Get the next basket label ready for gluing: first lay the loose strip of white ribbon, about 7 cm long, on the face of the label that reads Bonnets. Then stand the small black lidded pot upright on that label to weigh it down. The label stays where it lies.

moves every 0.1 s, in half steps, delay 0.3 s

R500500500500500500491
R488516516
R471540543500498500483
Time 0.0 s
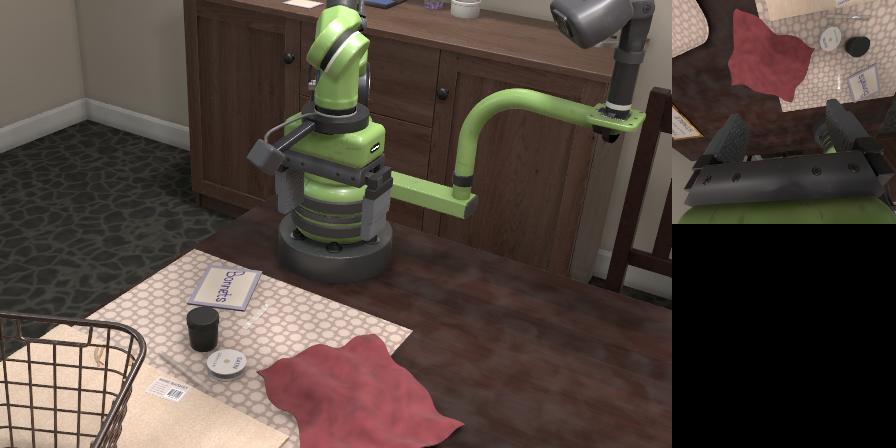C528 R502605452500600500414500552094

R453564567500496500500
R444578583500494500490
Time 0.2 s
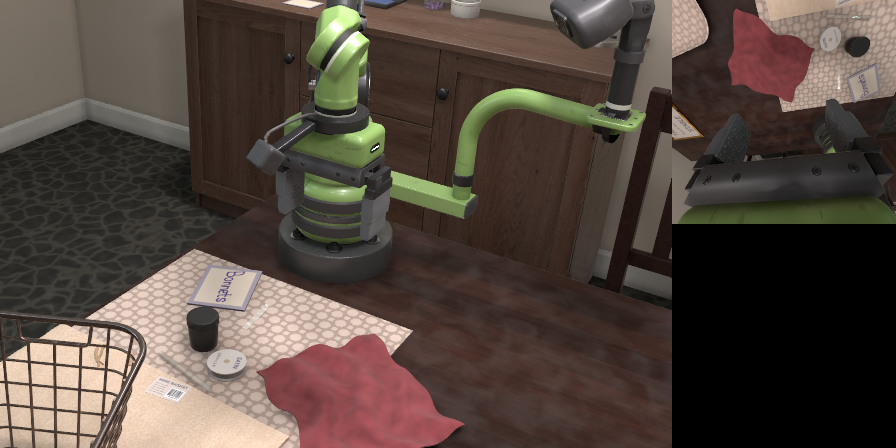C528 R502605453500600500414500552085

R440586588500494500500
R439590589500494500490
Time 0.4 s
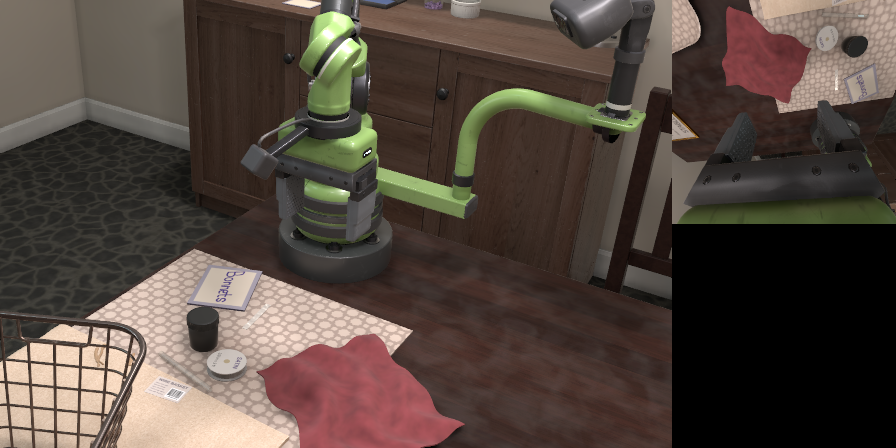C528 R499609456500600500414500551076

R440594588502494501500
R443598585502494501490
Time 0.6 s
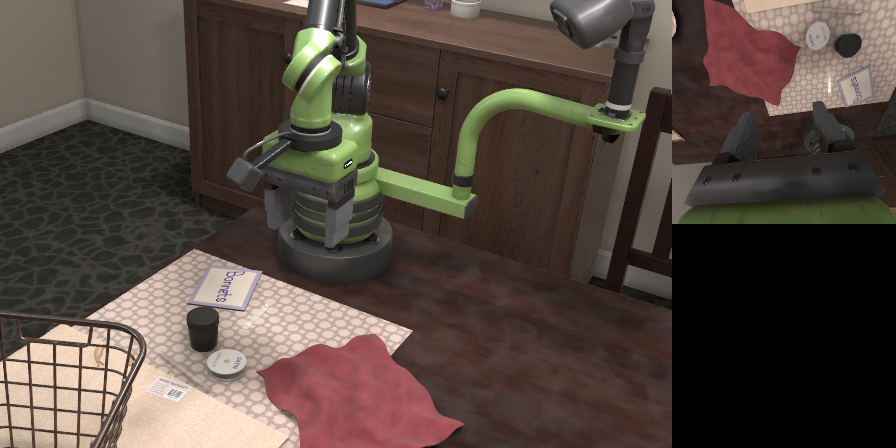C528 R494616463500600500413500550066

R446604580502494501500
R451610573502494501492
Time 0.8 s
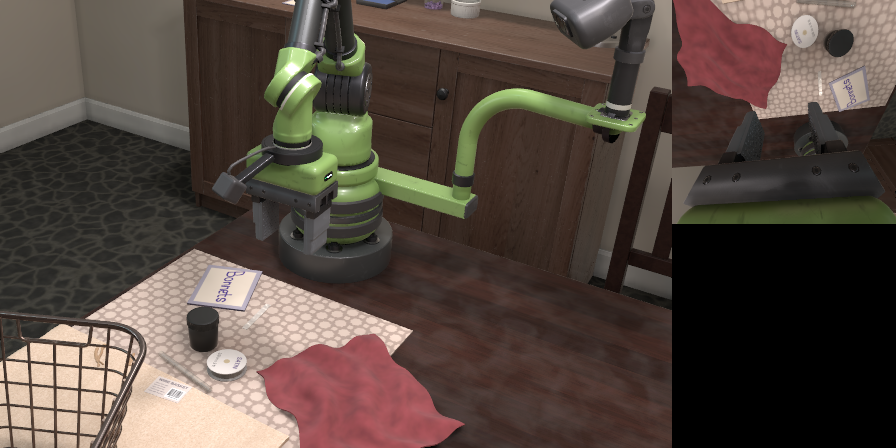C528 R489623471501600499412501548056

R459612562502494501500
R471612546
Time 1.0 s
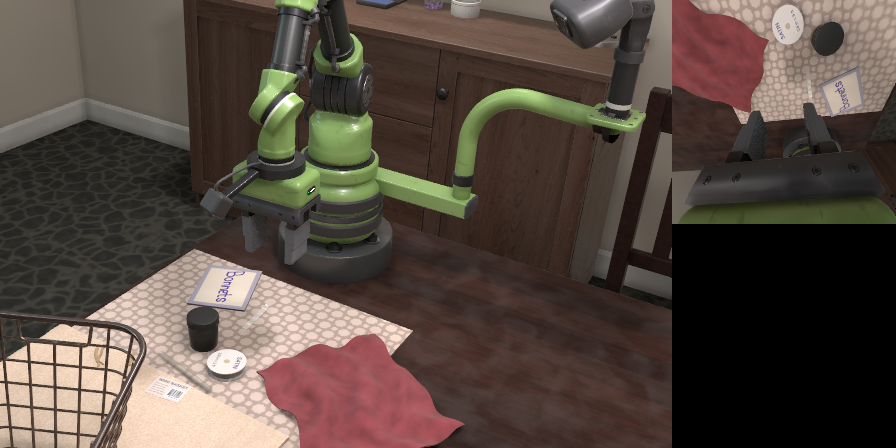C528 R484632478500600500411500547046

R481588529500496500500
R489552514
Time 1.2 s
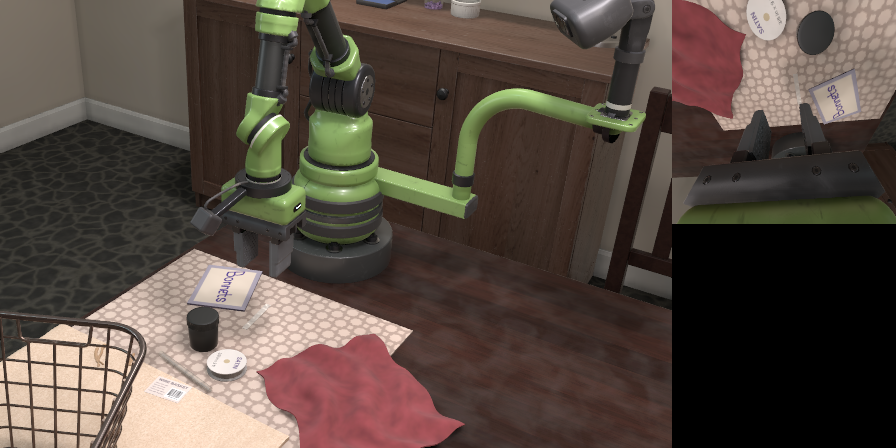C528 R480641484500600500411500545038

hold
hold
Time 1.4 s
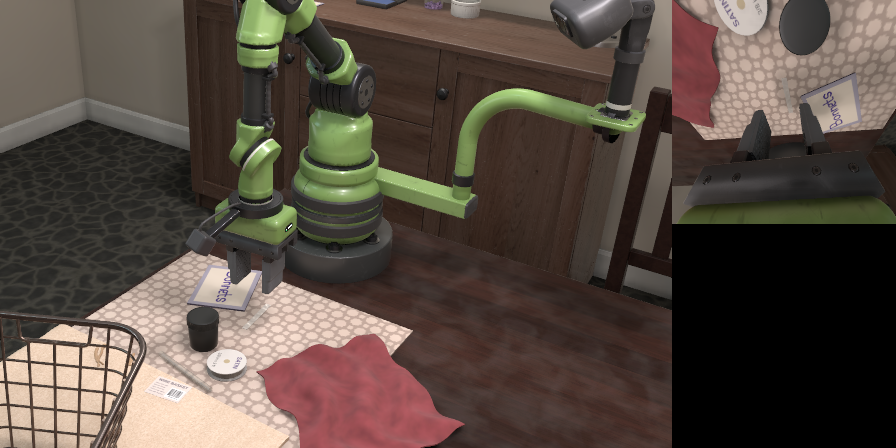C528 R478651488500600500410500544038

hold
R500504497500500500478
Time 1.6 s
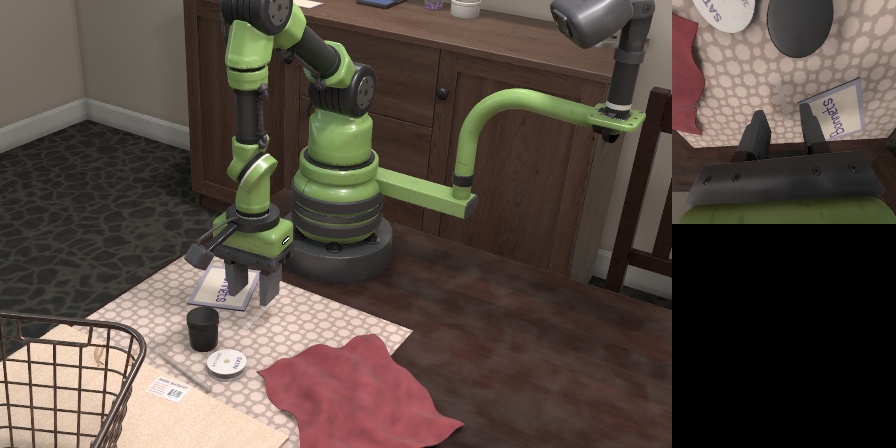C528 R477655489500600500410500543038

R498522486500498500500
R495542474
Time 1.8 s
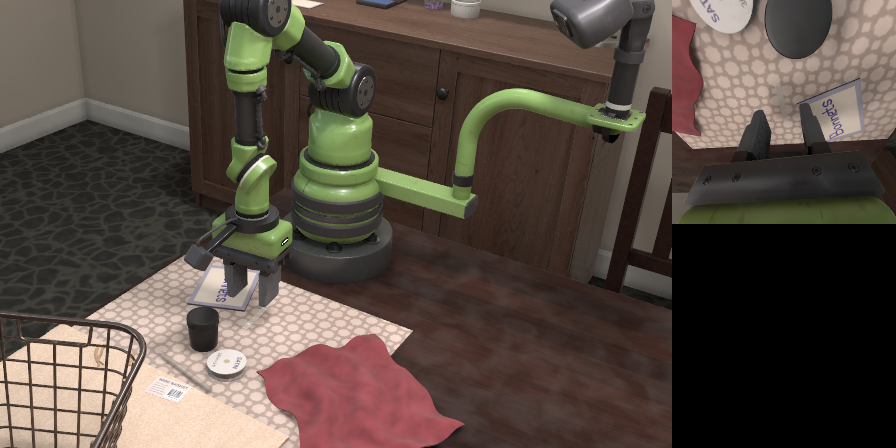C528 R477655489500600500410500543038

R495550476
R496546485
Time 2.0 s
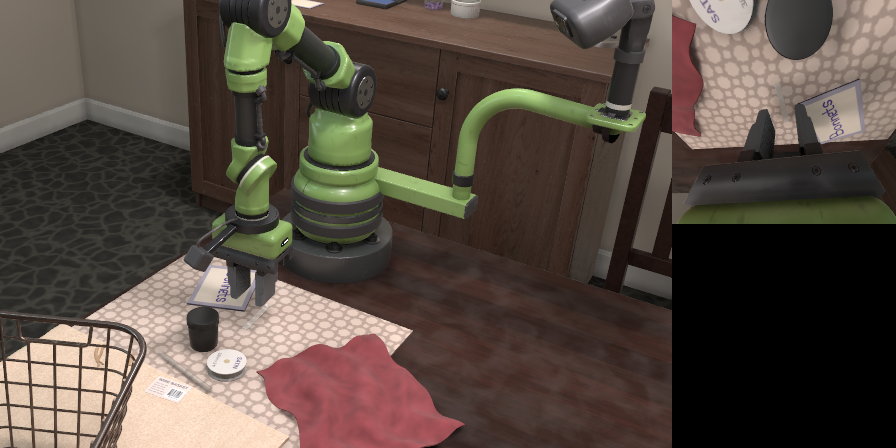C528 R477655489500600500410500543018

R499530494
hold
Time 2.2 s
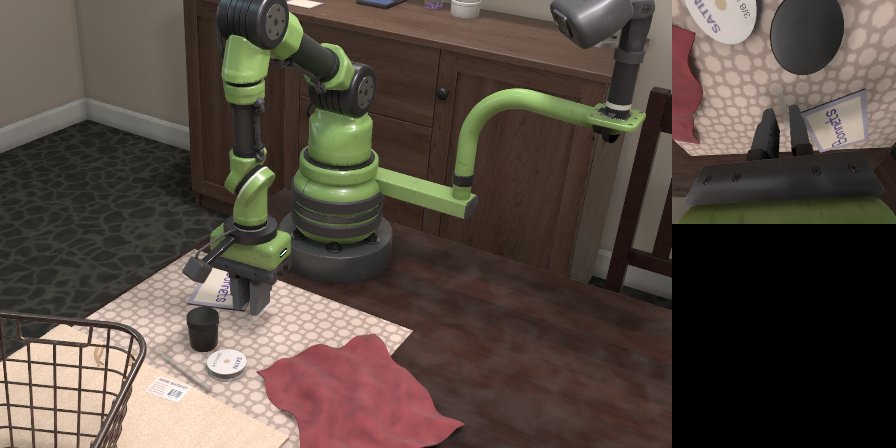C528 R477659486500600500409500542016

hold
hold
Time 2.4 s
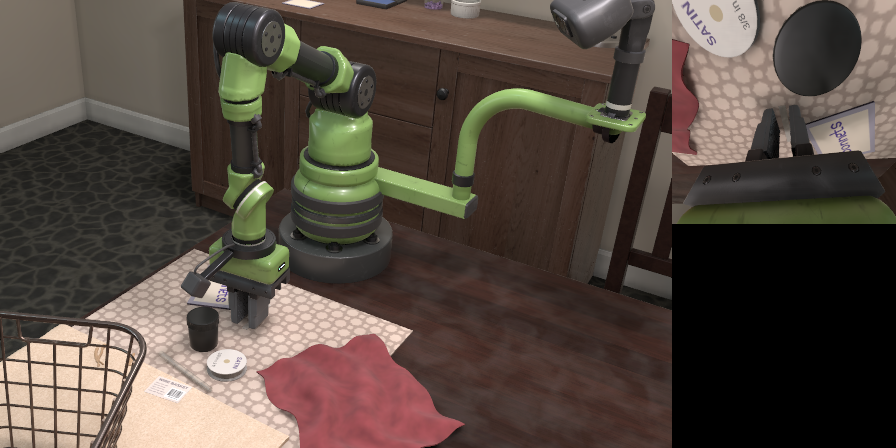C528 R476663485500600500409500542016

hold
hold
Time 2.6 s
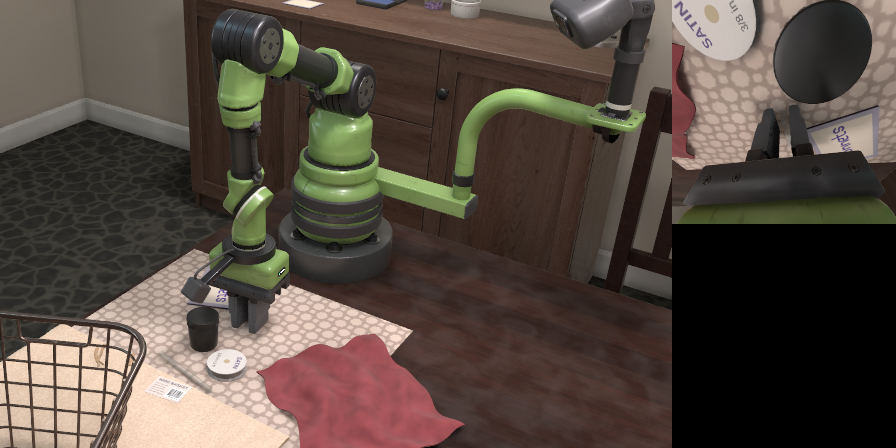C528 R476664485500600500409500542016

R500500500
hold
R500500500500500500492
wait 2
R500500503
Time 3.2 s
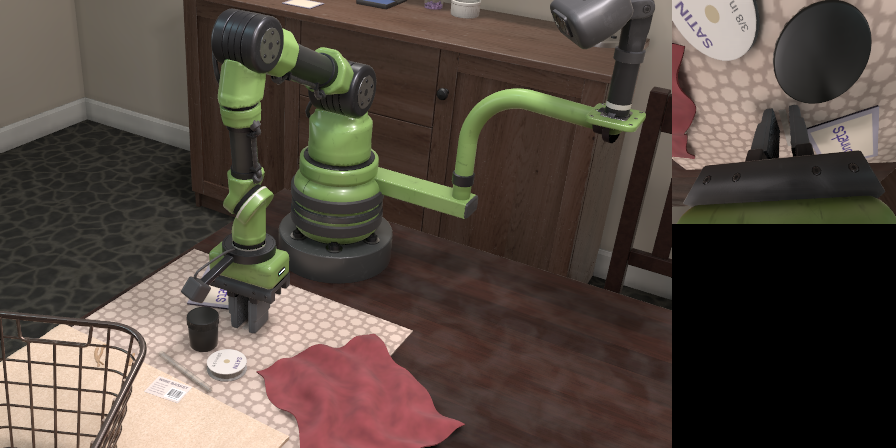C528 R476664485500600500409500542016

R502498501
R502482501
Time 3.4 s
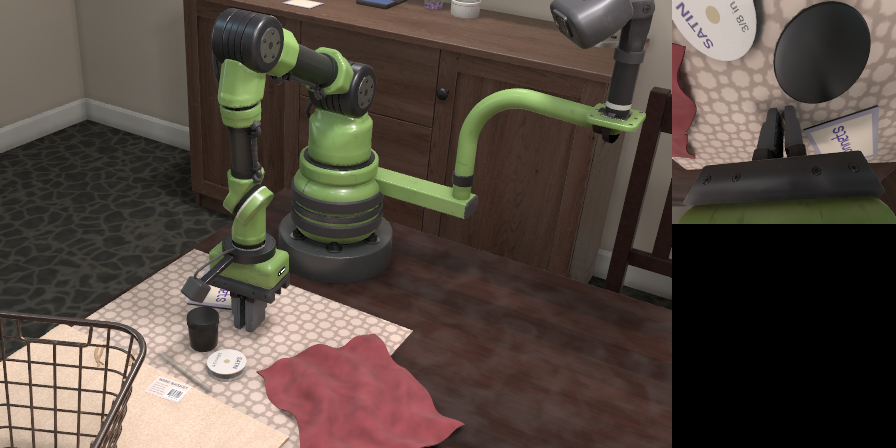C528 R476664485500600500409500542006

R500468500
R500470500
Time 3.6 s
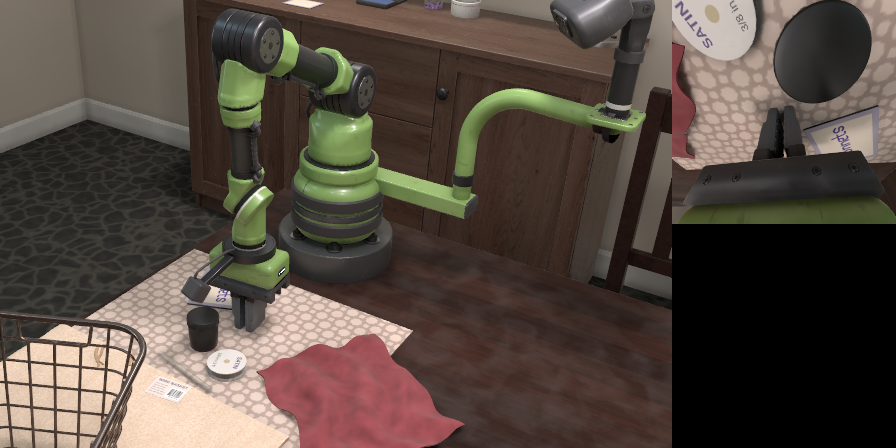C528 R476664485500600500409500542006

hold
hold
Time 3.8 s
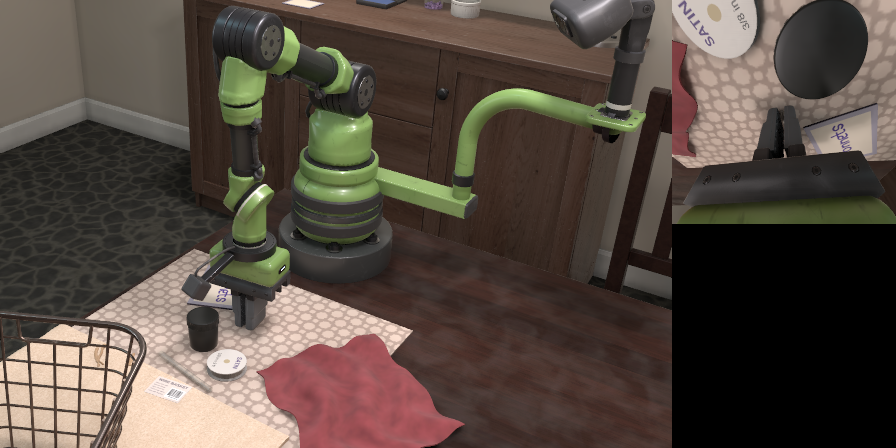C528 R477662485500600500409500542006

hold
hold
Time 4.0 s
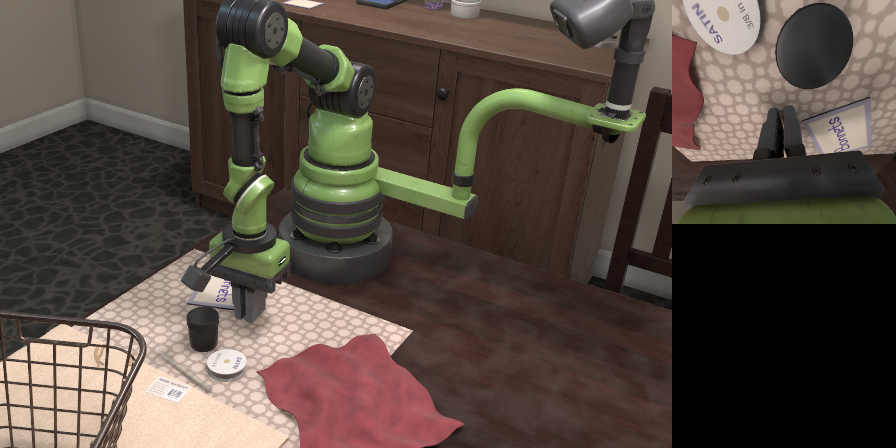C528 R476660485500600500409500542006

hold
hold
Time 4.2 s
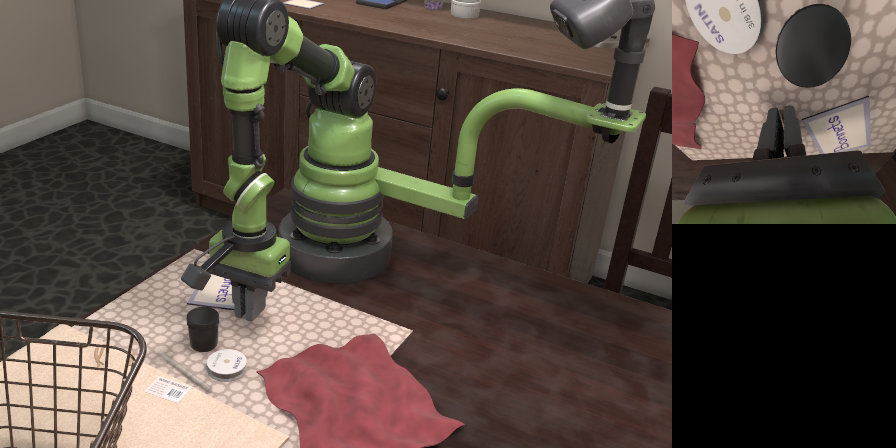C528 R477659485500600500409500542006

hold
hold
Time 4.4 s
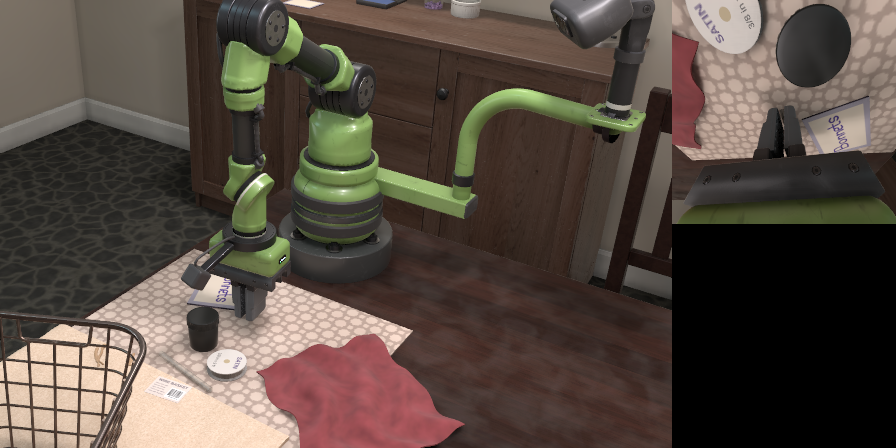C528 R477659485500600500409500542006

hold
hold
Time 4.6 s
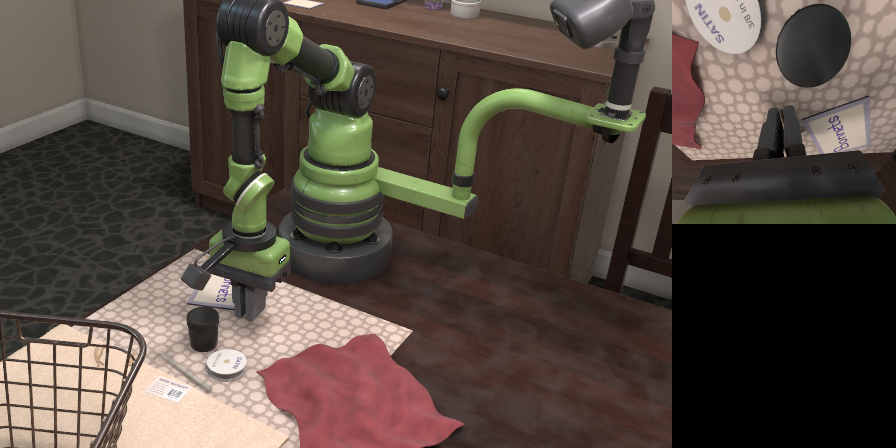C528 R477659485500600500409500542006

hold
hold
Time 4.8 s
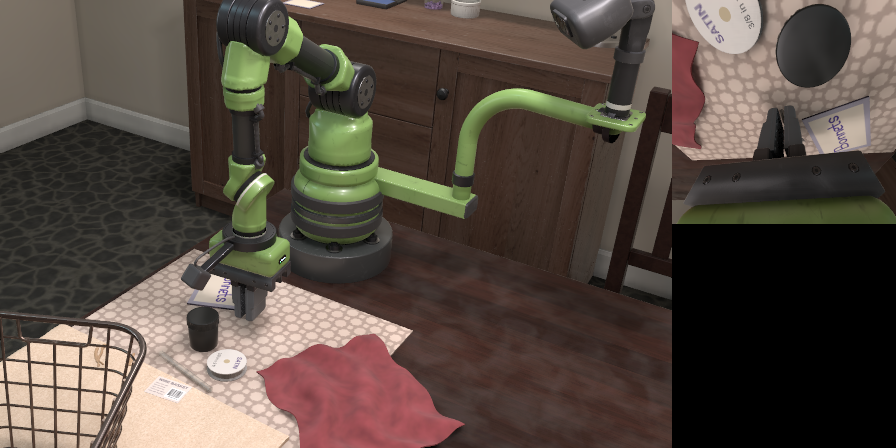C528 R477659485500600500409500542006

hold
hold
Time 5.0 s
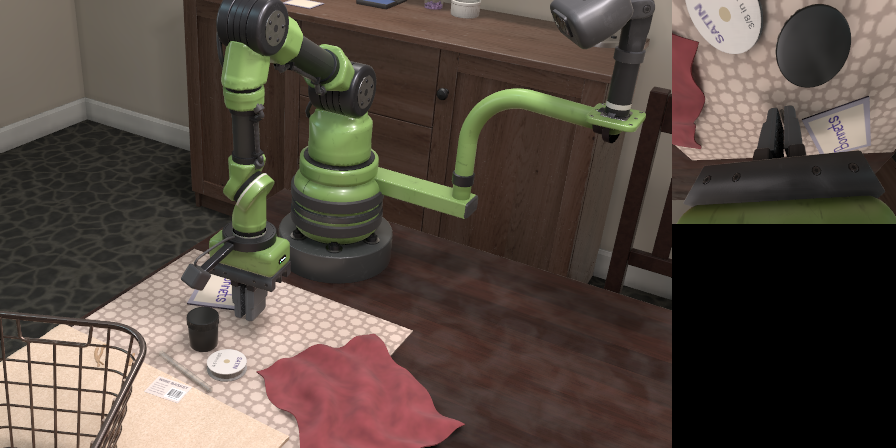C528 R477659485500600500409500542006

hold
R485486517500498500500
R468474533500496500500
R446474557500492500500
R432488572500492500500
R433508575500492500500
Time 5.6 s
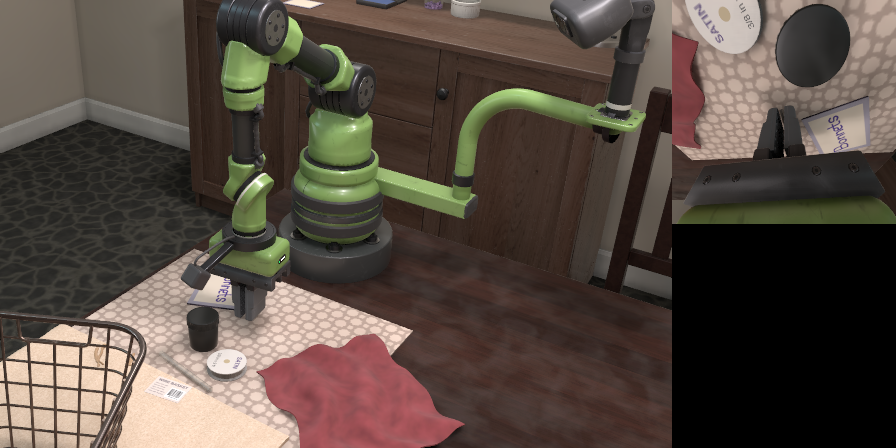C528 R476659486500600500409500542006

R440524565502492501500
R458536546
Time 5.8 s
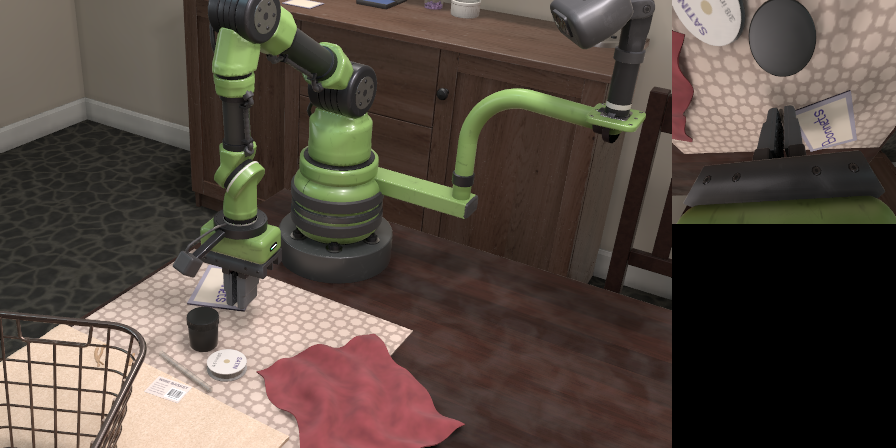C528 R472656490500600500409500540006

R473538527
R488528513
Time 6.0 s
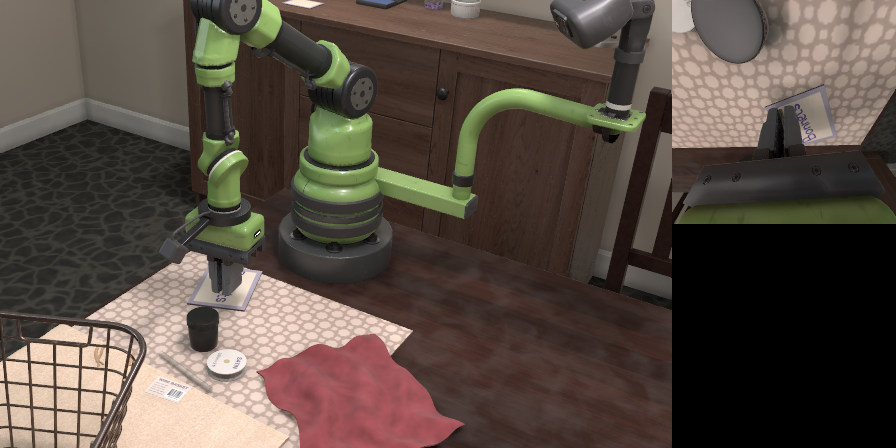C528 R466656497501600500408501538006

R496516505
R499506502
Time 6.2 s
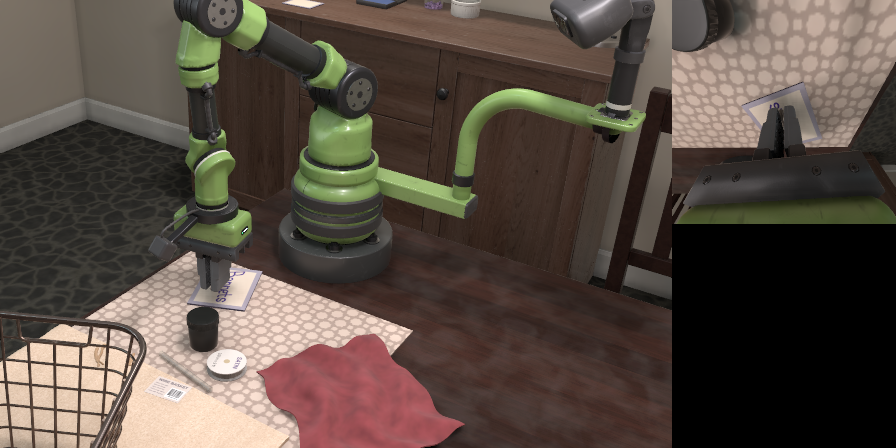C528 R462659501501600500407500536006

hold
hold
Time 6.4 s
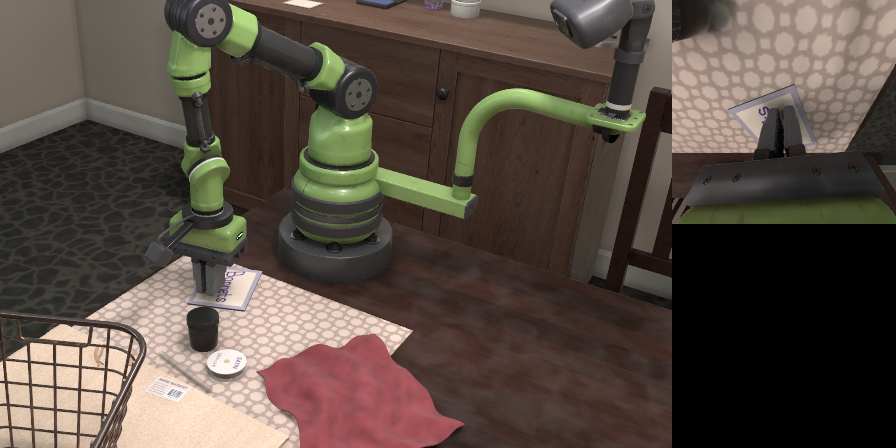C528 R461662503500600500407500536006

hold
R500498500500500500508
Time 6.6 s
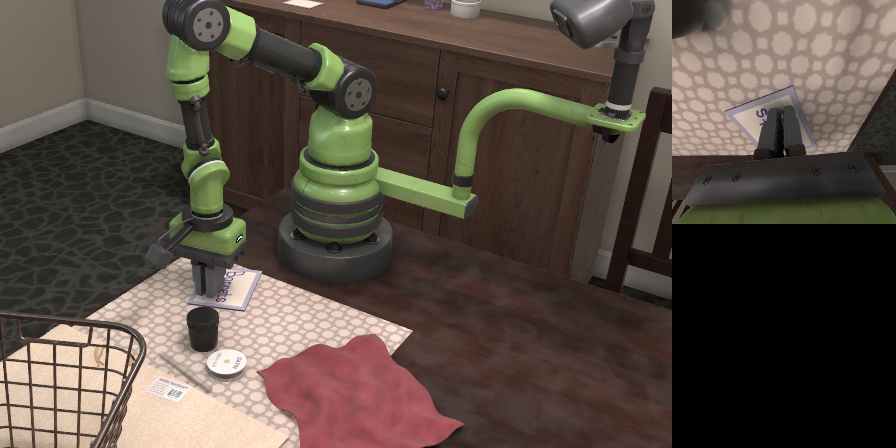C528 R460663503500600500407500536006

hold
hold
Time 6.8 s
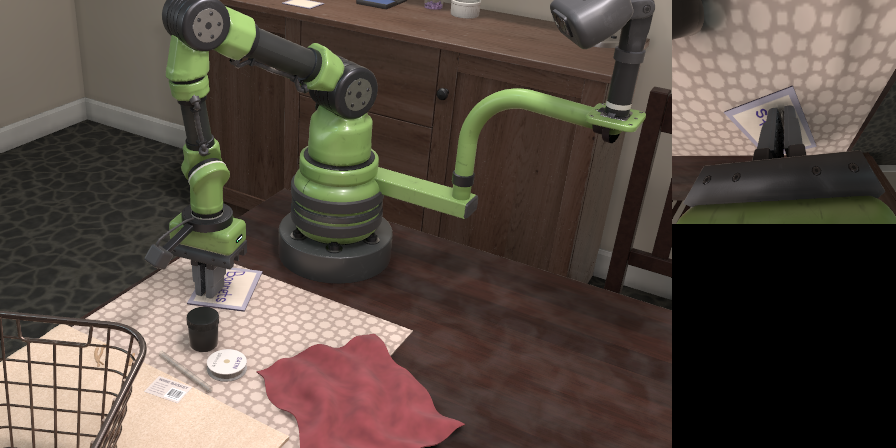C528 R460663503500600500407500536006

R500496500
R501478496
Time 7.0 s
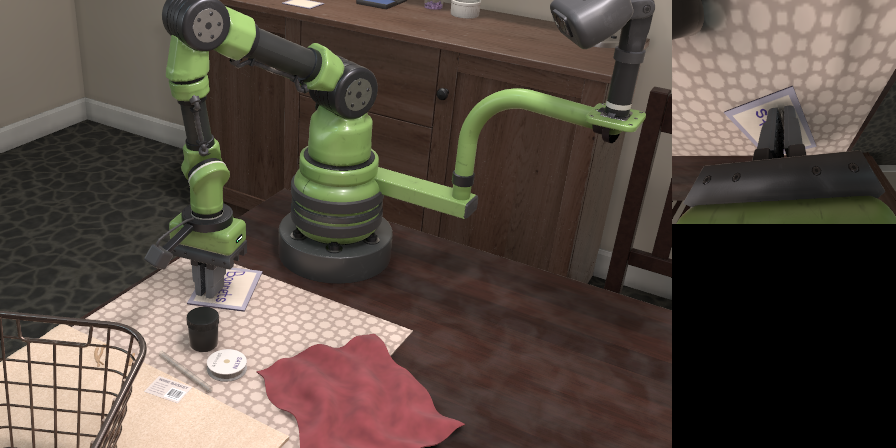C528 R460663503500600500407500536014

R501456488
R502436464
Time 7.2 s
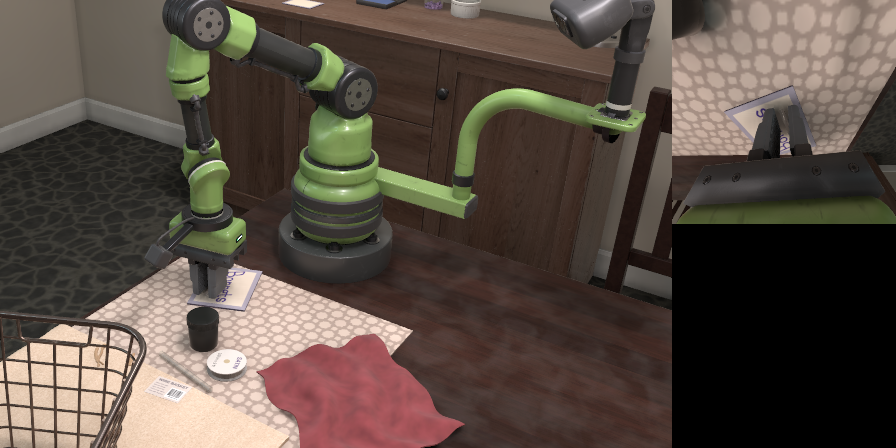C528 R460662503500600500407500536014

R503428438500500500540
R507438406500500500540
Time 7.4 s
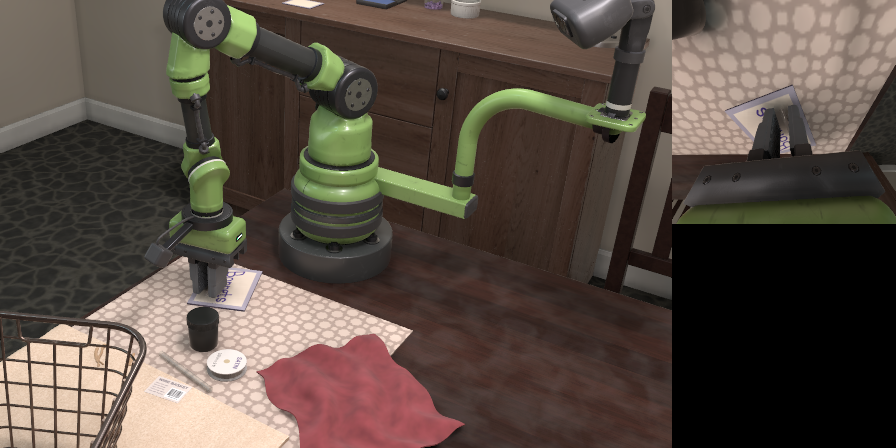C528 R460661503500600500407500536014

R507456386500500500540
R510478376500500500527
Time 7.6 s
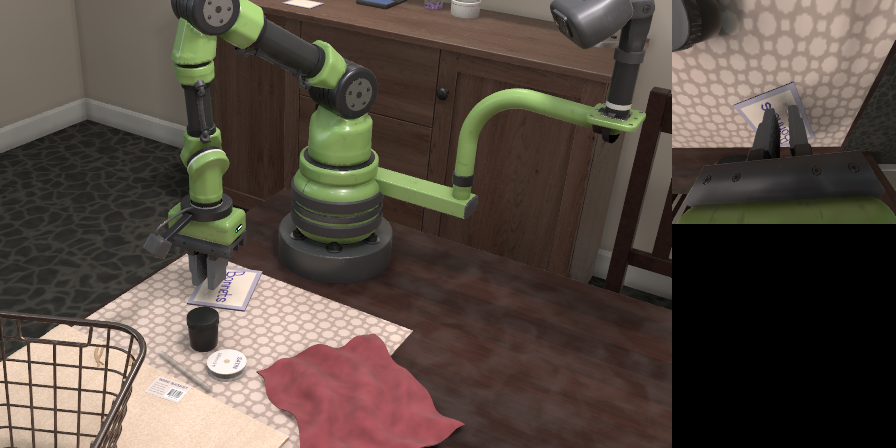C528 R460657501500600500407500536014

R511494381
R508500414
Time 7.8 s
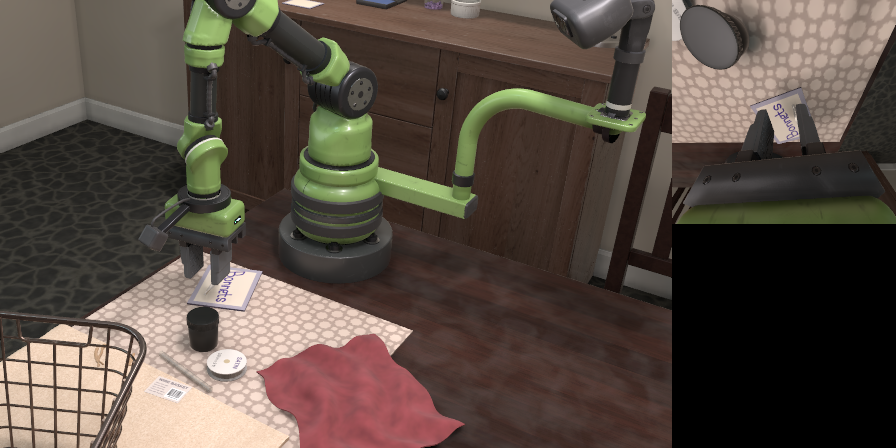C528 R461651494500600500407500536041

hold
hold
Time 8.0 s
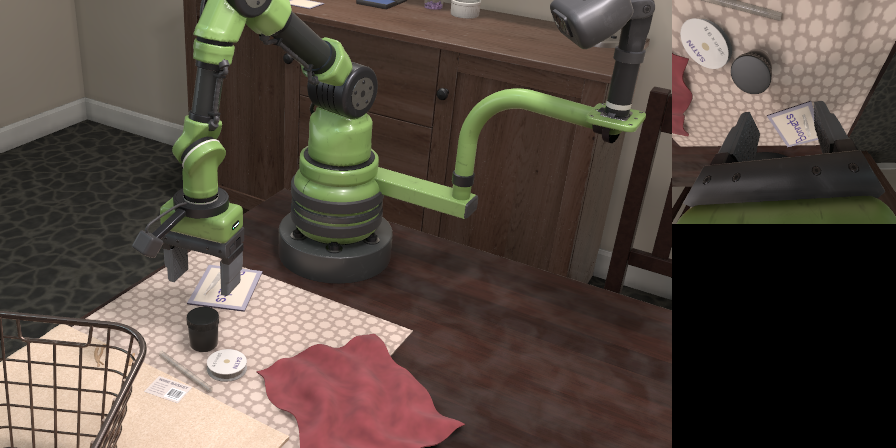C528 R461648484500600501407500536068

hold
hold
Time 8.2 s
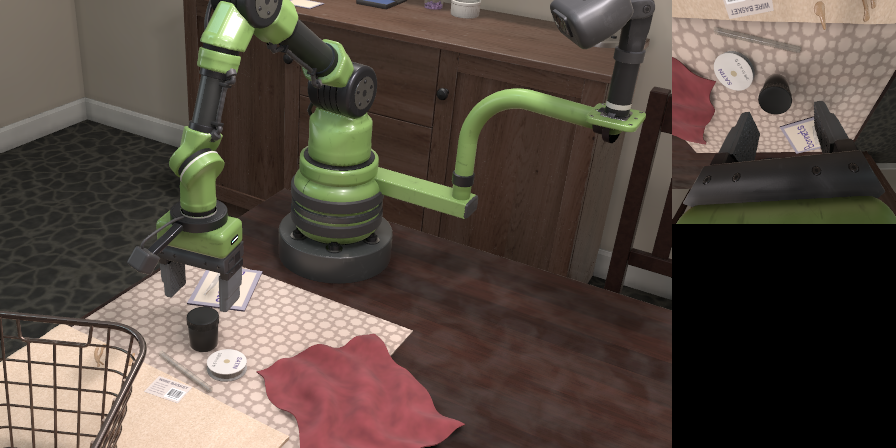C528 R462648475500600501407499536068

hold
hold
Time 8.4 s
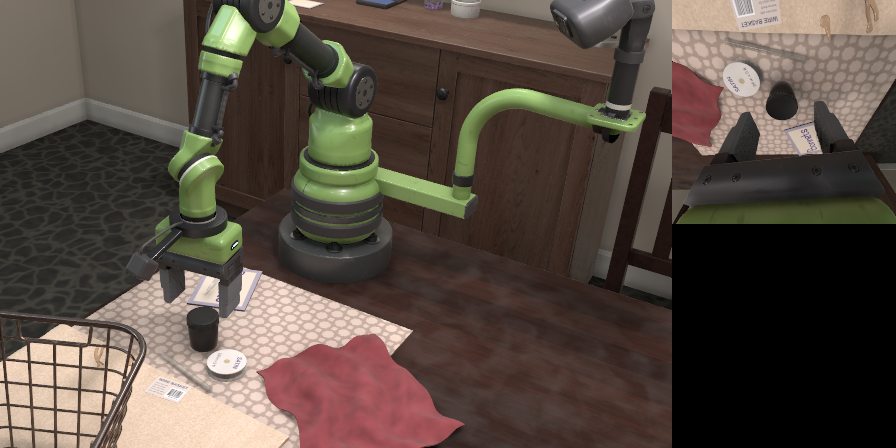C528 R462648473500600501407500536068

hold
R501530498500500500492
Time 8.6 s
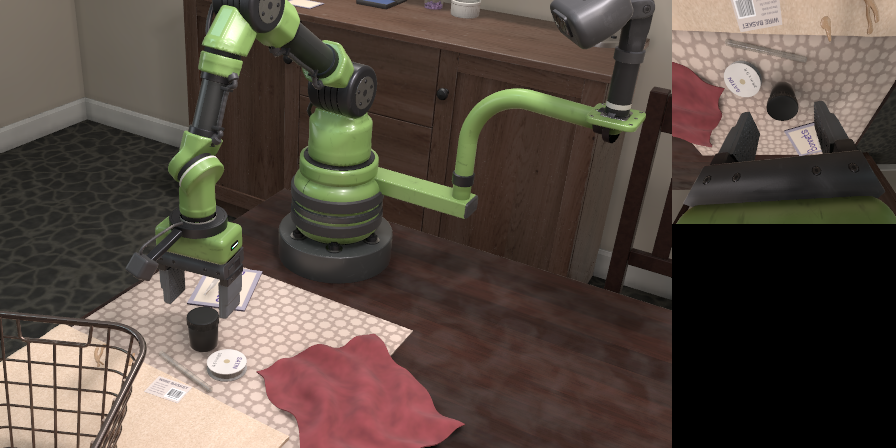C528 R462648473500600500407500536068

R501556496500500500486
R502560497
R501544498
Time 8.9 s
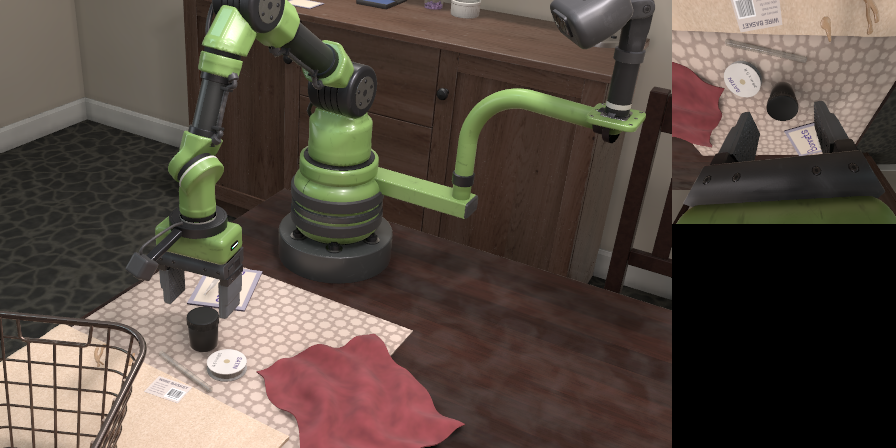C528 R462648473500600500407500536067

hold
hold
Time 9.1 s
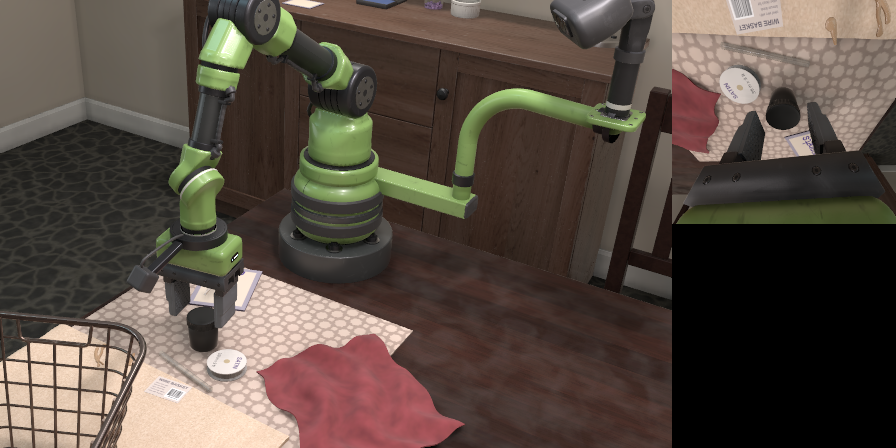C528 R462654473500600501407500536054

R500502500
R500502500500500500480
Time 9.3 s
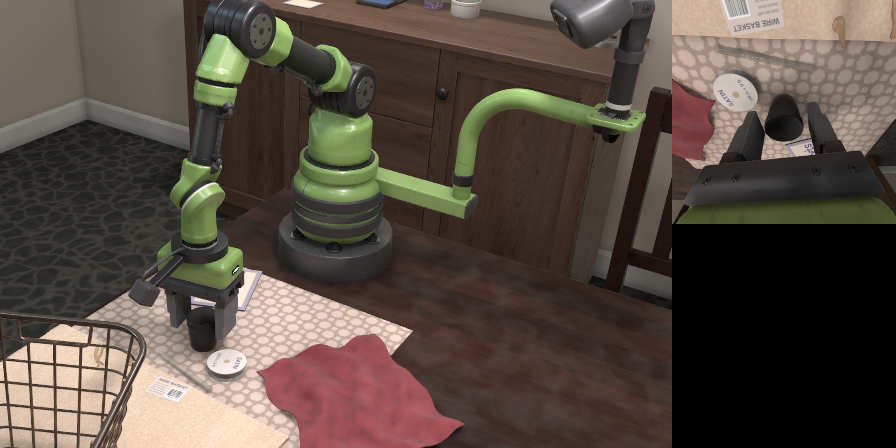C528 R462657473500600501407500536054

hold
hold
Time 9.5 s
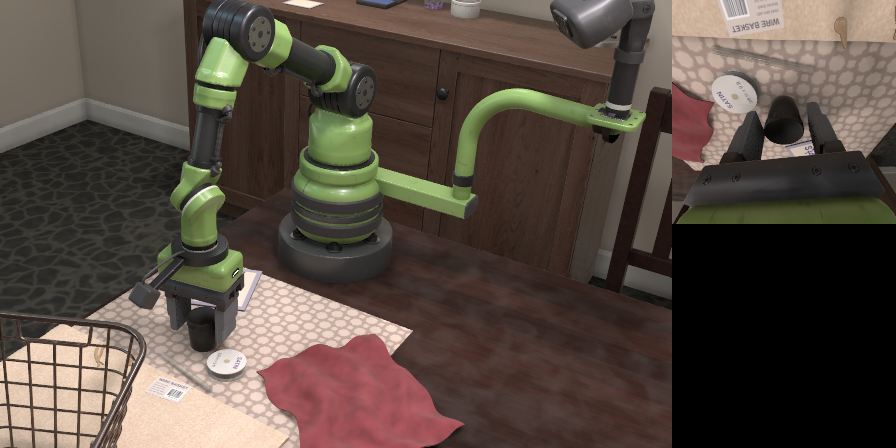C528 R462657473500600500407500536054

hold
R500496500
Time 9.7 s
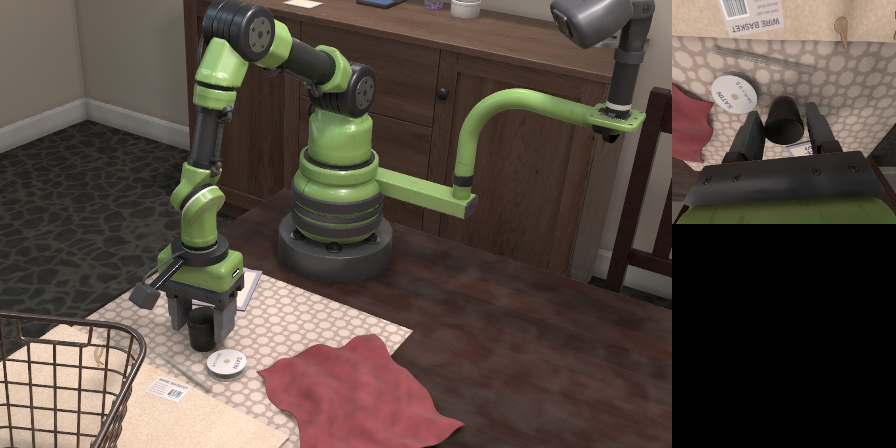C528 R462658473500600500407500536041

R500480500500500500494
R500464500
R500466500
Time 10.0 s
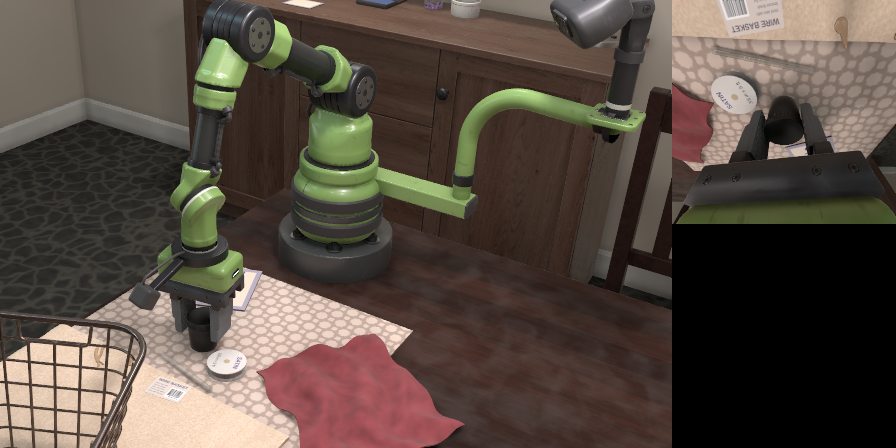C528 R462658473500600500407500536040

hold
hold
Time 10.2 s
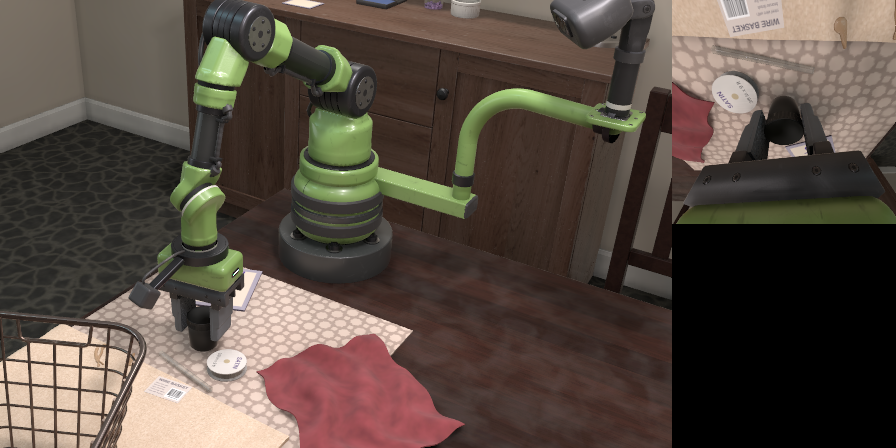C528 R462657473500600500407500536040

hold
hold
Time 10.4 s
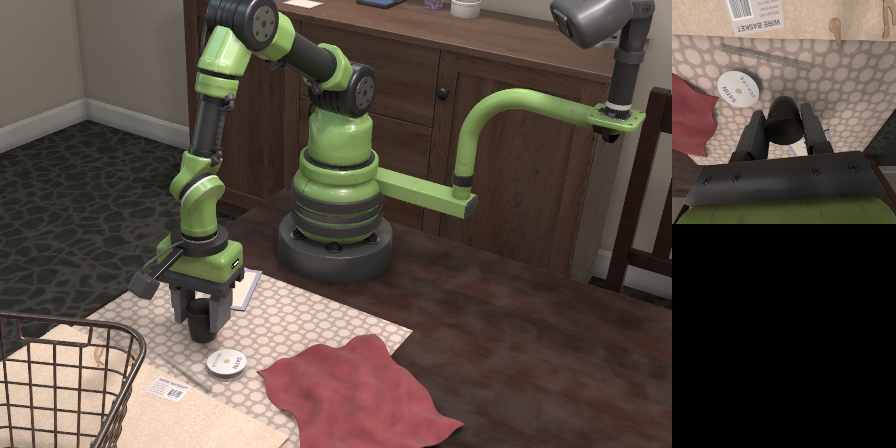C528 R462653473500600500407500536040

R505492531
R513486564
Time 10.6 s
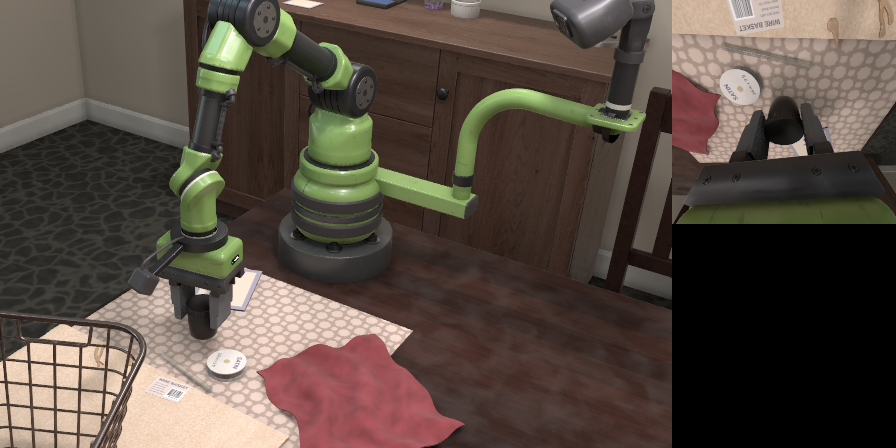C528 R462653473500600500407500536040

R517484595
R519488606
R519498606
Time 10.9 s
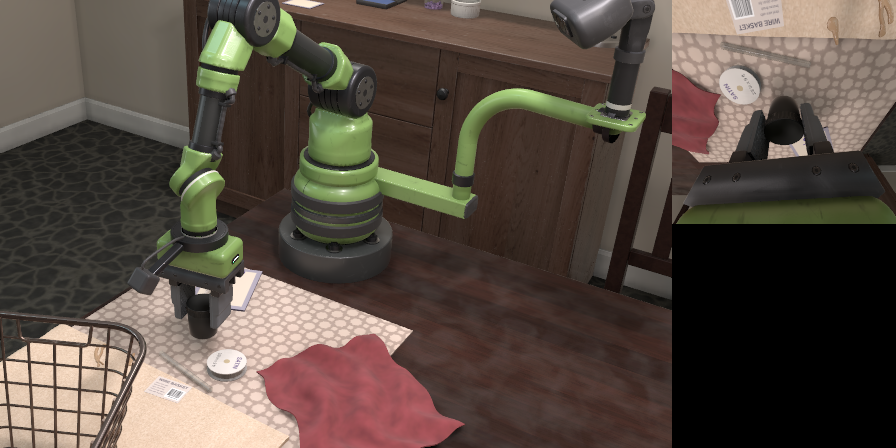C528 R463652474500600500407500536040

R519508599
R520520581
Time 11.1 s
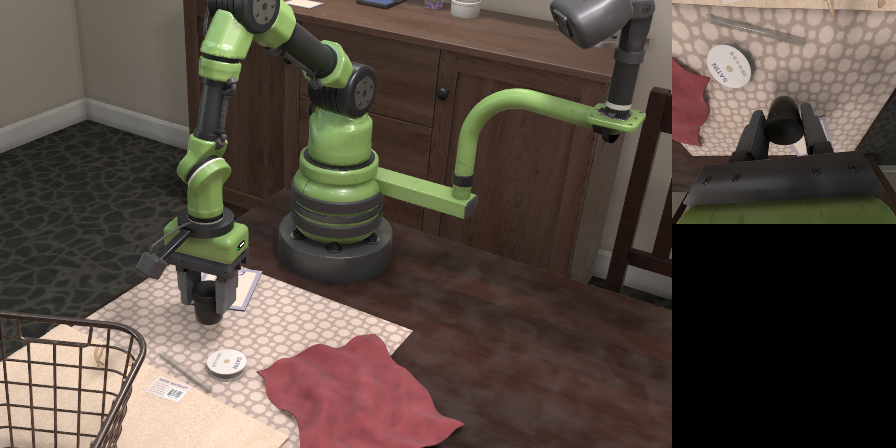C528 R464651481500600500407500536040

R515528563
R511530543
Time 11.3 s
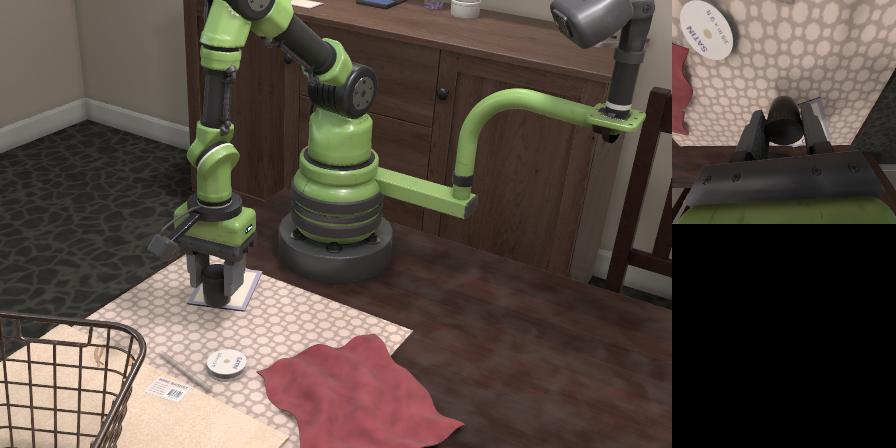C528 R466650490500600500407500536040

R508530526
R506520512500500500500
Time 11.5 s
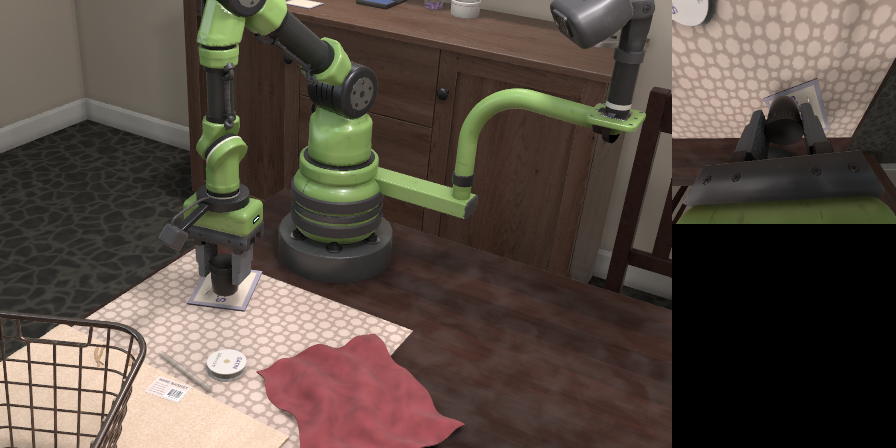C528 R467652498500600500407500536040

R502512504
hold
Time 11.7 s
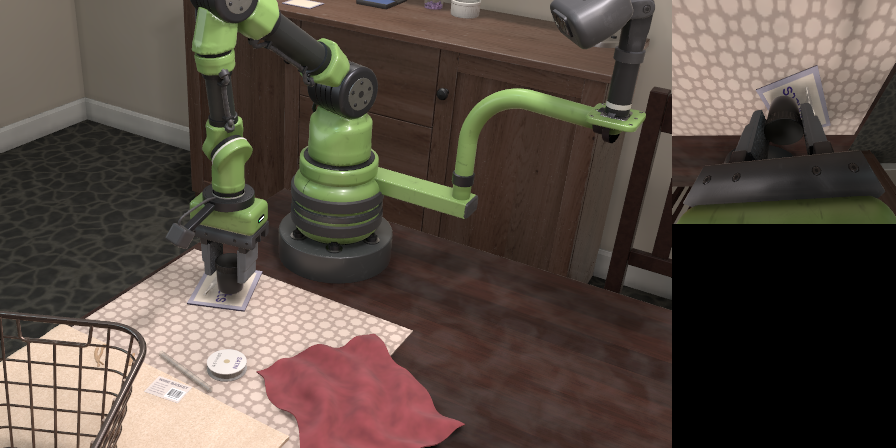C528 R468654502500600500407500536040

hold
R500500500
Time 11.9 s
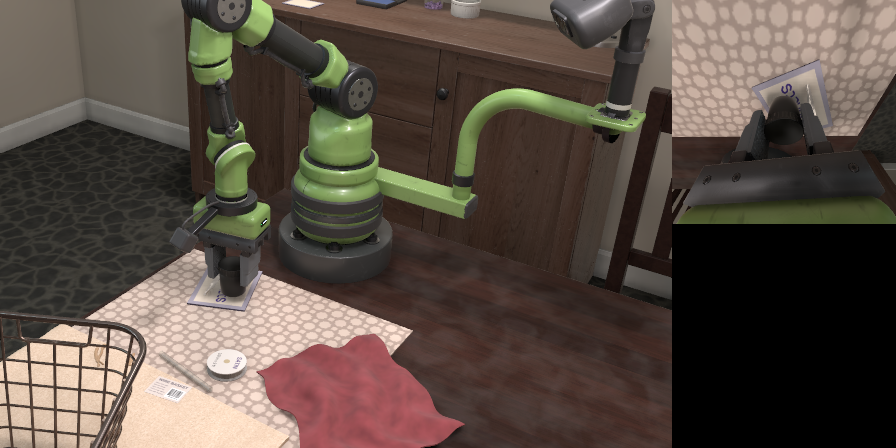C528 R469657503500600500407500536040

hold
R500500500500500500520
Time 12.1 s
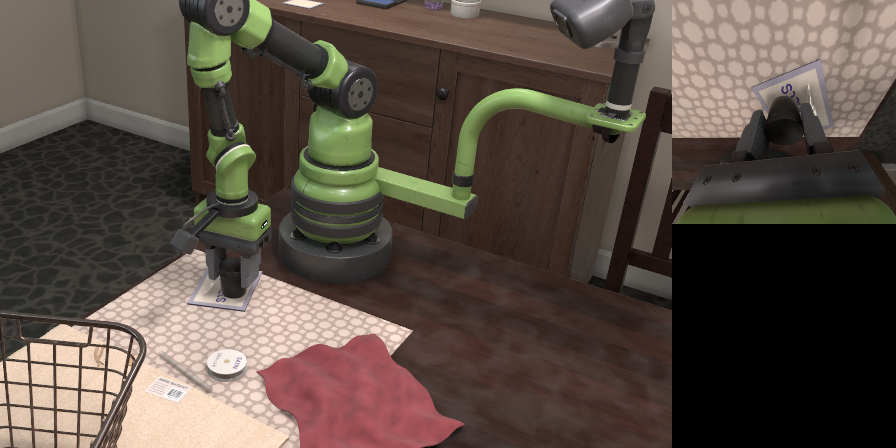C528 R469657503500600500407500536040

hold
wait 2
R498486499500500500517
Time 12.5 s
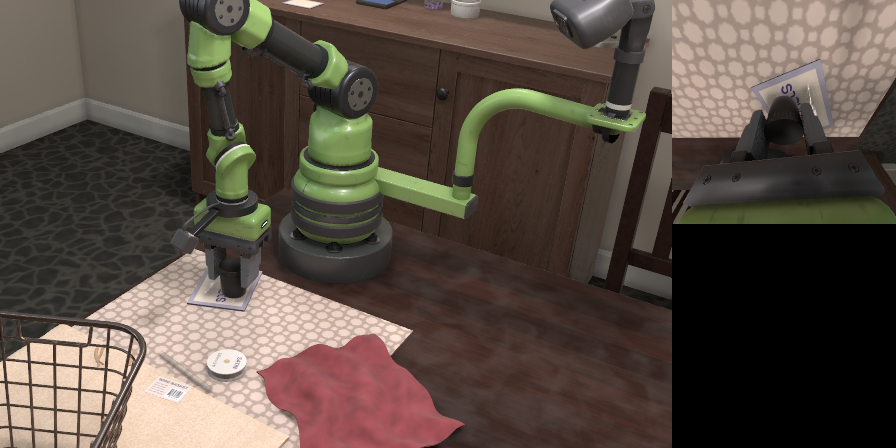C528 R469657503500600500407500536046

R497462498
R495436496500500500508
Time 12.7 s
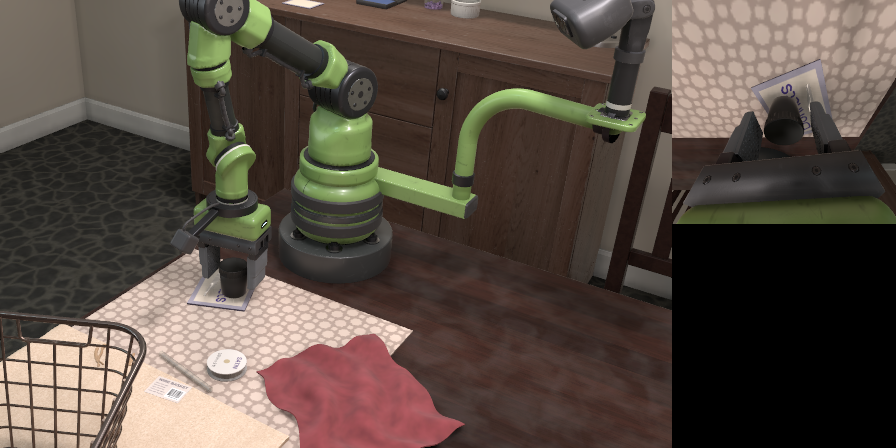C528 R469657503500600500407500536060

R494418495
R493410492500500500508
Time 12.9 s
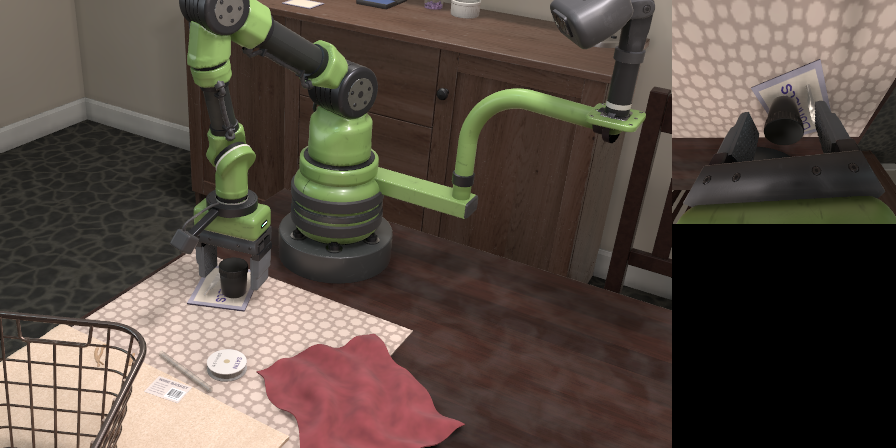C528 R469657503500600500407500536078

R490408490
R492424491
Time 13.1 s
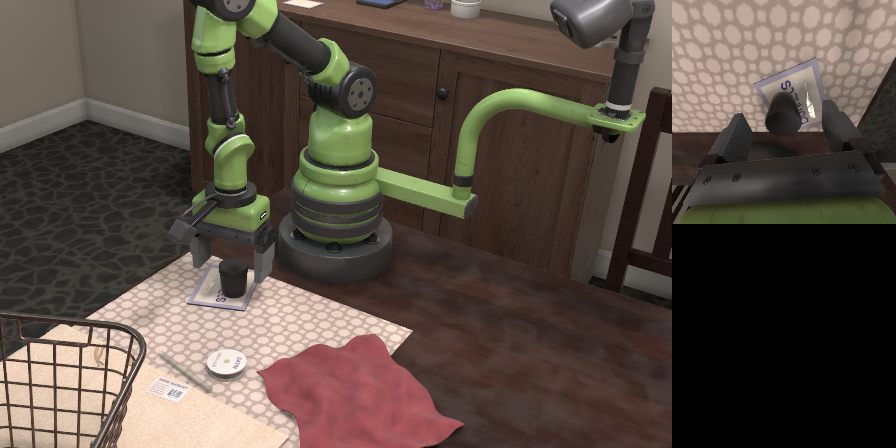C528 R468652503500600500407500536086

R494454495
hold
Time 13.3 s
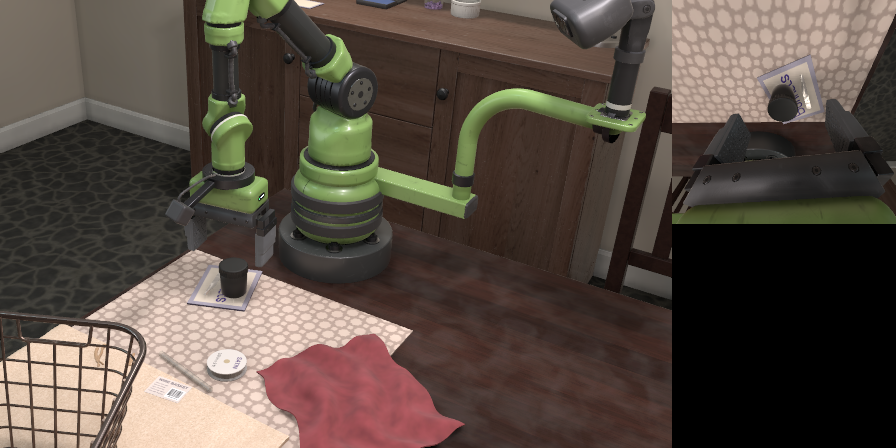C528 R468644502500600500407500536094

hold
hold
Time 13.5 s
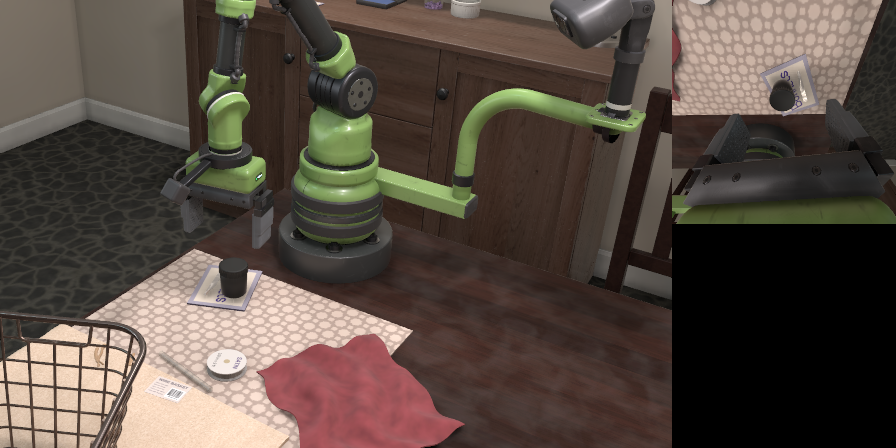C528 R467637502500600500407500536094

hold
hold
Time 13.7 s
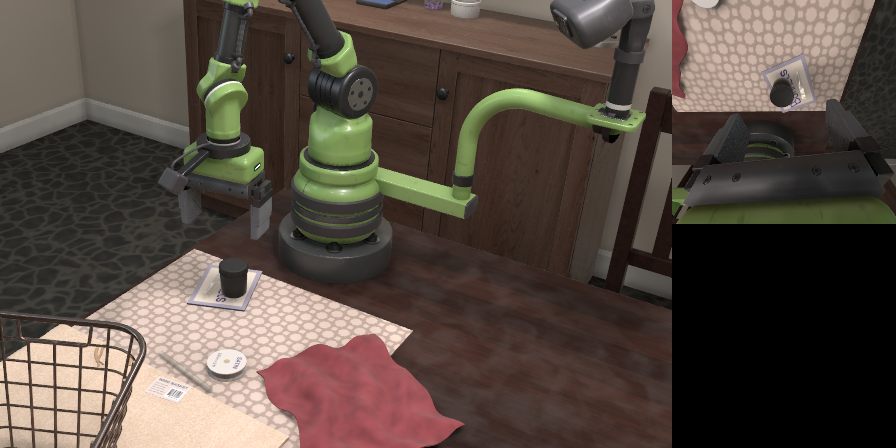C528 R467635501500600500407500536094

hold
hold
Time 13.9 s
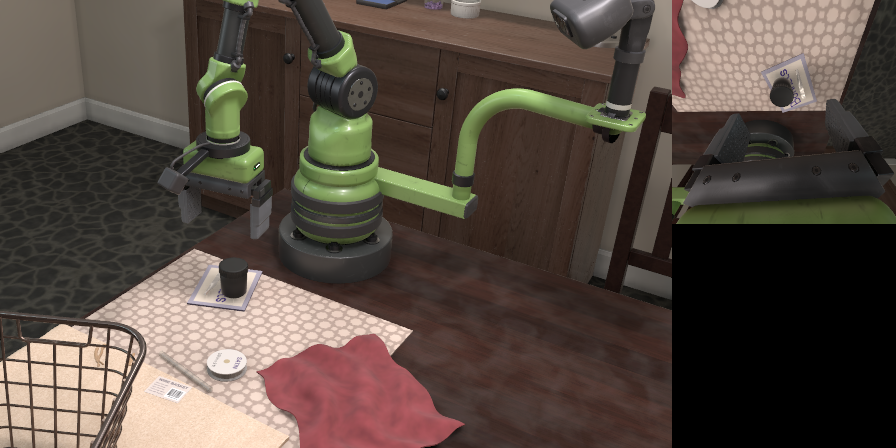C528 R467635501500600500407500536094

hold
hold
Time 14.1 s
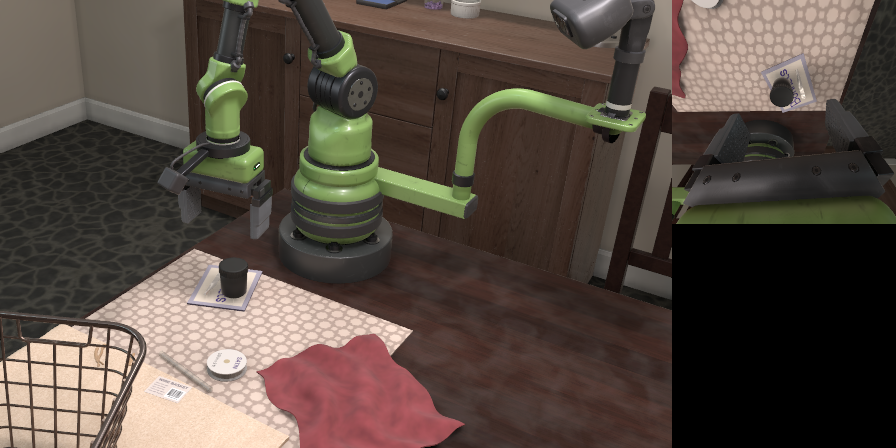C528 R467635501500600500407500536094

hold
hold
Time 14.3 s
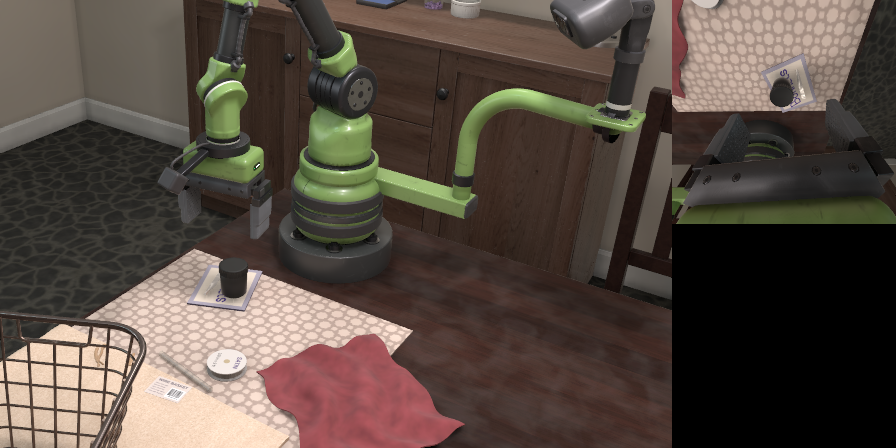C528 R467635501500600500407500536094

hold
hold
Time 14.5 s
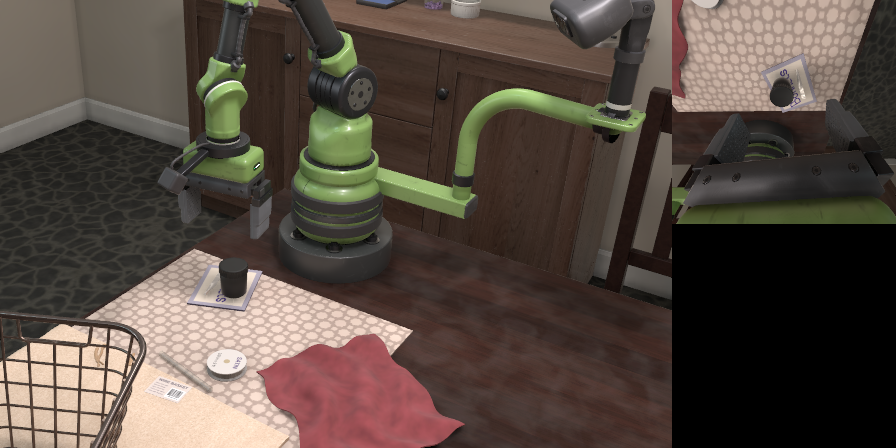C528 R467635501500600500407500536094

done
